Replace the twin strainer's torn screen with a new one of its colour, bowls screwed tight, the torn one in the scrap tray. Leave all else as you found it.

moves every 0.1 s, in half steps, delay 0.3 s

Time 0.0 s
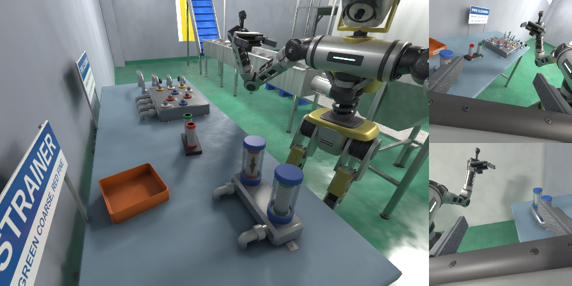C532 R545529467536507407407495464110e554585546 L608528360425512565564490576110e675581356

hold
B504500500
B515500500
B530500500
B544500500
B554500500
B560500500
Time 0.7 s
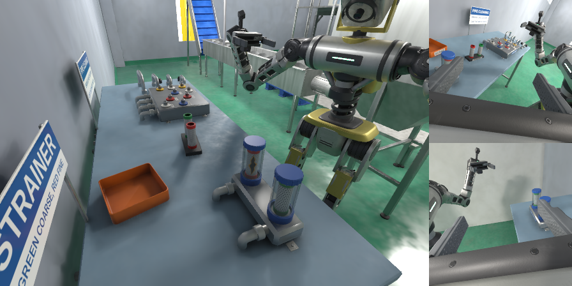C532 R541528464535507407407494464110e550585543 L603528357425511565564490576110e671581352

B560500500
B556500500
B548500500
B537500500
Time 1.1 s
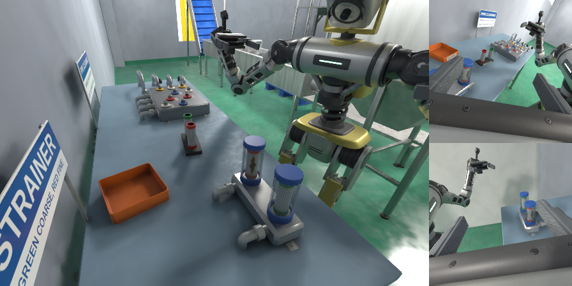C532 R519529446535507407407495464110e530585528 L581528340425512565564490576110e651581337

B522500500
hold
hold
hold
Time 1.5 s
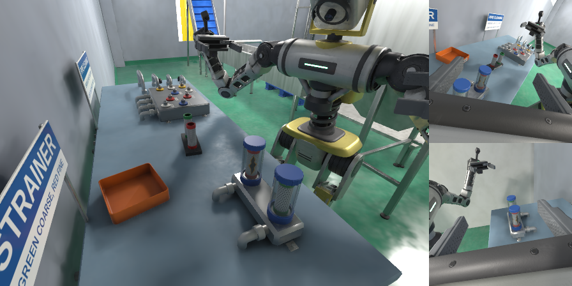C532 R508529438536507407407495464110e517585517 L570529331425512565564490576110e638581327

hold
hold
hold
L482508513487510505500
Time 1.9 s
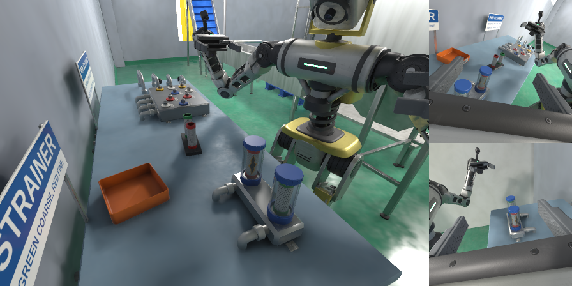C532 R508529438536507407407495464110e517585518 L571528332425512565564490576110e638581327

L461518526476520510494
L442528541464528515500
L433532550454534519492
L432534554450540521500
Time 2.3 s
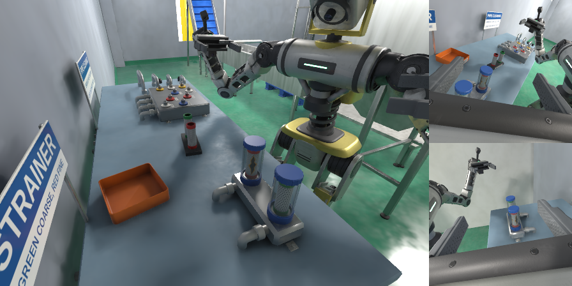C532 R508529438535507407407495464110e517585518 L567530334429515569570499572108e635581326

L435532554451540520497e435472482
L442532552452540518500e451460478
L447532552451540520497e453454480
L452532551449542518500e449452481
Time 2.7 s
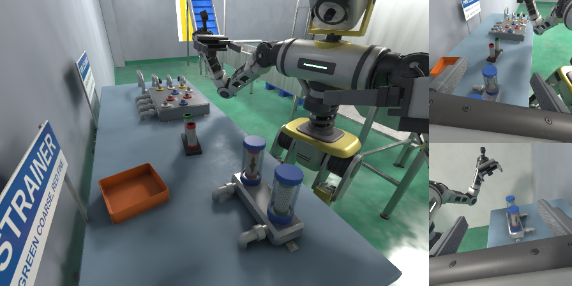C532 R508529438535507407407495464110e517585518 L552537345447532578584531545097e620577323

L454532548451542517497e449448484
L459532543452542515500e453440486
L460532539451542514497e453436488
L464532535451542511500e452434493
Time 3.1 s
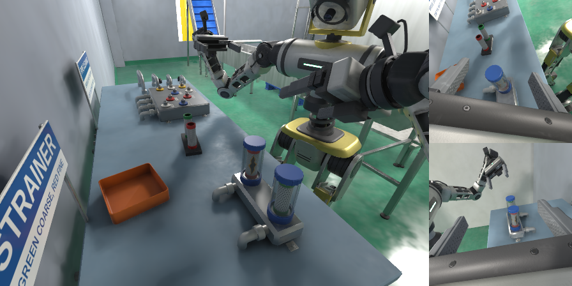C532 R508529438535507407407495464110e517585518 L542544356466555576586551502091e609567319

L467532532451542511497e453430497
L468532528451542508500e455422501
L468532522449542507497e454426508
L469530518451542505500e448426517
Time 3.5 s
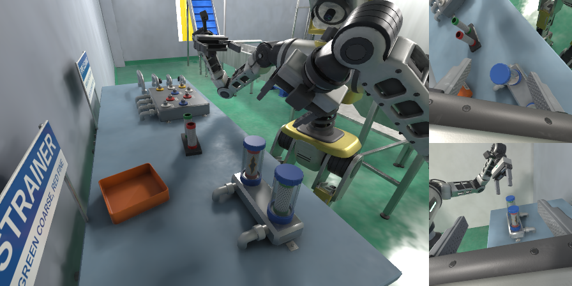C532 R508529438536507407407495464110e517585518 L533552365484580557573549452085e599553317

L471530513451542503500e450422524
L473528508449542501500e453416529
L475522503449538498496e460414533
L480516500459530497500e467436532
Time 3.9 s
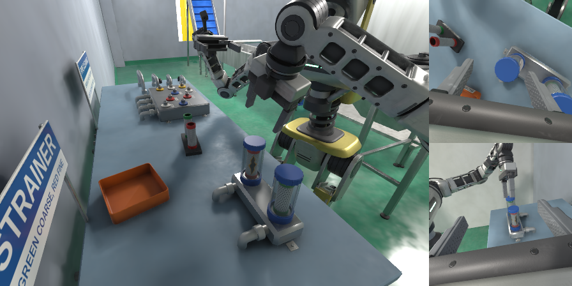C532 R508529438536507407407495464110e517585518 L527558368494595532554530421082e588536320

L484512499470522496500e474460527
L491508497484512499500e486480514
hold
hold
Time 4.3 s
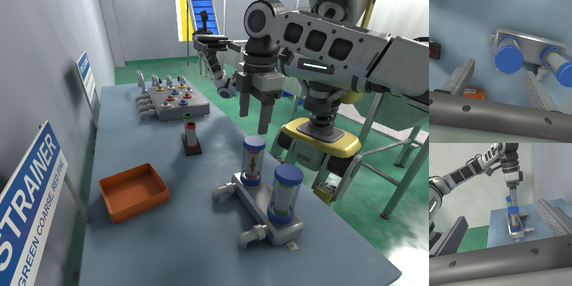C532 R508529438536507407407495464110e517585518 L523561368500600502533502406078e580523327

hold
L504512498501514499500
L510526496501530499495
L514542491500544500500
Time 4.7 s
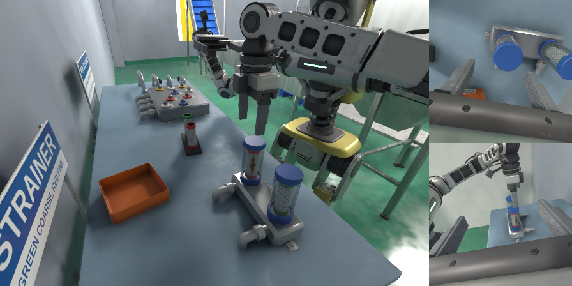C532 R508529438536507407407495464110e517585517 L522562368500600500532500405078e580522328

L515550490500554500500
L511554491501558501500
L504552496501558501496
L501544499500548500500
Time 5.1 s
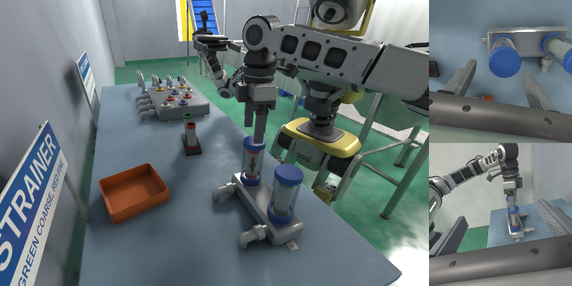C532 R508529438536507407407495464110e517585517 L525570367500600500502500400073e582527325

L501532501500534500500
L501518501500524500500
L500506500500516500460
L500500500500506500460
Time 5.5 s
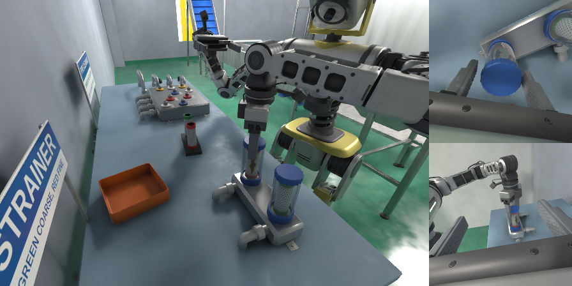C532 R508529438536507407407495464110e517585517 L526580366500600501466501406069e583533323

L500500503500500500490
L500500503500486500490
L500500503500464500490
L500500503501426499500
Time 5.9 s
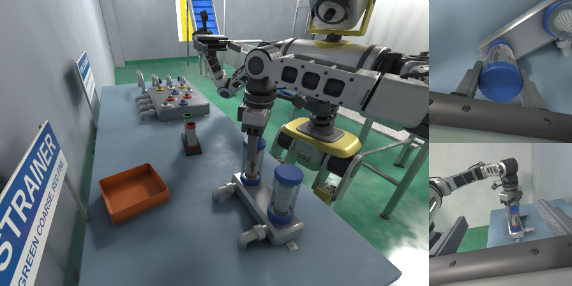C532 R508529438536507407407495464110e517585517 L526580366500600500463500407053e583533323

L500500503501394499500
L500500503501380499500e503488500
L500500503501378499500
L500500503501380499500
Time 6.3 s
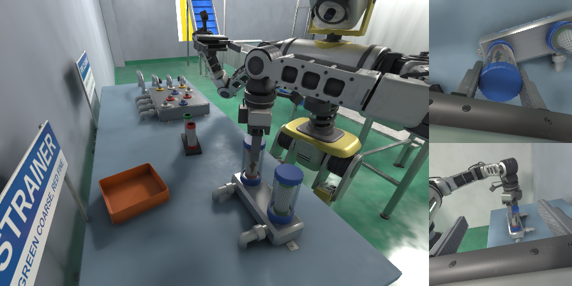C532 R508529438536507407407495464110e517585517 L526580366500600500509500400053e583533323

L501500501501380499500
L501500501501380499500
L501500501501380499500
L501500501501380499500
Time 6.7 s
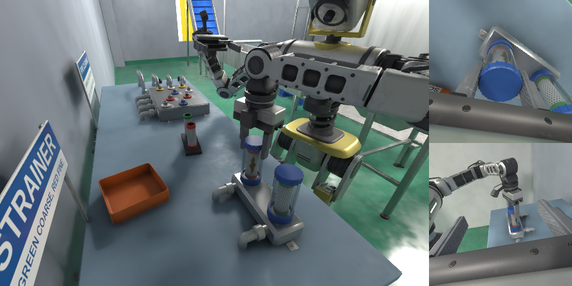C532 R508529438536507407407495464110e517585518 L526580366500600500583500444053e584531323

L501500501501380499500
L501500501501380499500
L501500501501380499500e504486498
L501500501501380499500
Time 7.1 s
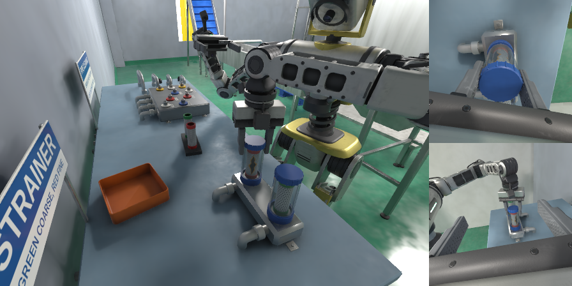C532 R508529438536507407407495464110e517585518 L525580366500600500596500528053e584529324

L501500501501380499500
L503500503501380499500
L503500503501380499500
L503500503501380499500
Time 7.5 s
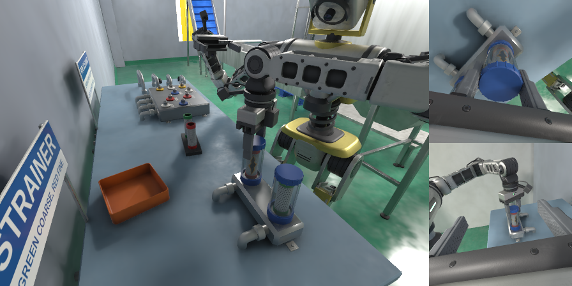C532 R508529438536507407407495464110e517585518 L525580366500600500530500595053e584527324

L503500503501380499500
L503500503501380499500
L503500503501380499500e504482501
L503500503501380499500
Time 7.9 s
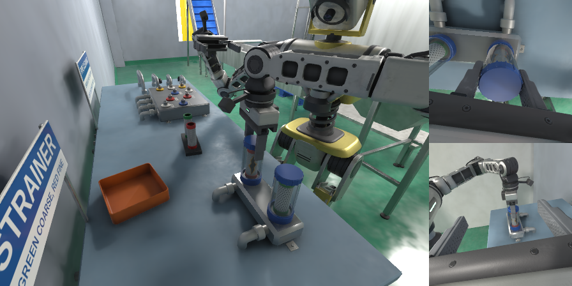C532 R508529438536507407407495464110e517585518 L525579366500600500446500584053e584525324

L503500503500380500500
L502500504500380500500
L502500504500384500500
L502500504500398500500
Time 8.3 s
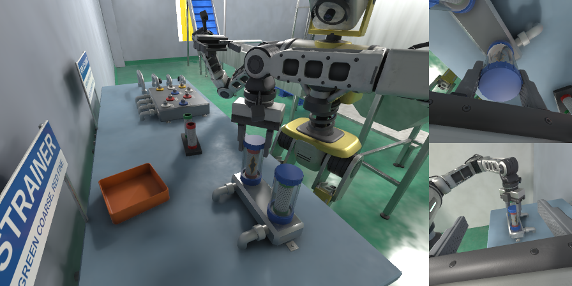C532 R508529438536507407407495464110e517585518 L525579366500600500403500522053e585522325

L502500504500418500500
L502500504500452500500
hold
hold
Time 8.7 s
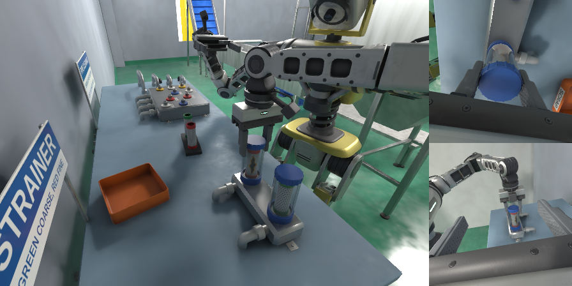C532 R508529438536507407407495464110e517585518 L526579366500600500413500451053e585519325

hold
L500500500500500500500
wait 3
L500500503500510500514
L502500504500524500500
L502500504500558500500
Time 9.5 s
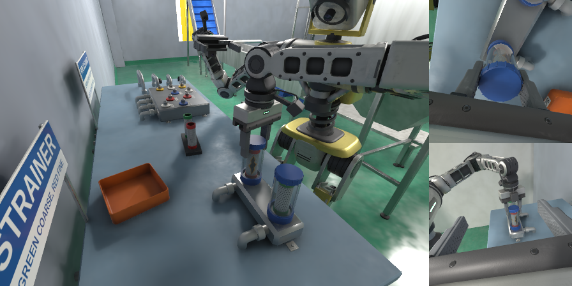C532 R508529438536507407407495464110e517585518 L526579366500600500417500444053e585519325

L500500500500590500500
L500500500500610500500
L500500500500616500500
L500500500501620501500
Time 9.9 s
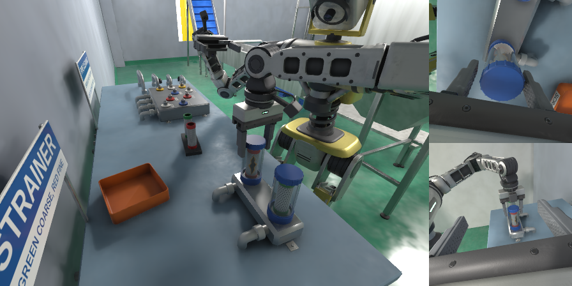C532 R508529438536507407407495464110e517585518 L526579367500600500404500471067e585521325

L501500499500620500500
L500500500500620500500
L499500501500620500500
L500500500501620501500e501504499
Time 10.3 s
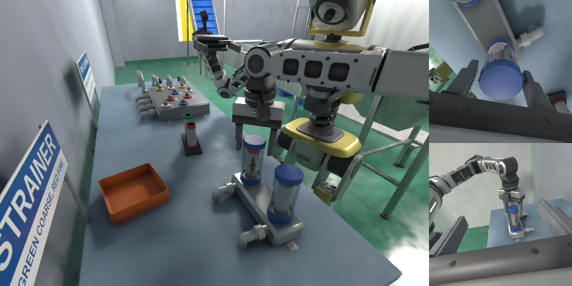C532 R508529438536507407407495464110e517585518 L526579366500600501415500553067e584524324

L500500500501620501500
L500500500500620500500
L500500500500622500500
L500500500501622501500
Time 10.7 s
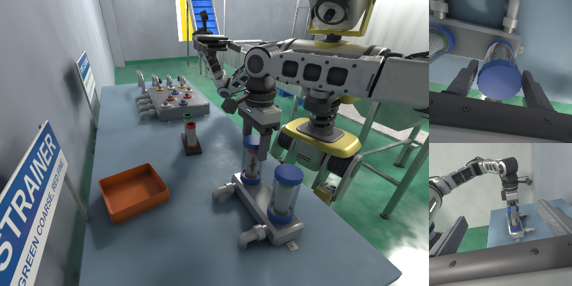C532 R508529438536507407407495464110e517585518 L526579366500600501486499599067e584526324

L501500499501620501500
L500500500500620500500
L500500500500620500500
L500500500500620500500
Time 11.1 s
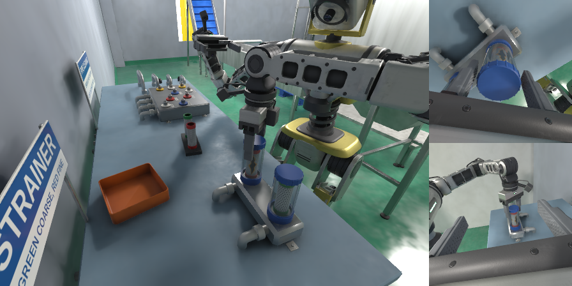C532 R508529438536507407407495464110e517585518 L526579366500600501568499573067e584529323

L500500500501620501500
L500502500501620501500e500500500
L500500500500618500500
L500498500499606501500
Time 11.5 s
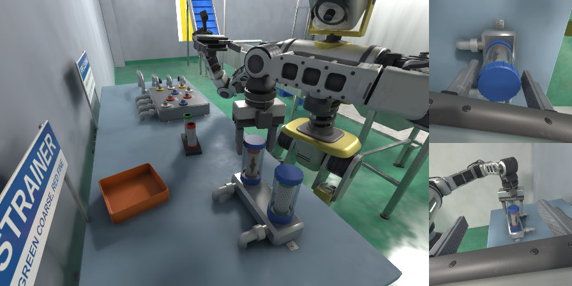C532 R508529438536507407407495464110e517585518 L526579366500600500600500494067e584531323

L499500501500586500460
L500502500500546500460
L500500500500506500460
L499500501500468500490
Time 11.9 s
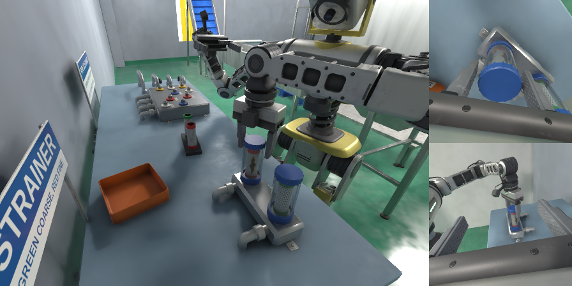C532 R508529438536507407407495464110e517585518 L526579366500600500565500424066e583531323

L500500500500438500490
L500500500500410500490
L500500500500394500500
L500500500500388500500
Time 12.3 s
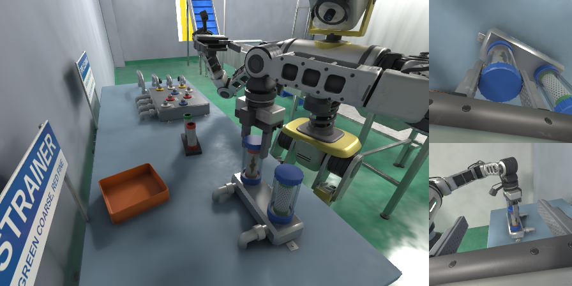C532 R508529438536507407407495464110e517585518 L526579366500600500567500426053e583531324

L501500499500386500500
L501500499500384500500
L503500500499384499500e503486500
L504500498500386497500
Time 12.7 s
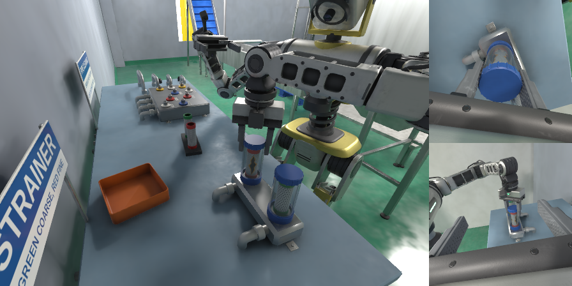C532 R508529438536507407407495464110e517585518 L525579366500600501600500504053e583530324

L504500498500386497500
L506500500500386497500
L506500500500386497500
L507500501500386497500
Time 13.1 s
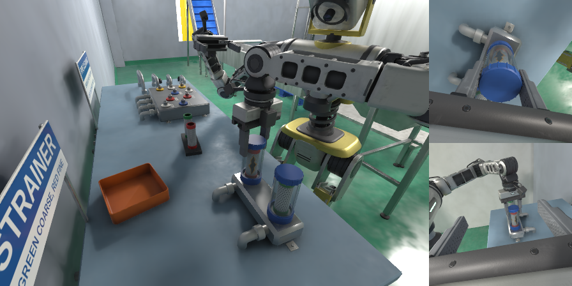C532 R508529438536507407407495464110e517585518 L525579366500600500572500570053e584528324

L507500501501384499500
L506500503501384499500e500486503
L507500504501386499500
L507500504501386499500
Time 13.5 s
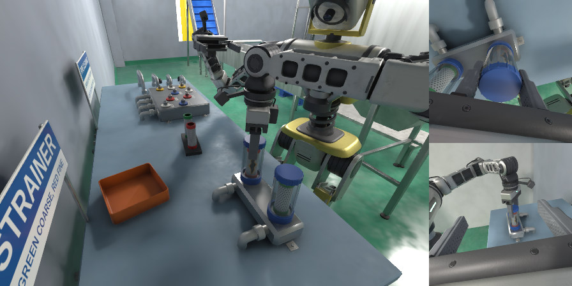C532 R508529438536507407407495464110e517585518 L525579366499600500496500600053e584526324

L506500506501386499500
L506500506501386499500
L504500507501386499500e502480504
L504500507501388499500
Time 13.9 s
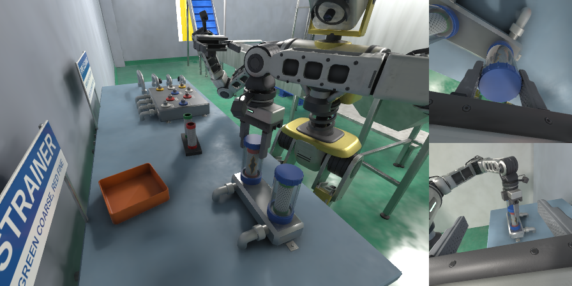C532 R508529438536507407407495464110e517585518 L525579365500600500423500563053e584524324

L504500507501390499500
L503500508503402500500
L502500507503422500500
L502500507503456500500
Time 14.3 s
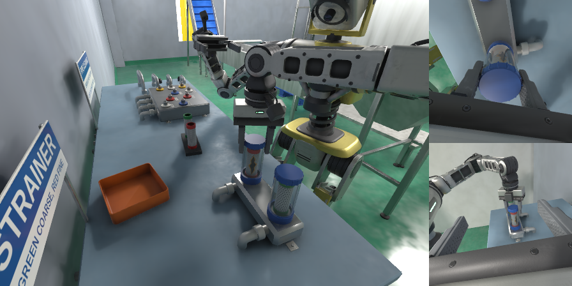C532 R508529438536507407407495464110e517585518 L526579365500600500403500476053e585520325

L502500507503484500500
hold
hold
L500500500500500500500
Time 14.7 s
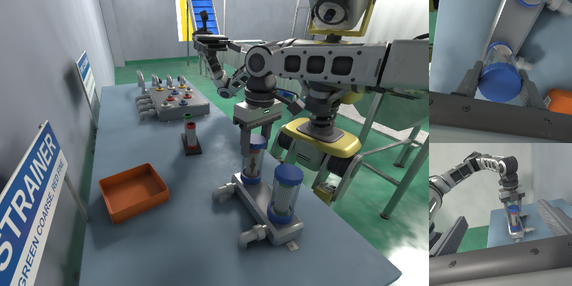C532 R508529438536507407407495464110e517585518 L526579365500600500418500442053e585519325

hold
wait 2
L500500506503510500514
L500500506503526500500
L500500503500558500500
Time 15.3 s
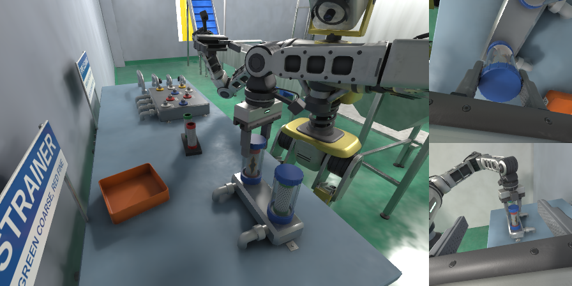C532 R508529438536507407407495464110e517585518 L526579365500600500419500441053e585519325

L500500500500590500500
L500500500500610500500
L500500500500618500500
L500500500501620501500
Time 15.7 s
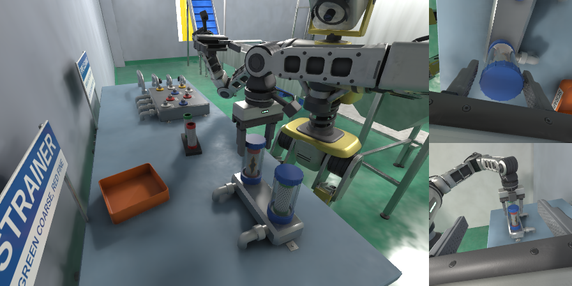C532 R508529438536507407407495464110e517585518 L526579366501600501401501488067e585521325

L500502500501622501500
L500502500500622503500
L500500500499620501500
L500500500500620500500
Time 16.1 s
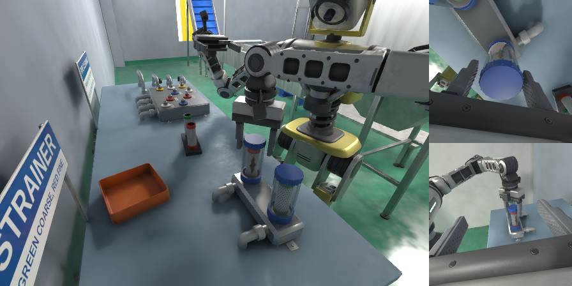C532 R508529438536507407407495464110e517585518 L526579366500600501420500560067e584524324

L499500501500622500500e496506502
L500500500500622500500
L500500500500620500500
L500500500501620501500
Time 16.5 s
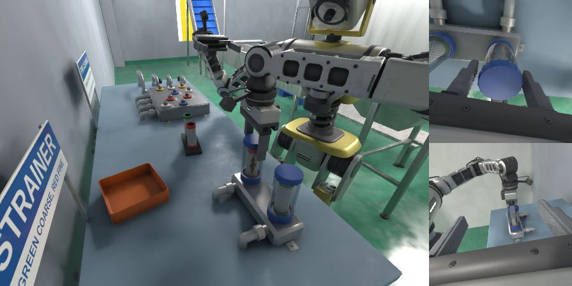C532 R508529438536507407407495464110e517585518 L526579366500600501497499600067e584527324

L500500500501622501500
L500500500500622500500
L500500500500620500500
L500500500500620500500e500502500
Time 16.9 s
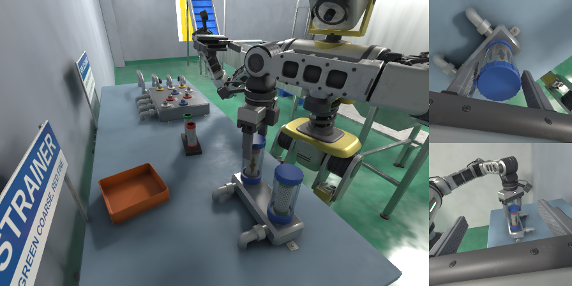C532 R508529438536507407407495464110e517585518 L526579366500600501575500566067e584529323

L500500500500620500500
L500500500501622501500
L500500500501620501500
L500500500500606500500
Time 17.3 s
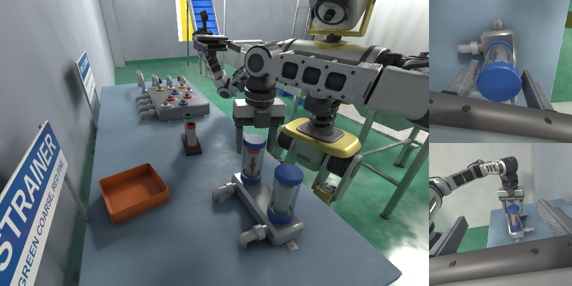C532 R508529438536507407407495464110e517585518 L526579366500600500599500484067e583530324

L500500500500586500460
L500500500500546500460
L499500501500506500460
L499500501500466500490
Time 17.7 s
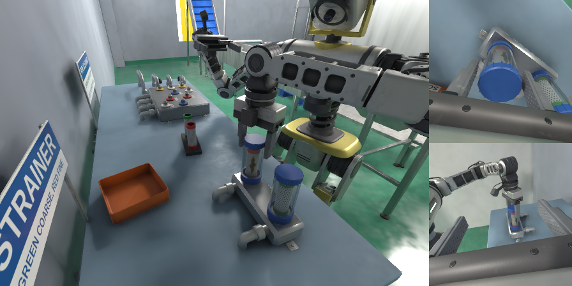C532 R508529438536507407407495464110e517585518 L526579366500600500559500420053e583532323

L499500501500438500490
L500500500500412500490
L500500500500394500500e503484500
L500500500500386500500
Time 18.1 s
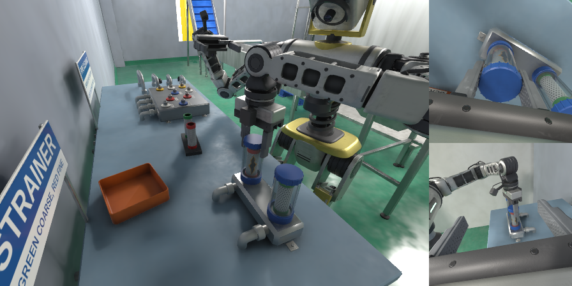C532 R508529438536507407407495464110e517585518 L526579366500600501578500437053e583532324

L501500499499386499500
L501500499499386499500
L503500500499386499500
L503500500500384497500
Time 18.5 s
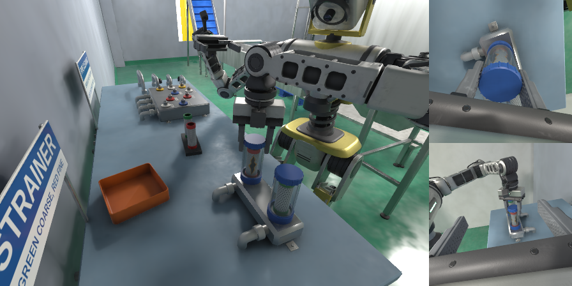C532 R508529438535507407407495464110e517585518 L525579366500600501599500514053e584530324

L504500498500386497500
L506500500500386497500
L506500500500386497500
L507500501500386497500
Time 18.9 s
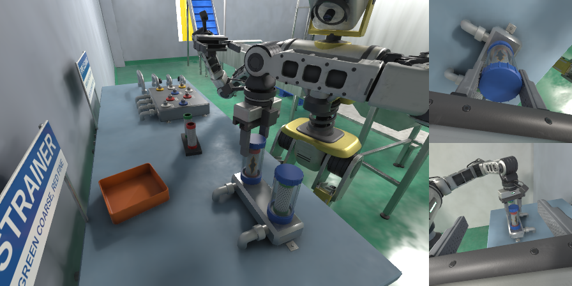C532 R508529438536507407407495464110e517585518 L525578366499600500564500577053e584528324

L506500503500386497500
L506500503501386499500e500486503
L507500504501386499500
L507500504503386497500
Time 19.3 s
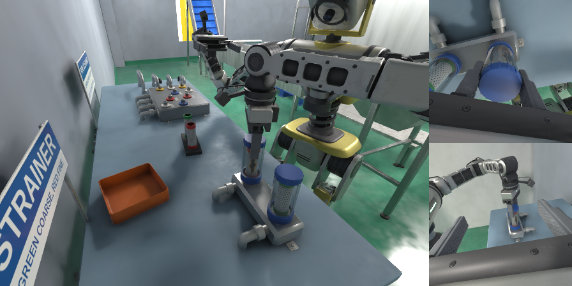C532 R508529438536507407407495464110e517585518 L525578366499600500476500597053e584526324

L506500506503386497500
L506500506501386499500
L504500507501386499500e503482503
L504500507503386500500
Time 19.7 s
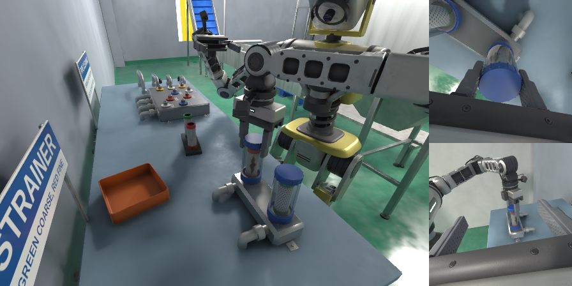C532 R508529438536507407407495464110e517585518 L525578365500600499412500547053e584524324

L504500507503388500500
L502500507503402500500
L502500507503422500500
L502500507503456500500
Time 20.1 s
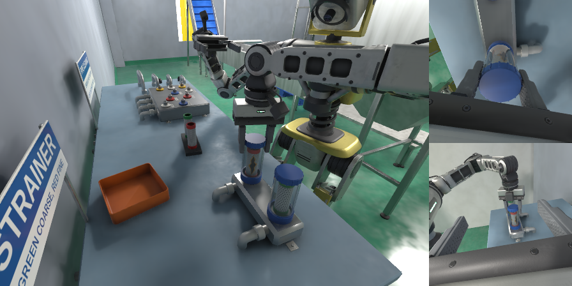C532 R508529438536507407407495464110e517585518 L526578365500600499403500476053e585520325

L500500506503484500500
hold
hold
L500500500500500500500
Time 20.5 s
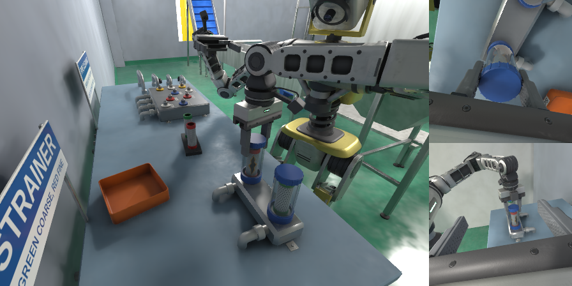C532 R508529438536507407407495464110e517585518 L526578366500600500418500442053e585519325

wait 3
L499500504501510501514
L500500506503526500500
L502500504501558499500
L501500501500590500500
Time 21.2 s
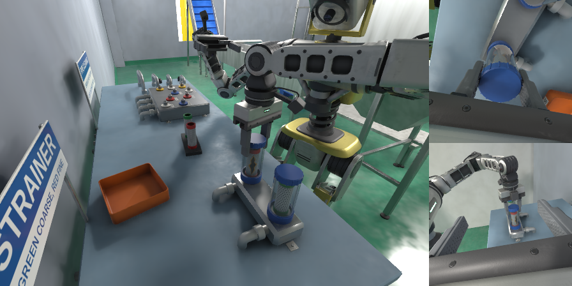C532 R508529438536507407407495464110e517585518 L526578366500600500418500442054e585519325

L500500500501610501500
L499500499501618501500
L499500499500620500500
L500500500499622501500
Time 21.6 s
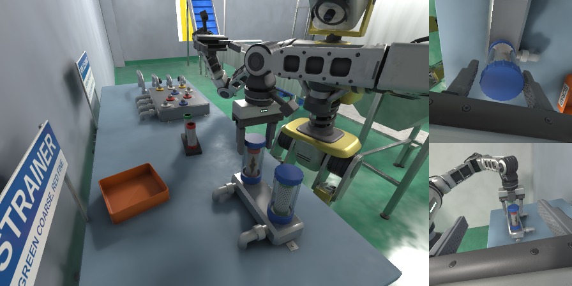C532 R508529438536507407407495464110e517585518 L526578366500600501401500488067e585522324

L500500500500622503500
L500500500501620501500
L500502500500620500500e496506502
L499500501500620500500
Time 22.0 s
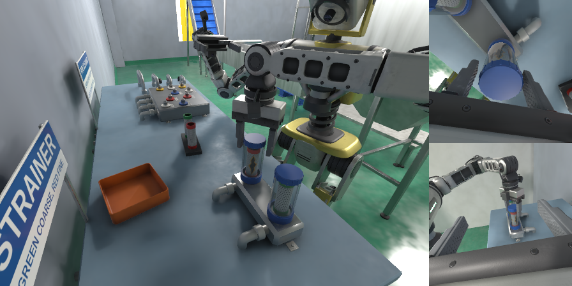C532 R508529438536507407407495464110e517585518 L526578366500600500428500569067e584525324

L500500500500622500500
L500500500500622500500
L500500500501620501500
L500500500501620501500
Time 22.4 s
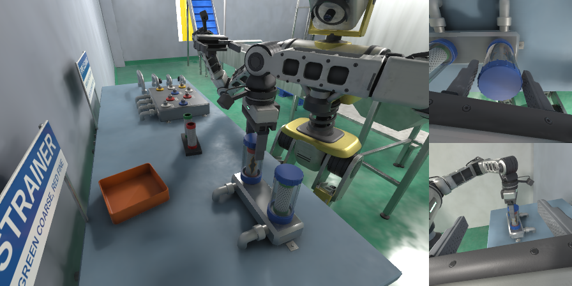C532 R508529438536507407407495464110e517585518 L526578366500600501507499600067e584527324

L501500499500620500500
L500500500500622500500
L499500501500622500500
L500500500501620501500e500502500
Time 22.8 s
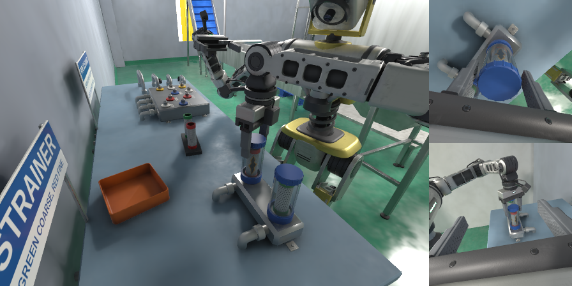C532 R508529438536507407407495464110e517585518 L526578366500600500588499548067e584530324

L500500500501620501500
L500500500500618500500
L501500501500606500500
L500500500500586500460
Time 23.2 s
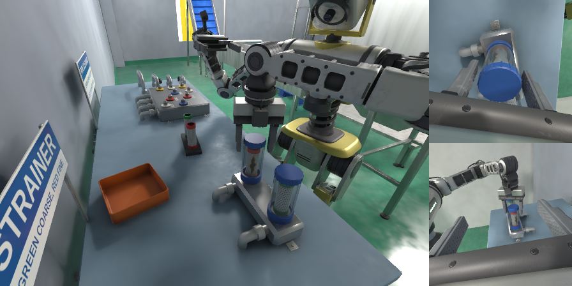C532 R508529438536507407407495464110e517585518 L526578366500600501596500473067e584531323

L500500500500548500460
L500500500500506500460
L499500501500466500490
L499500501500436500490
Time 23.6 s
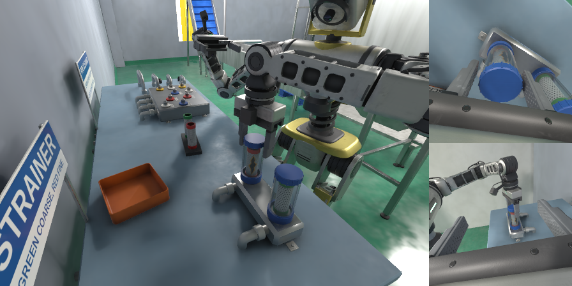C532 R508529438536507407407495464110e517585518 L526578366500600500556500417053e583532324

L500500500500412500490
L500500500500394500500
L500500500500388500500e503486500
L500500500499386499500
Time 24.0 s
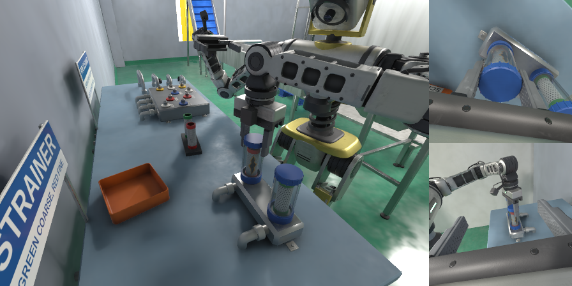C532 R508529438536507407407495464110e517585518 L526578366500600501578500437053e583532324

L501500499499386499500
L503500500499386499500
L503500500499386499500
L504500498500384497500
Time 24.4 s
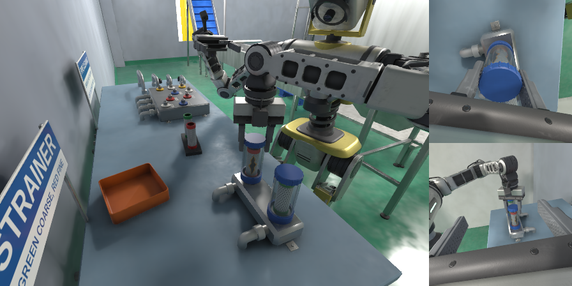C532 R508529438536507407407495464110e517585518 L525578366500600501599500514053e584530324

L506498500500384497500
L506498500500386497500
L507498501500386497500
L506498503500386497500e501484501
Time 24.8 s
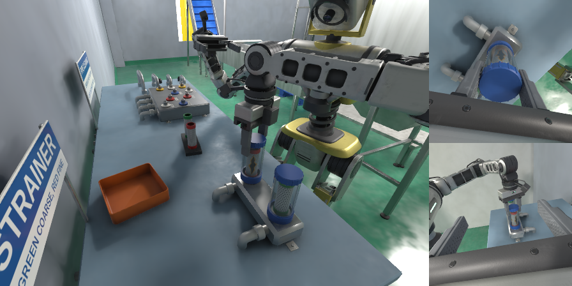C532 R508529438536507407407495464110e517585518 L525578366499600500555500583053e584528324

L506498503501386499500
L507498504501386499500
L507498504501386499500
L506498506503386497500
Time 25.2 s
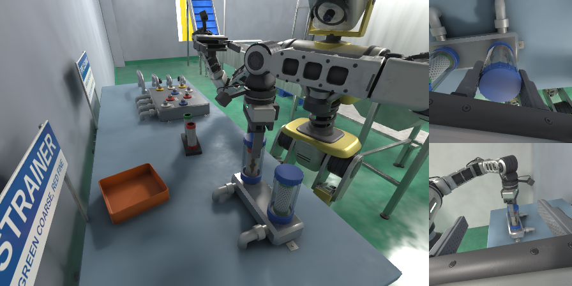C532 R508529438536507407407495464110e517585518 L525578366499600500475500597053e584525324

L506498506501386499500
L504498507501386499500e503482503
L504498507503386500500e502482504
L503498506503390500500e503484503
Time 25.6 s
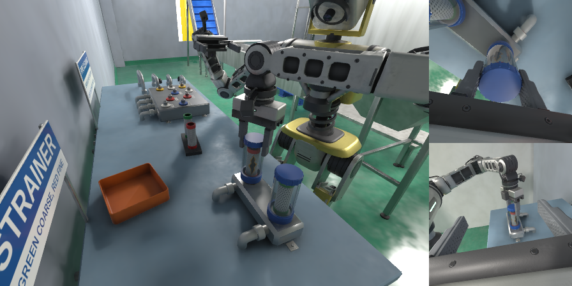C532 R508529438536507407407495464110e517585517 L525578365500600499411500546053e584523324

L502498504504404498500
L500498506504422498500
L500494506503454500500
L500492506
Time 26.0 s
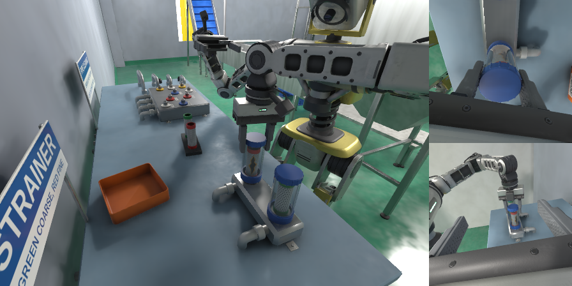C532 R508529438536507407407495464110e517585518 L526578366500600499406499467053e585520325

L500492506503498500500
hold
hold
hold
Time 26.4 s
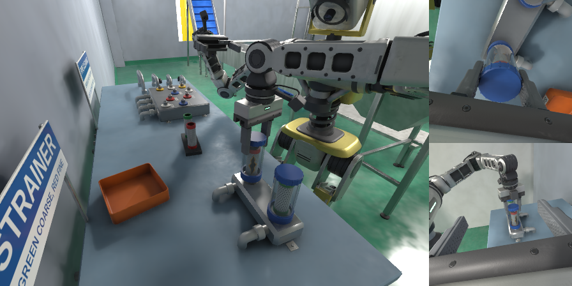C532 R508529438536507407407495464110e517585518 L526577366500600499419500442053e585518325

L500480494
L500454492
L498426493
R500502497501500499496 L499408499
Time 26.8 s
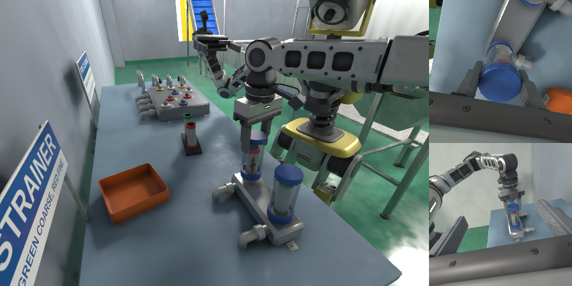C532 R508529438536507407407495464110e517585518 L526576366500600501418501442053e585518325

R504508479505496489500 L500398500
R508516457512490479494 L506398497499500501500e515446519
R514526430522486468500 L523414475493500507500e541450503
R519532413527484463493 L543438452490500513500e567470481
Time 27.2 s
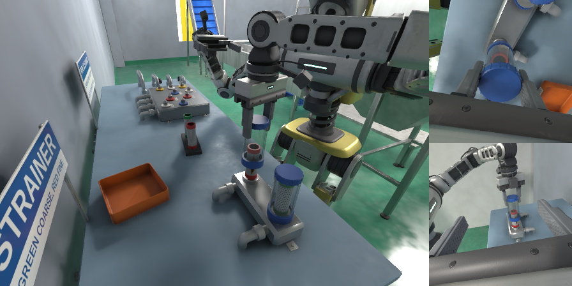C532 R508529437537507407407499463106e517584518 L526557365500600501418500442053e587510327

R525532410530484468500e440432493 L555466439490500516500
R525530416533484477500e431450462 L555486439489500517500
R528530422538488484493e430476428 L554494441489500517500
R534532421541490489500e433496397 L557494441489500517500
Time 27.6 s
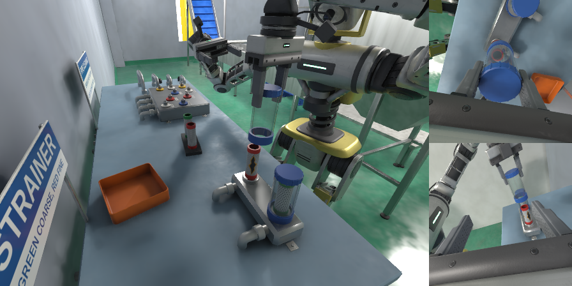C532 R512535422548512413414524456093e507573519 L532543359493600496419492442053e599503325

R541532417544490495494e437494384 L558494439489500517500
R543538414548494502500e441474377 L550494445489500514500
R543542417553500512495e448458378 L537496458492500512500
R536546424551506519500 L521498478
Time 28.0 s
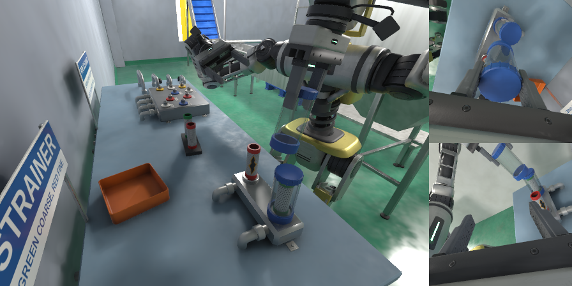C532 R519542403559532426423548459080e493570499 L545542344478597487421475444053e619507318

R531546430547512526495
R523546439543518530500 L500500500
R516544446539522534496
R509542450535524539500
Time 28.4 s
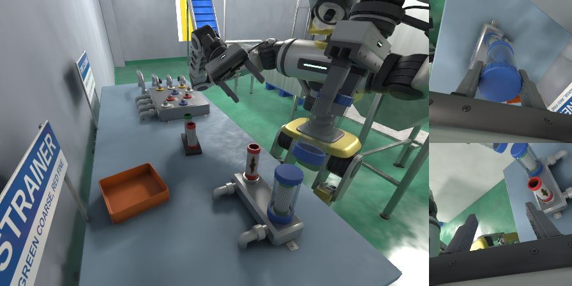C532 R527551388554559440418552477070e484560475 L551541338473595483423469445053e627510317

R500540453531526540496
R492534459522530541500
R486530465516530541500
R487522473512524534500
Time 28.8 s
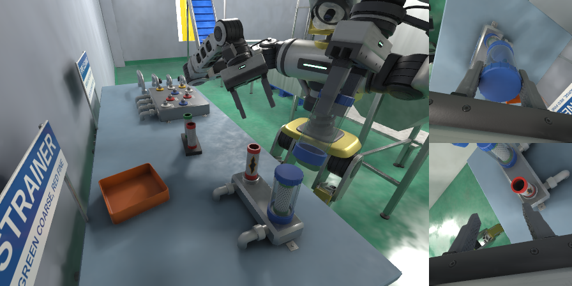C532 R530560377527585454405531503062e484548454 L551541338474595483423469445053e627510317

R490514482509518525500
R493508490503510514500
R497504497500502506497
R500500500500500500500
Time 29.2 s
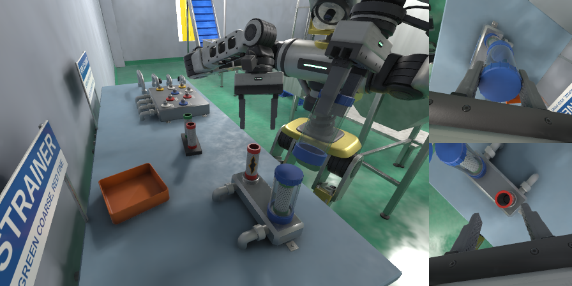C532 R527566370495593463403504524062e488540442 L551541338474595483423469445053e627510317

hold
hold
hold
R498522493
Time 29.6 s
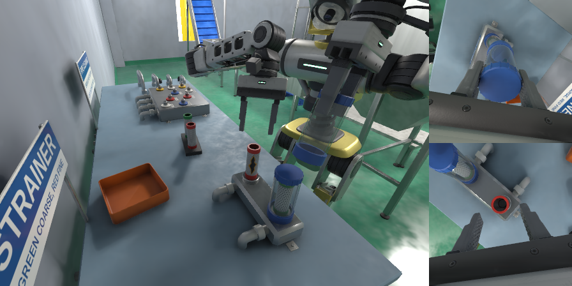C532 R527567369490593464404500527059e488540441 L551541339474595483423469445053e627510317

R497546486500500500495
R494560480
R494562480
R495558482
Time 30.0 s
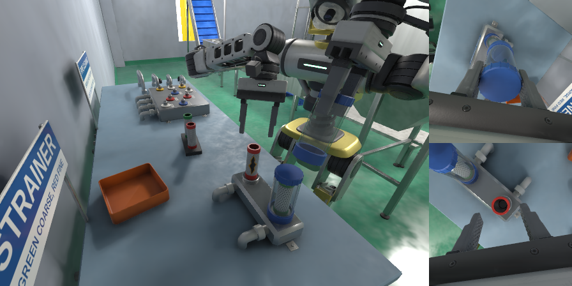C532 R526572368490593464404500527054e489542441 L551541339474595483423469445053e627510317

R495548485
R498528490
R500510497499498499497
hold
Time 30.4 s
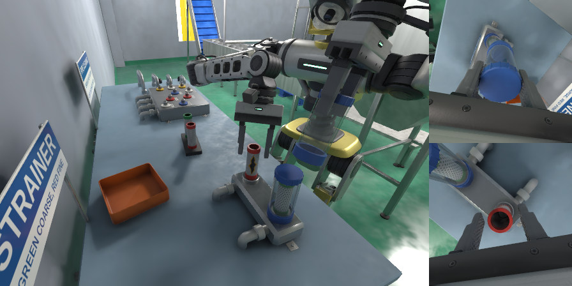C532 R525584364490593465404500527054e489548441 L551541339474595483423469445053e627510317

R500500500500500500476
hold
hold
hold
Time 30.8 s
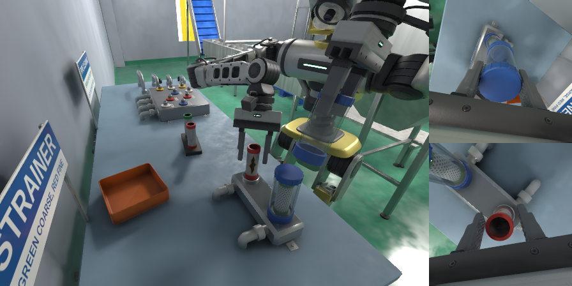C532 R525585363491593464404500526033e490549441 L551541339474595483423469445053e627510317

R500500500500500500494
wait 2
R500474500
R494450500
R469442501500506500500
R439452503500512500500
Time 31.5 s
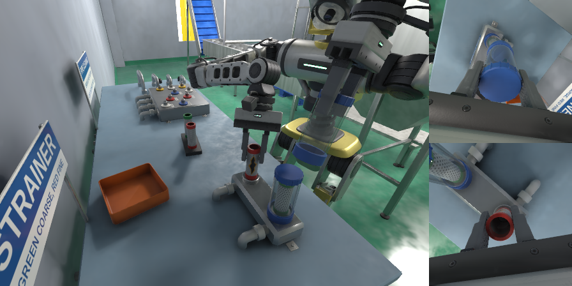C532 R525583363490593464404500526033e490548440 L551541339474595483423469445053e627510317

R414478503500516500500
R400502504500520500500
R395516505500520500500
R395518505499520501500
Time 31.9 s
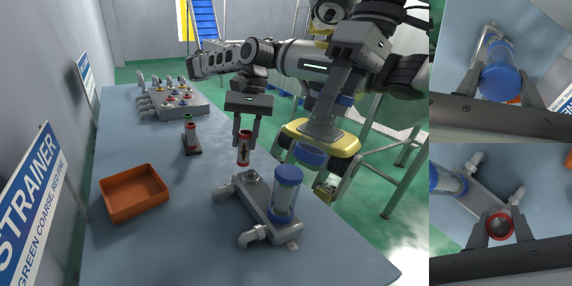C532 R514574364488593465406500533033e487543444 L551541339474595483423469445053e627510317

R395518505499520501500
R395516505500520500500
R395516505500520500500
R395516505500520500500
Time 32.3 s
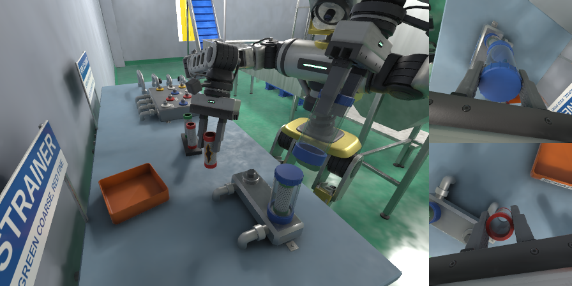C532 R491577365483593467412500547033e485545451 L551541339474595483423469445053e627510317

R395516505499520501500
R397516504499520501500
R397516504501520501500
R401516505501520501500
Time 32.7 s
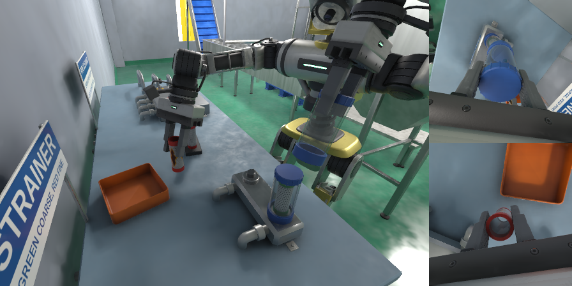C532 R469581366479593470420501559033e484545453 L551541339474595483423469445053e627510317

R419512503499516501500
R442508503499510501500
R470502499499506501500
hold
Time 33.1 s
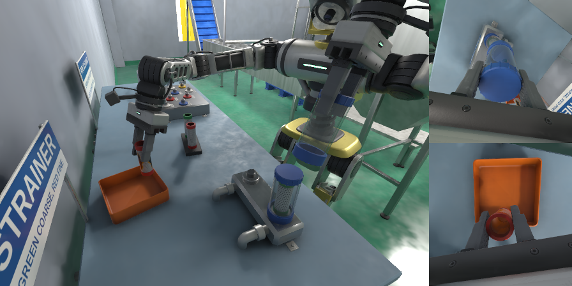C532 R449584367475593474429500570033e485545449 L551541338474595483423469445053e627510317

R500498500
hold
R500504500
R500524500
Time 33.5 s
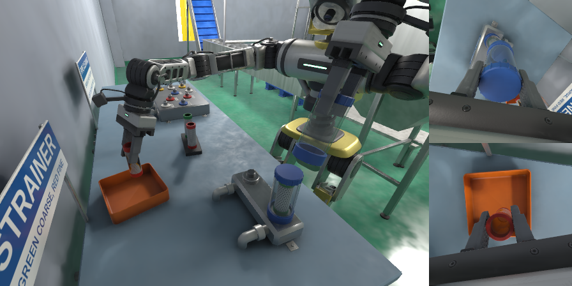C532 R445585367473593474430500572033e486544448 L551541339474595483423469445053e627510317

R500544500
R500552500
R500550500
R500540500
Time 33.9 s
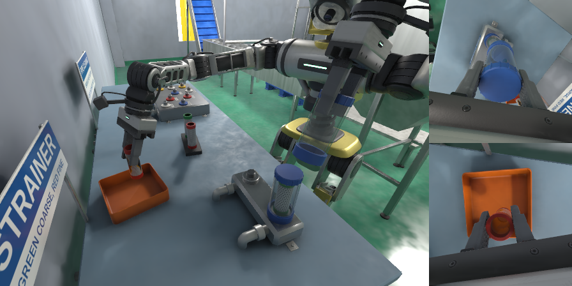C532 R445591367473593474430500572033e486546448 L551541339474595483423469445053e627510317

R500528500501500499523
R501514501
R503506500
R500500500
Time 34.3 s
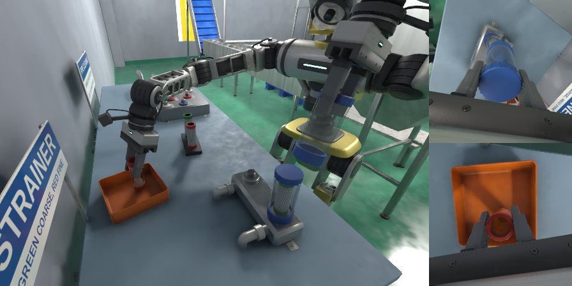C532 R444598367474593474431500572051e487550448 L551541339474595483423469445053e627510317

hold
hold
hold
R501474501
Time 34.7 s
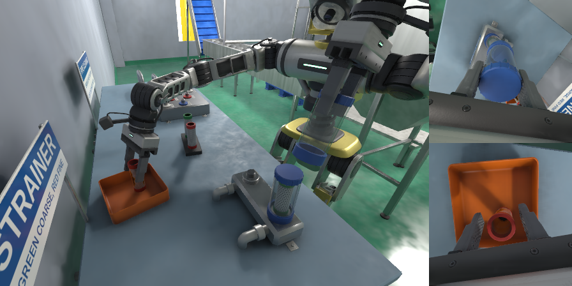C532 R445599367474593474430500572056e487551448 L551541339474595483423469445053e627510317

R504446504
R512422514
R520416528500502500500
R538438553500504500500
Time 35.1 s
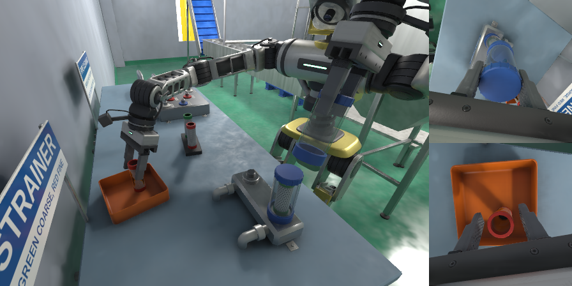C532 R445593367474593474430501572056e486548448 L551541338474595483423469445053e627510317

R551470577500506500500
R559490589500506500500
R561496589500508500500
R564498589501508499500
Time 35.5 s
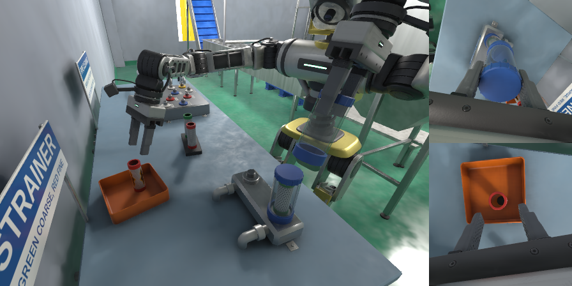C532 R452580377473593475432500574056e482544461 L551541338474595483423469445053e627510317

R563496591501506499500
R561496589501506499500
R561498589501508499500
R561498589501508499500
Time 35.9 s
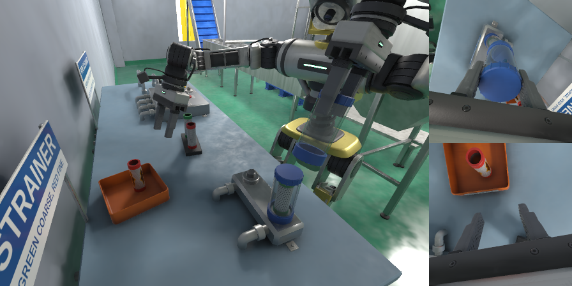C532 R466579396471593476436500577056e482545480 L551541338474595483423469445053e627510317

R559498586501506499500
R548496571501506499500
R537498552
R520500528
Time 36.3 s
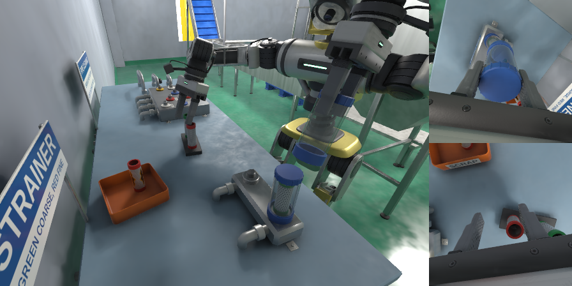C532 R478578415469592477440500580056e485545497 L551541339474595483423469445053e627510317

hold
hold
hold
R494524494
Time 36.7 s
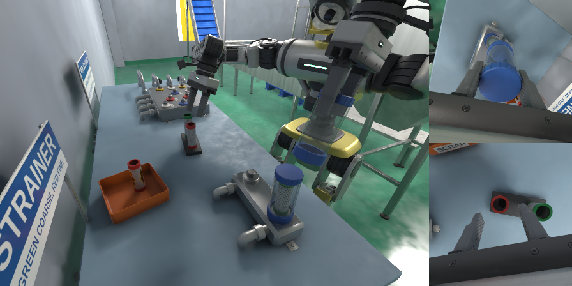C532 R483577422469593478442500581056e487544503 L551541339474595483423469445053e627510317

R487546490500500500497
R483560486
R483564486
R484560488
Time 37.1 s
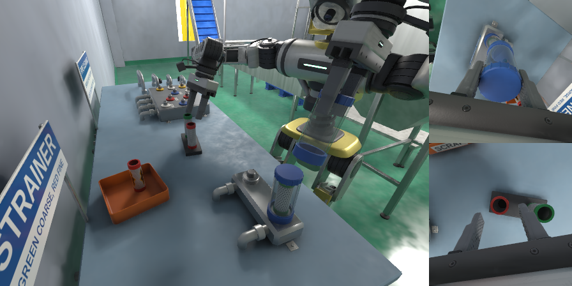C532 R482582421470593479442500581053e487546503 L551541339474595483423469445053e627510317

R487548490
R493528493
hold
hold
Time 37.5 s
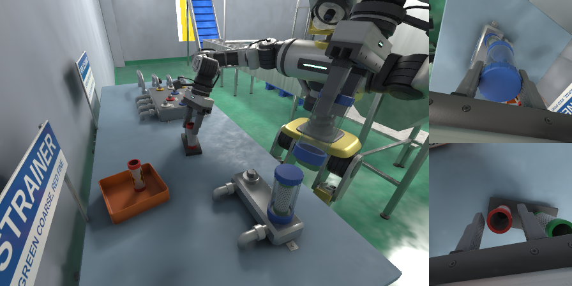C532 R478595418470593478442500581053e487551502 L551541339474595483423469445053e627510317

R500498500500502500476
hold
R500500500500500500500
hold
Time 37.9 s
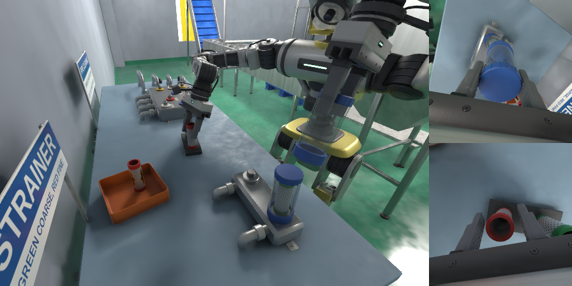C532 R478596418470593479442500581038e487551501 L551541339474595483423469445053e627510317

hold
R501500501500500500494
hold
R500500500
hold
R500496500
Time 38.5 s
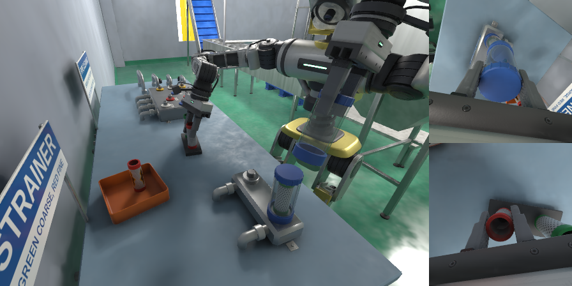C532 R478596418470593478442500581033e487551502 L551541339474595483423469445053e627510317

R500476500
R503452497
R515436481500494500500e487476476
R532432461500486500500
R550450439501478499500
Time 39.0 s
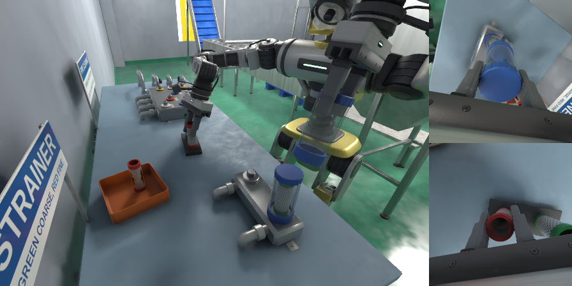C532 R478591418470593478442500581033e487550501 L551541339474595483423469445053e627510317

R561470425500474500500
R566482419500472500500
R568482421500472500500
R568482421499470499500
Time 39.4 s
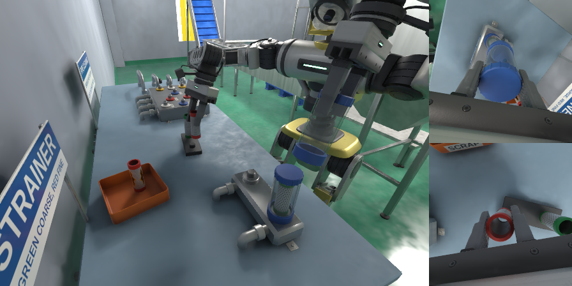C532 R486581409473593475433500574033e483547487 L551541339474595483423469445053e627510317

R568482421499470499500
R568482421499472499500
R568482421500472500500
R567482421500472500500
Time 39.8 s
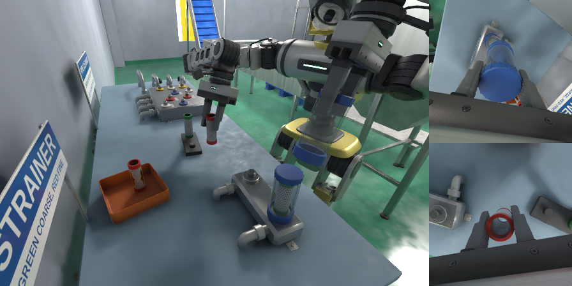C532 R500577392479593470419500558033e482546468 L551541339474595483423469445053e627510317

R568484423500472500500
R563496428497472500500
R555510436497474500500
R536528460499484499500
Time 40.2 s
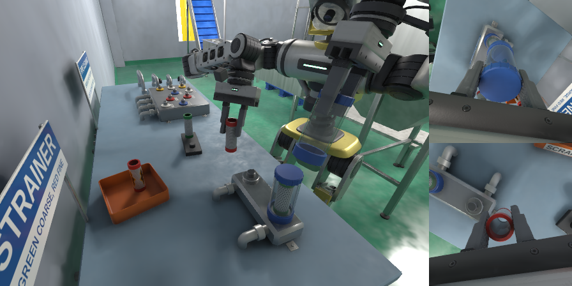C532 R515573375486593467408500540033e486543448 L551541339474595483423469445053e627510317

R517538483
R504528496
hold
hold
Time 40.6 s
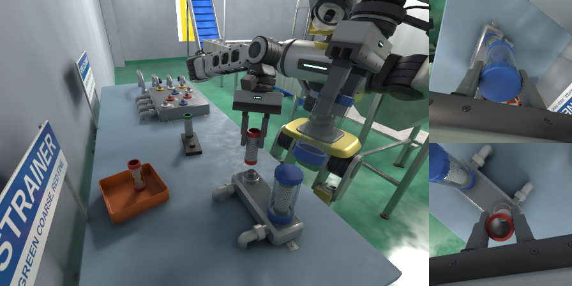C532 R525577364491593465403500526033e490546440 L551541338474595483423469445053e627510317

hold
R497506500
R497514500
R497520500501502501500
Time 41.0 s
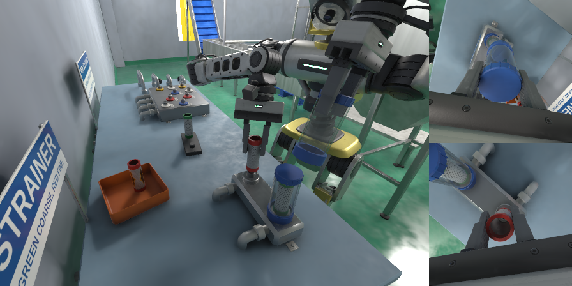C532 R525579363491593464403501526033e490546440 L551541339474595483423469445053e627510317

R500520500
R500520500
R500520500
R500512500
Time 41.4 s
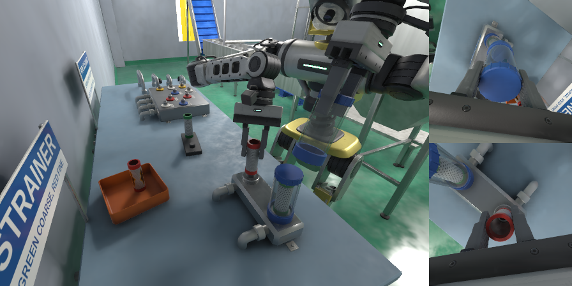C532 R525582363490593465404500527033e490548440 L551541339474595483423469445053e627510317

hold
hold
R500500500500500500523
hold
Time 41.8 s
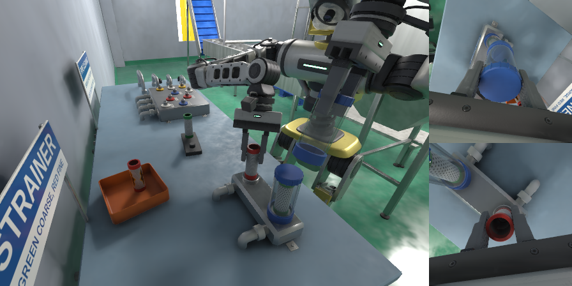C532 R525585363490593465404500527033e490550440 L551541339474595483423469445053e627510317

hold
hold
hold
hold
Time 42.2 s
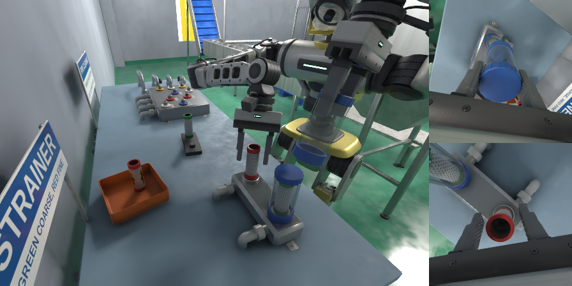C532 R525585363490593465404500527056e490550440 L551541339474595483423469445053e627510317

R502484504
R503460511
R501434523500502500503 L490500510501500496500
R491420538500506500500e485452522 L472500532505500491500
R473428560500514500507 L450502555508500486500
R454456580501522499500 L434504572512500481500
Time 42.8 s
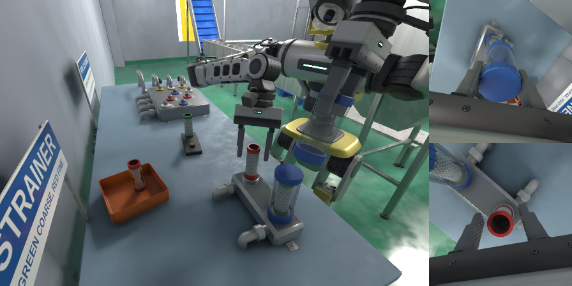C532 R525580365490593465404500527056e489546441 L550541339474595483423469445053e625510317

R440478592501528499507 L425506581514500477500
R434484595501532499500e474476600 L423504584515500476500e430486524
R436484596501532499507e481470607 L432518574514500480500e404484549
R437482595501532499500 L449540556510500484500e424500539
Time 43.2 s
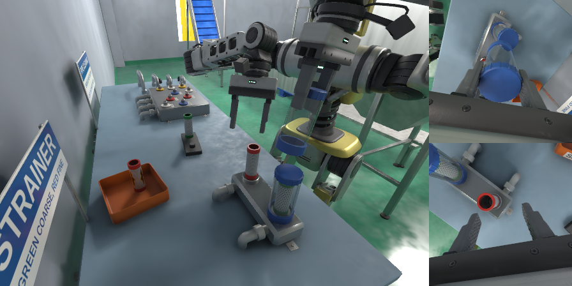C532 R518567379486593466408500538072e484540454 L539542351486599491420483443053e605504323

R437484595503530500507 L468566533505500491500e452522515
R438484593503530500500 L486584512503500497500
R445484583503528500504 L499588501
R456488566501522499500 L501582499
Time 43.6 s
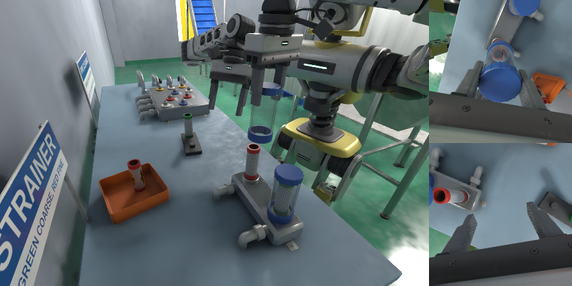C532 R504563399479593471419501559086e481536476 L526548365500600499418499442053e588504330

R471494542501514499500 L501572499
R488498519 L501564499
L501546499
hold
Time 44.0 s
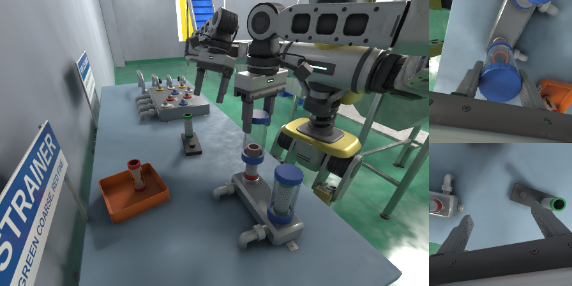C532 R494560415475594475431501573090e483536492 L526566366500600500418500442053e586511327

L500502500
hold
hold
L500506500
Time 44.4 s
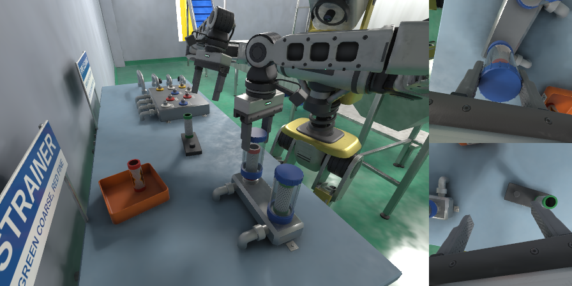C532 R493560416475594476432500573090e483536492 L526574366500600500418500442053e586514326

L500514500
L500518500
L500516500
L500510500
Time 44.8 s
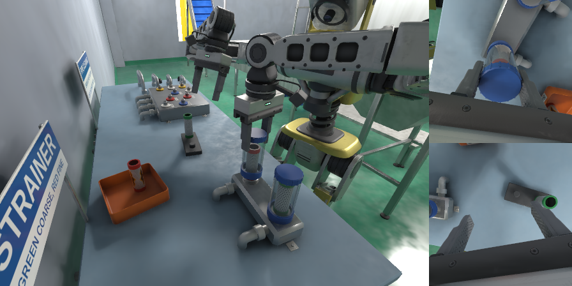C532 R493560416475594476432500573090e483536492 L526576366500600500418500442053e586515326

L500504500
hold
hold
L500500500500518500500
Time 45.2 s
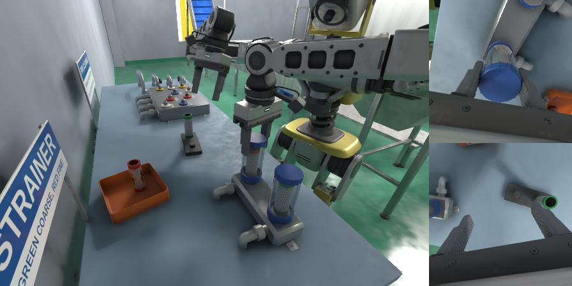C532 R493560416475594476432500573090e483536492 L526578366500600500418500442053e586516326

L500500500500542500500
L500500500500576500500
L500500500500604500500
L501500501500616500500
L501500501500618500500
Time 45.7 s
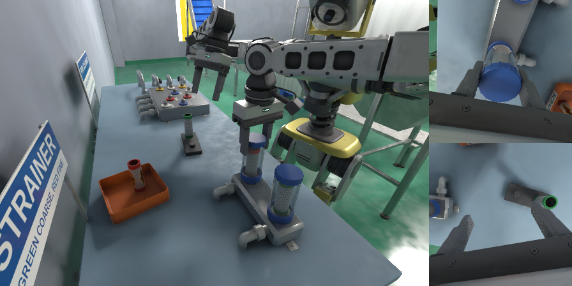C532 R493560416475594476432500573090e483536492 L526578365500600500405500469053e585517326

L501500501500620500500e500508497
L504500501500620500500
L504500501500620500500
L506500500500614500500
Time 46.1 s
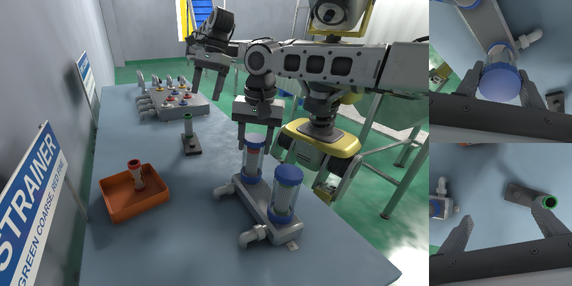C532 R493560416475594476432501573090e483536492 L525578366500600500421500561053e585521325

L506500500500588500500
L506500500500558500500
L507500498500542500500
L507500498500540500500
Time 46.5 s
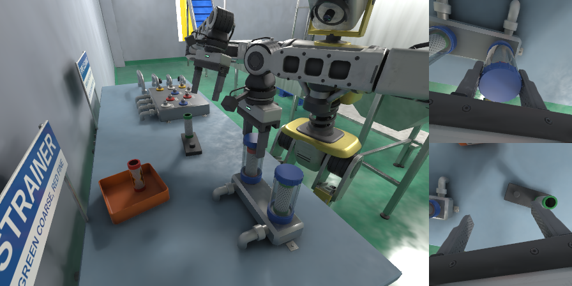C532 R493560417475594476432501573090e483536492 L525578366499600500481500598053e585523324

L506500497500540500500
L506500497500540500500
L506500497500538500500
L506500497500538500500
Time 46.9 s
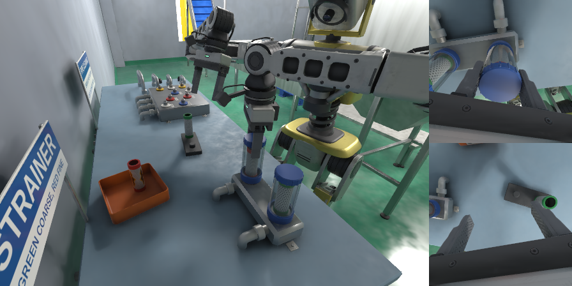C532 R493560417475594476432501573090e483536492 L525578366499600500507500600053e584524324

L506500497500540500500
L507500496499540499500
L507500496499538499500
L507500496499544499500
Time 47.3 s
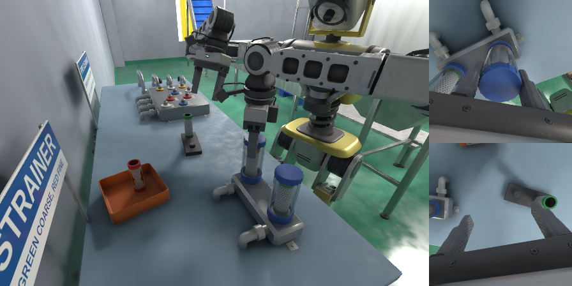C532 R493560417475594476432501573090e483536492 L525578366499600500535500594053e584525324

L507500496499572499500
L506500494499600499500e501502499
L506500494499616499500
L506500494499618499500
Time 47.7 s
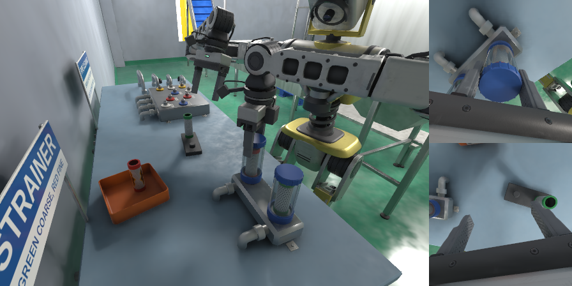C532 R493560417475594476432501573090e483536492 L525578366499600500568500574053e584527324

L504500493499618499500
L503500494497620500500
L503500494499620501500
L501500493499618501500
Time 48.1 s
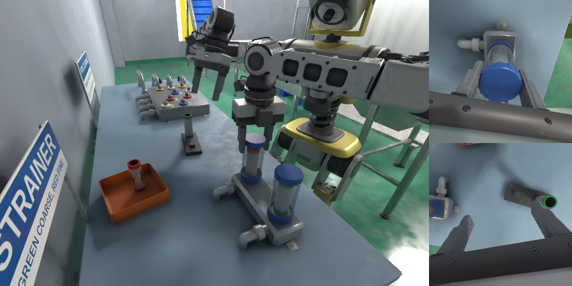C532 R493560417475594476432501573090e483536492 L526578366500600501599500486053e584528324

L501500493499618501500
L500500494499618501500e500502500
L500500494499620501500
L498500496499616501500
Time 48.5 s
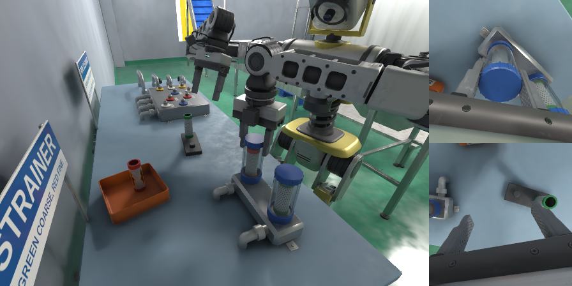C532 R493560417475594476432501573090e483536492 L526578366500600500562500422053e584531323

L498500496499602501500
L498500496499582501500
L499500499499548501500
hold
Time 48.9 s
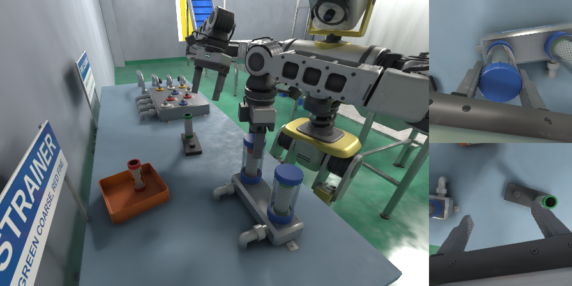C532 R493560416475594476432500573090e483536492 L526578366500600500485500401053e584532323

hold
hold
L499500499500492500514
L497500500500476500500
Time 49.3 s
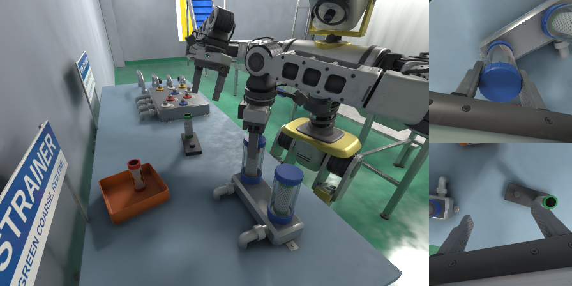C532 R493560416475594476432500573090e483536492 L526578366500600500464500407053e583532323

L499500501499442501500
L499500501499410501500
L500500500500390500500e504488498
L500500500501382501500
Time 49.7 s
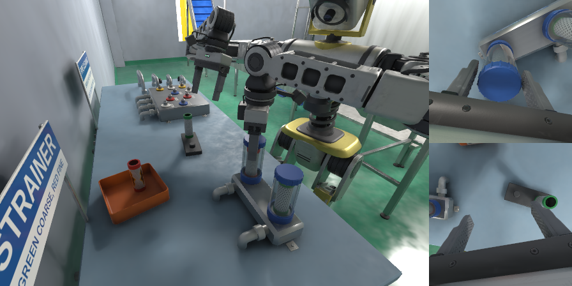C532 R493560416475594476432500573090e483536492 L526578366500600500484500401067e583532324

L500500500500380500500
L500500500500380500500
L500500500500380500500
L500500500500380500500
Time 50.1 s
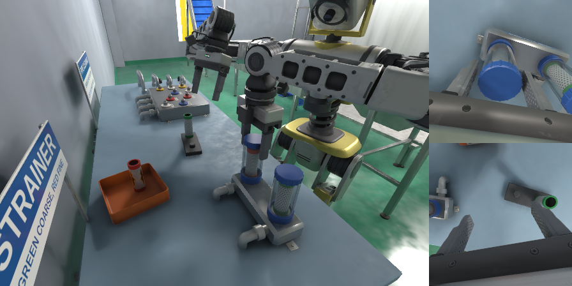C532 R493560416475594476432500573090e483536492 L526578366500600500571500429067e584530324

L500500500500380500500
L500500500500380500500e503488500
L500500500500378500500
L500500500500378500500
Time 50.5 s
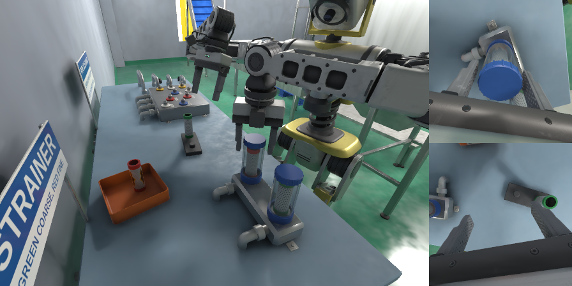C532 R493560416475594476432500573090e483536492 L526578366500600500600500499067e584529324

L500500500500380500500
L500500500500380500500e506482500
L500500500499380501500
L500498500499380501500
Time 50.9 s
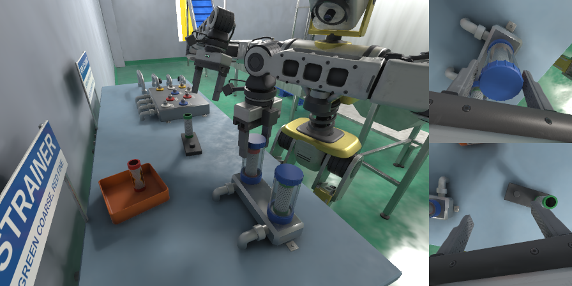C532 R493560416475594476432500573090e483536492 L526578366500600500556500583067e584527324

L501500501500378500500
L500500500500378500500
L500500500500380500500
L500500500500382500500
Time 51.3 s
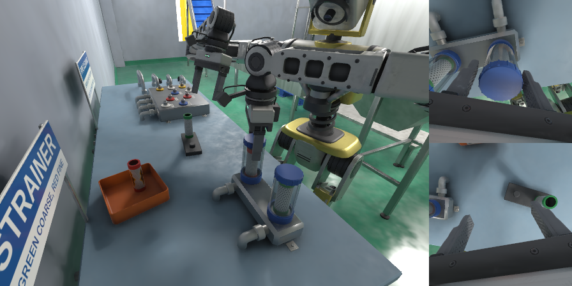C532 R493560416475594476432500573090e483536492 L526578366500600500470500595067e585523324

L500500500500394500500
L500500500500414500460
L500500500500454500460
L500500500500494500460
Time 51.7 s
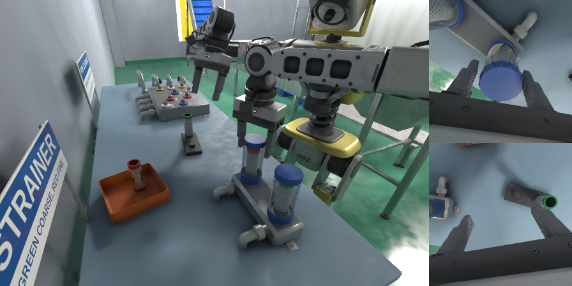C532 R493560416475594476432500573090e483536492 L526578366500600500414500551067e585521325

L501500499500534500490
L501500499500566500490
L501500499500594500490e501502499
L501500499500612500500
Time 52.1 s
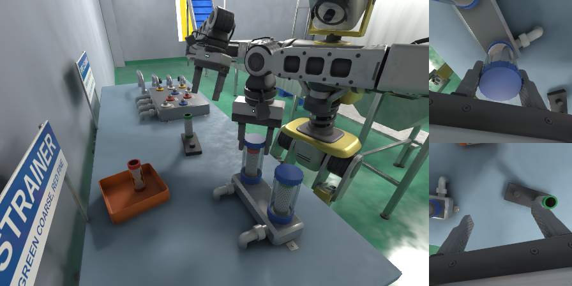C532 R493560416475594476432500573090e483536492 L525578366500600500409500542053e585521325

L501500499500618500500
L501500499500620500500
L501500499500620500500
L501500499500620500500
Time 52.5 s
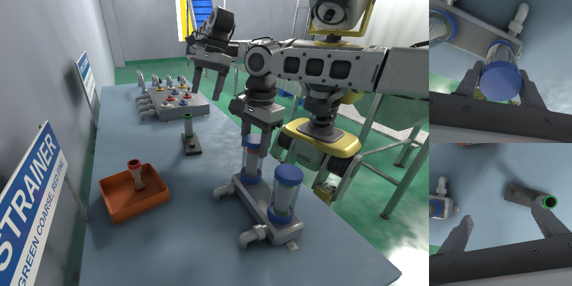C532 R493560416475594476432500573090e483536492 L525578366500600500463500593053e585523324

L501500499500620500500
L501500499500620500500
L501500499500620500500
L501500499500620500500
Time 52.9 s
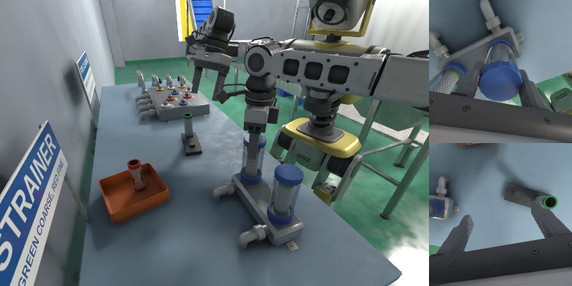C532 R493560416475594476432500573090e483536492 L525578366500600500548500588053e584526324

L501500499500620500500e501504499
L501500499500620500500
L501500499500620500500
L501500499500620500500
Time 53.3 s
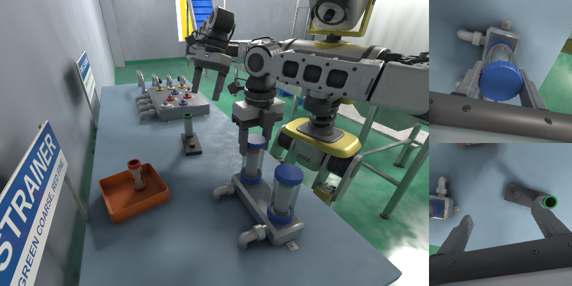C532 R493560416475594476432500573090e483536492 L525579366500600500598500519053e584528324

L501500499500620500500
L501500499500620500500
L501500499500620500500
L501500499500618500500
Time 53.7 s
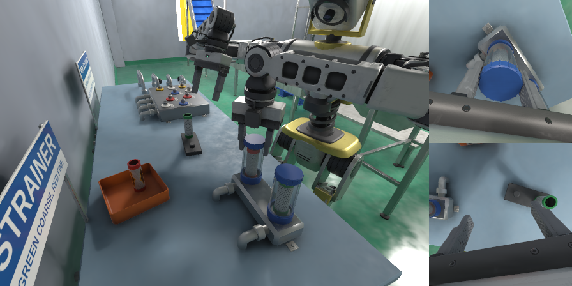C532 R493560416475594476432501573090e483536492 L525579366500600500577500436053e584530323

L501500499500604500500e500500500
L501500499500582500500
L501500499500548500500
hold
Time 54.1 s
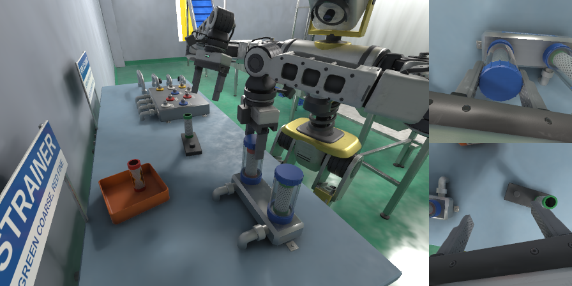C532 R493560416475594476432500573090e483536492 L525579366500600500505500400053e583532324

hold
hold
L501500499500490500514
L501500499500476500500
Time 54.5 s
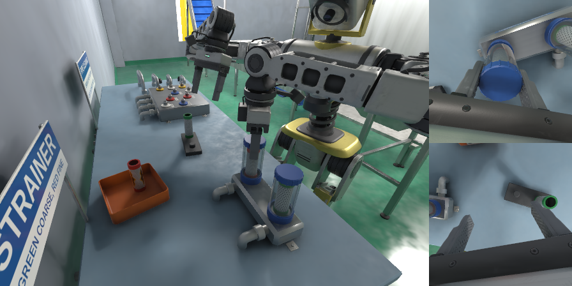C532 R493560416475594476432500573090e483536492 L525579366500600500484500401053e583532323

L501500499500442500500
L500498500500408500500
L499498501500388500500
L499500501500382500500
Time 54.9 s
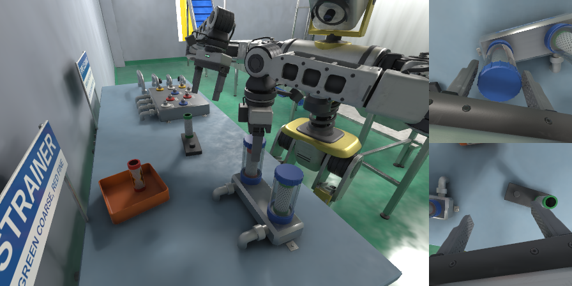C532 R493560416475594476432500573090e483536492 L526579366500600500504500400067e584532323

L500502500500378500500
L500500500500378500500e503486500
L500500500500378500500
L500500500500378500500
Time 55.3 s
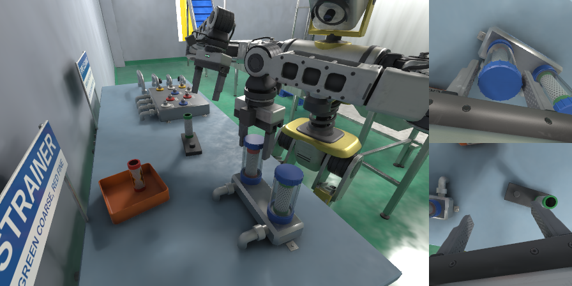C532 R493560416475594476432500573090e483536492 L526579366500600500578500437067e583531324

L500500500500378500500
L500500500500378500500
L500500500500378500500
L500500500499378501500
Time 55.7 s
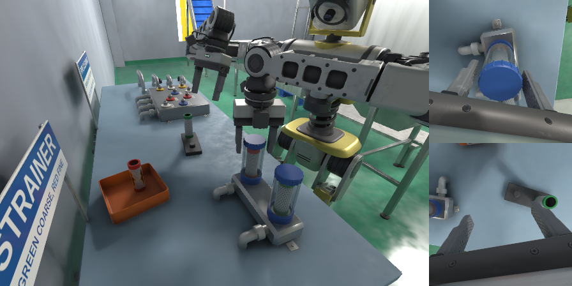C532 R493560416475594476432500573090e483536492 L526579366500600500598500521067e584528324

L500500500499378501500e501486501
L500500500500378500500
L500500500500378500500
L500500500500378500500
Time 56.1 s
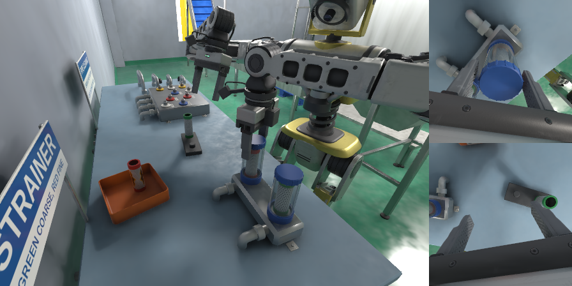C532 R493560416475594476432500573090e483536492 L526579366500600500535500594067e584526324

L500500500500378500500e503482503
L500500500500378500500
L500498500500378500500
L500500500500380500500
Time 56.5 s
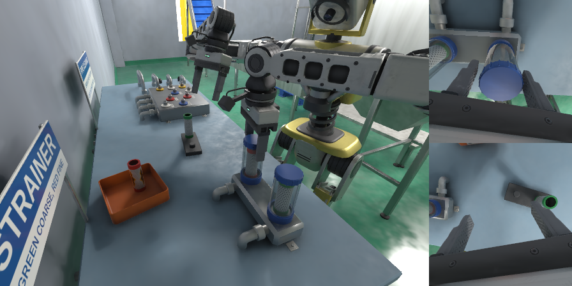C532 R493560416475594476432500573090e483536492 L526579366500600500458500591067e584524324

L500500500500392500500
L501500501500414500460
L500500500500454500460
L500500500500494500460
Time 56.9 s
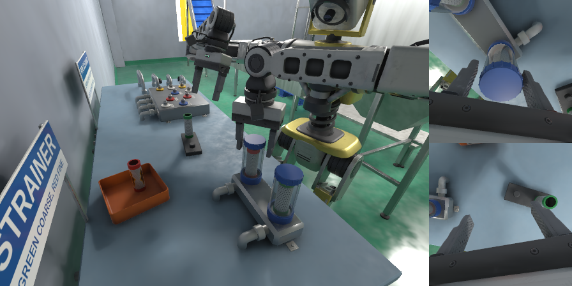C532 R493560416475594476432500573090e483536492 L526579366500600500404500528067e585521325

L501500499500534500490
L501500499500566500490
L501500499500594500490
L501500499500610500500
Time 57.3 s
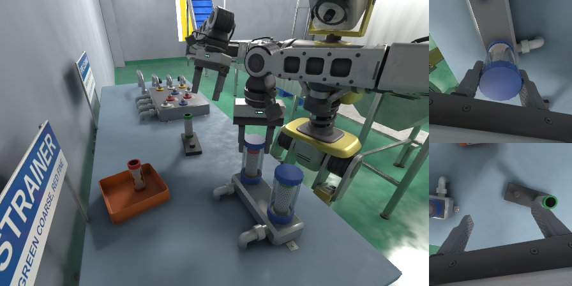C532 R493560416475594476432500573090e483536492 L525579366500600500402500518053e585521325

L501500499500618500500e499508499
L501500499500620500500
L501500499500620500500
L501500499500620500500
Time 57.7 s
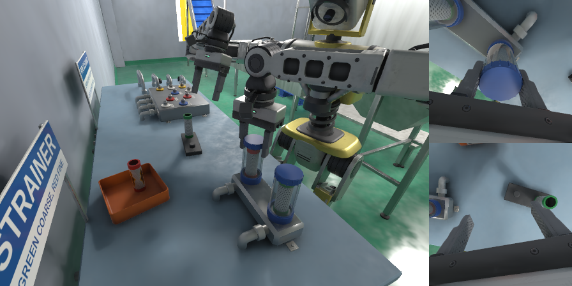C532 R493560416475594476432500573090e483536492 L526579366500600500441500581053e585523324

L501500499500620500500
L501500499500620500500
L501500499500620500500
L501500499500620500500e501504499
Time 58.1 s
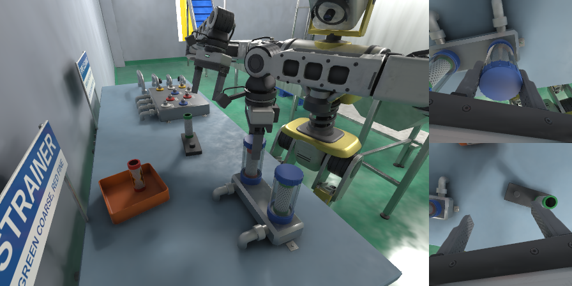C532 R493560416475594476432500573090e483536492 L526579366500600500535500594053e584526324

L501500499500622500500
L501500499500622500500
L501500499500620500500
L501500499500620500500
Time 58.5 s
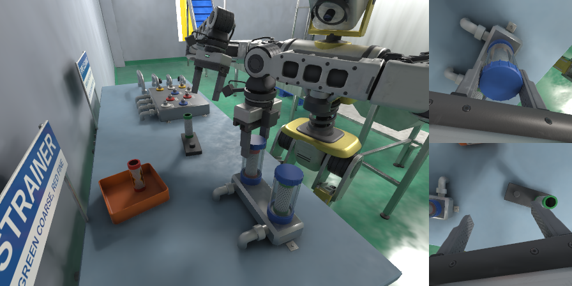C532 R493560417475594476432500573090e483536492 L525579366500600500590500543053e584528324

L501500499500620500500
L501500499500620500500
L501500499500620500500
L501500499500618500500e500502500
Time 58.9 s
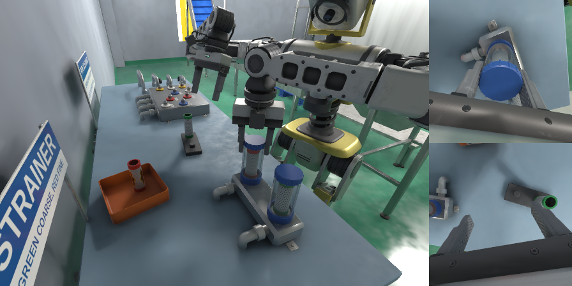C532 R493560416475594476432501573090e483536492 L525579366500600500586500448053e584530323

L501500499500602500500
L501500499500582500500
L501500499500548500500
L501500499500518500500
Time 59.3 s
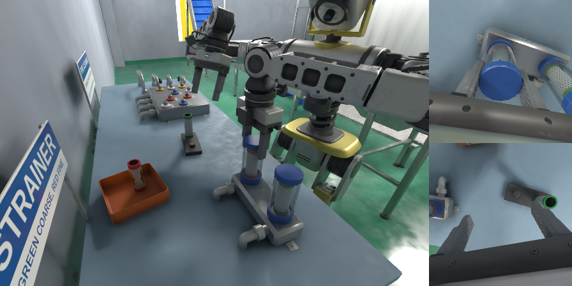C532 R493560416475594476432501573090e483536492 L525579366500600500523500403053e584531323

hold
hold
L503500500500490500514
L501500501500476500500
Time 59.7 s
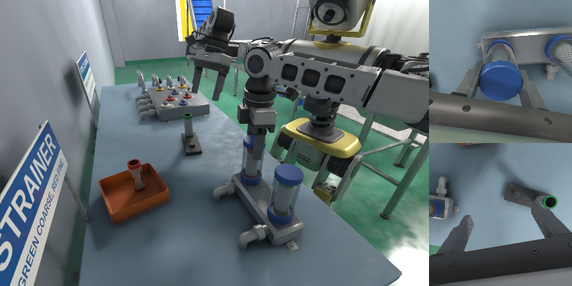C532 R493560416475594476432501573090e483536492 L525579366500600500509500400053e583532323

L500500500500442500500
L499500501500410500500
L500500500500390500500
L500500500500382500500
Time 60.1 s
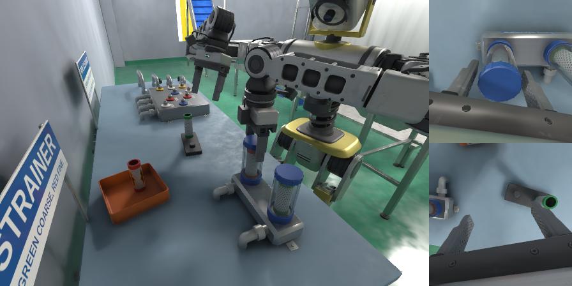C532 R493560416475594476432500573090e483536492 L526579366500600500529500404067e583532323

L500500500500380500500e503486500
L500500500500380500500
L500498500500380500500
L500500500500378500500
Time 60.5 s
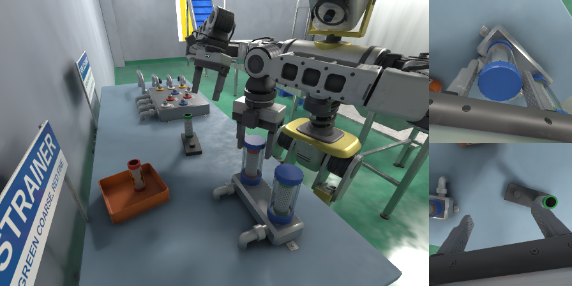C532 R493560416475594476432500573090e483536492 L526579366500600500591500458067e584530324

L500500500500378500500
L500500500500380500500
L500500500499380501500
L500500500499380501500
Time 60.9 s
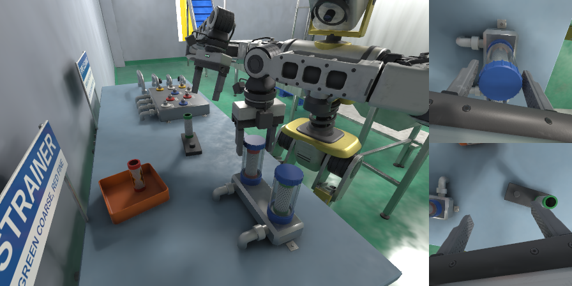C532 R493560416475594476432500573090e483536492 L526579366500600500590500543067e584528324

L500500500500380500500e500484503
L500500500500378500500
L500500500500378500500
L500500500500380500500
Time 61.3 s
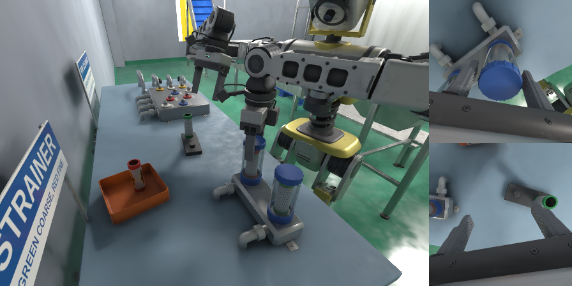C532 R493560416475594476432500573090e483536492 L526579366500600500524500597067e584526324

L500500500500380500500
L500500500500380500500
L500500500500380500500
L500500500500382500500e503482503
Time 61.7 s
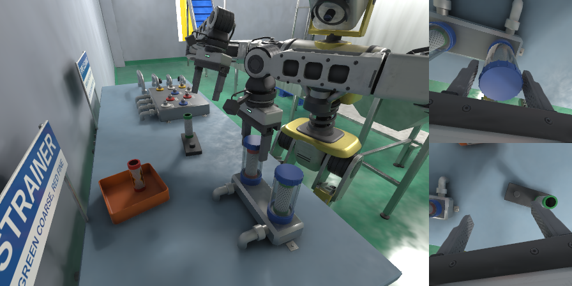C532 R493560416475594476432500573090e483536492 L526579366500600500440500580067e584524324

L500500500500394500500
L500498500500414500460
L500500500500452500460
L500500500500492500460
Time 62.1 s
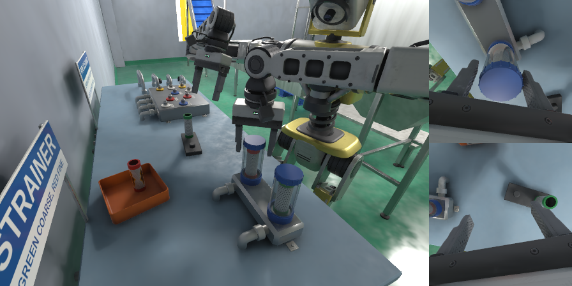C532 R493560416475594476432500573090e483536492 L526579366500600500400500509067e585520325

L501500501500532500490
L501500501500564500490
L501500501500592500490
L501500501500610500500
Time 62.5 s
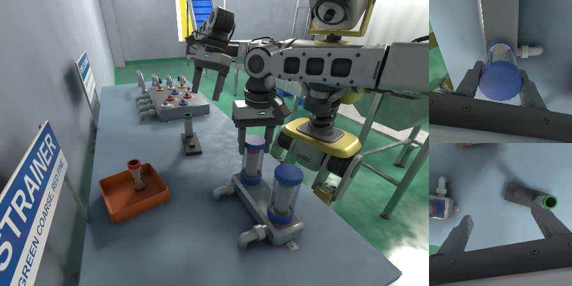C532 R493560416475594476432500573090e483536492 L525579366500600500400500503053e585520325

L501500501500620500500
L501500501500622500500
L501500501500622500500e497508500
L501500501500622500500
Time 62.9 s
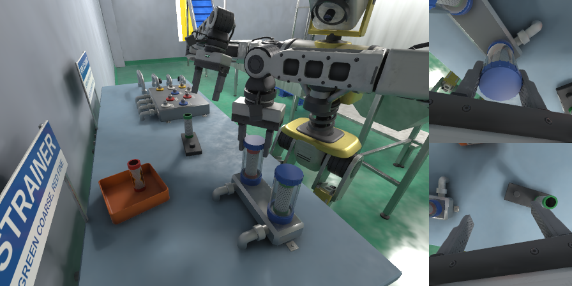C532 R493560416475594476432500573090e483536492 L525579366500600500432500574053e584523324

L501500501500622500500
L501500501500622500500
L501500501500622500500
L501500501500622500500
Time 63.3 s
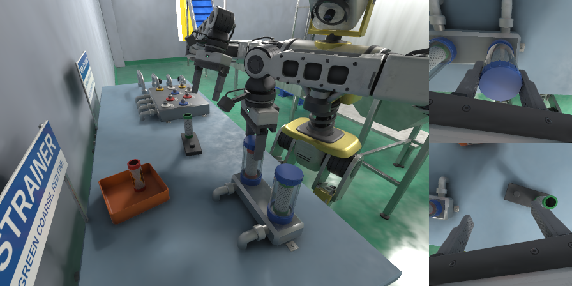C532 R493560416475594476432500573090e483536492 L525579366500600500503500600053e584525324

L501500501500620500500
L501500501500620500500e501504499
L500500500500622500500
L500500500500622500500
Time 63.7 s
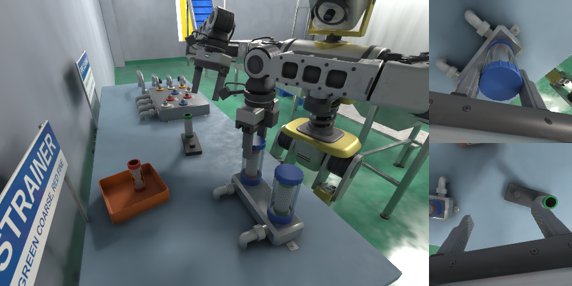C532 R493560416475594476432500573090e483536492 L525580366500600500579500561053e584528324

L500500500500618500500
L500500500500614500500
L500500500500604500500
L500500500500594500500
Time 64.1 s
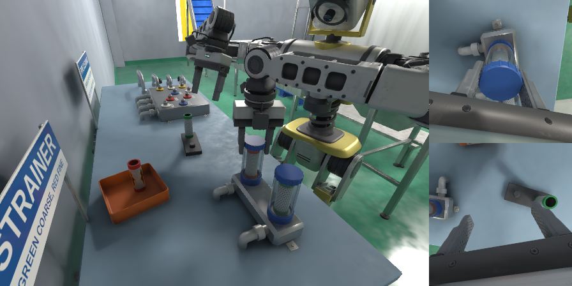C532 R493560416475594476432500573090e483536492 L525580366500600500595500468053e584530324

L500500500500584500500
L500500500500576500500
L500500500500562500500
L501500501500554500500
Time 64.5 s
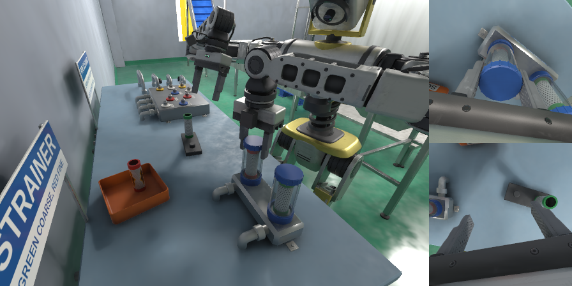C532 R493560416475594476432500573090e483536492 L525580366500600500561500421053e583532323

L501500501500540500500
L503500500500522500500
hold
hold
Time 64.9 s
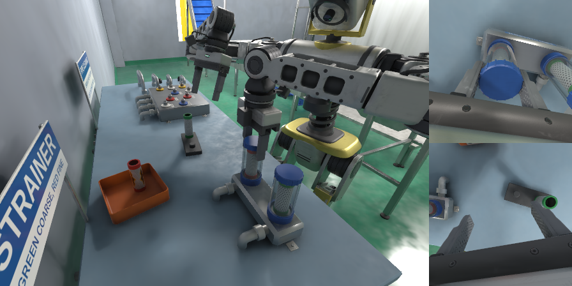C532 R493560416475594476432500573090e483536492 L525580366500600500534500406054e583532323

L501500501500508500522
hold
hold
hold
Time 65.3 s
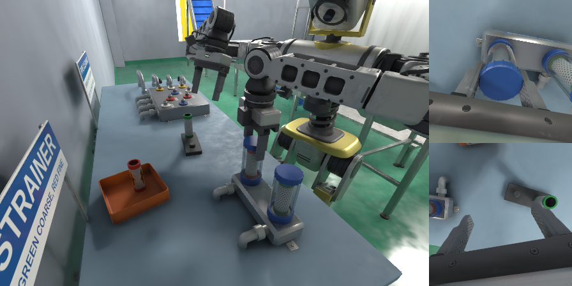C532 R493560416475594476432500573090e483536492 L526580366500600500531500405071e583532323

L500500500500502500505
hold
L501484499500500500503e503484500
L500460500
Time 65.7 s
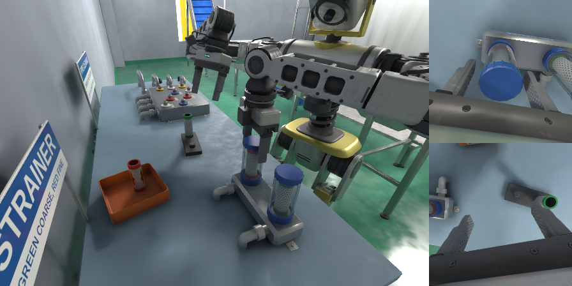C532 R493560416475594476432500573090e483536492 L526580366500600500529500404080e583532323

L503432500500500500506
L509410503
L526410502499500507509
L550426506495500520500
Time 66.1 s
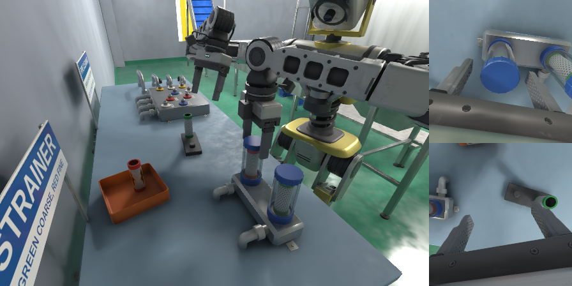C532 R493560416475594476432500573090e483536492 L526572366500600500529500404089e584528324

L571442507494500530508
L582452507495500534500
L577462507495500531504
L562472507496500524500
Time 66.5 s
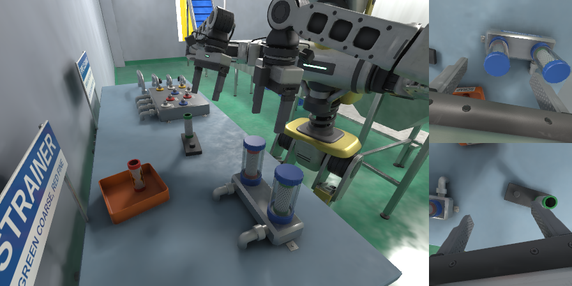C532 R493560416475594476432501573090e483536492 L535555367487599497529501404106e593520321

L540484505497500514500
L517494502
hold
hold
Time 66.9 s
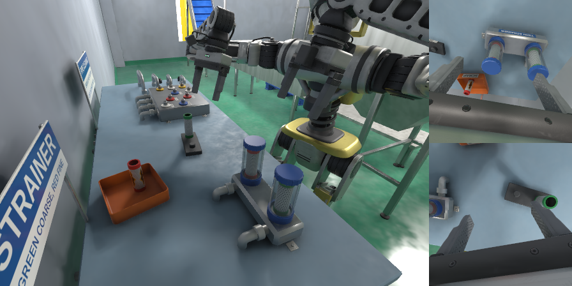C532 R493560416475594476432501573090e483536492 L549549368468595494528503404110e607518316

hold
L500500500
hold
hold
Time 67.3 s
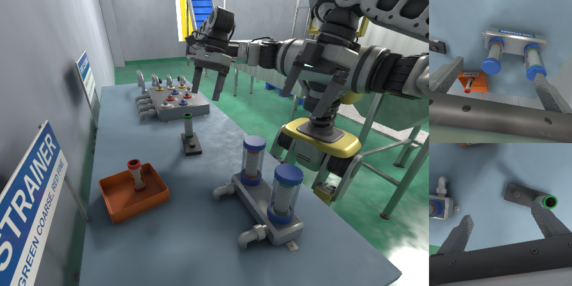C532 R493560416475594476432500573090e483536492 L549549369468595494528503404110e607518316

hold
hold
hold
hold
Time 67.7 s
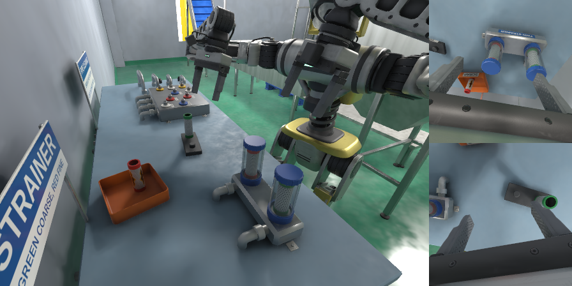C532 R493560416475594476432500573090e483536492 L549549369469595494528503404110e607518316

hold
hold
hold
hold
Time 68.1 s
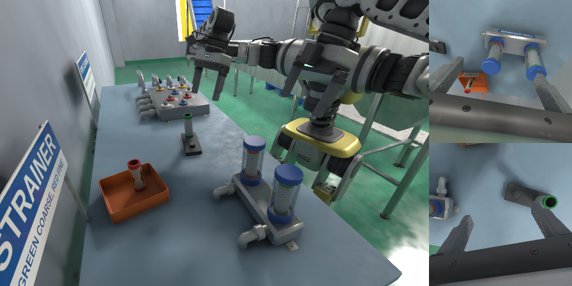C532 R493560416475594476432500573090e483536492 L549549369469595494528503404110e607518316

done
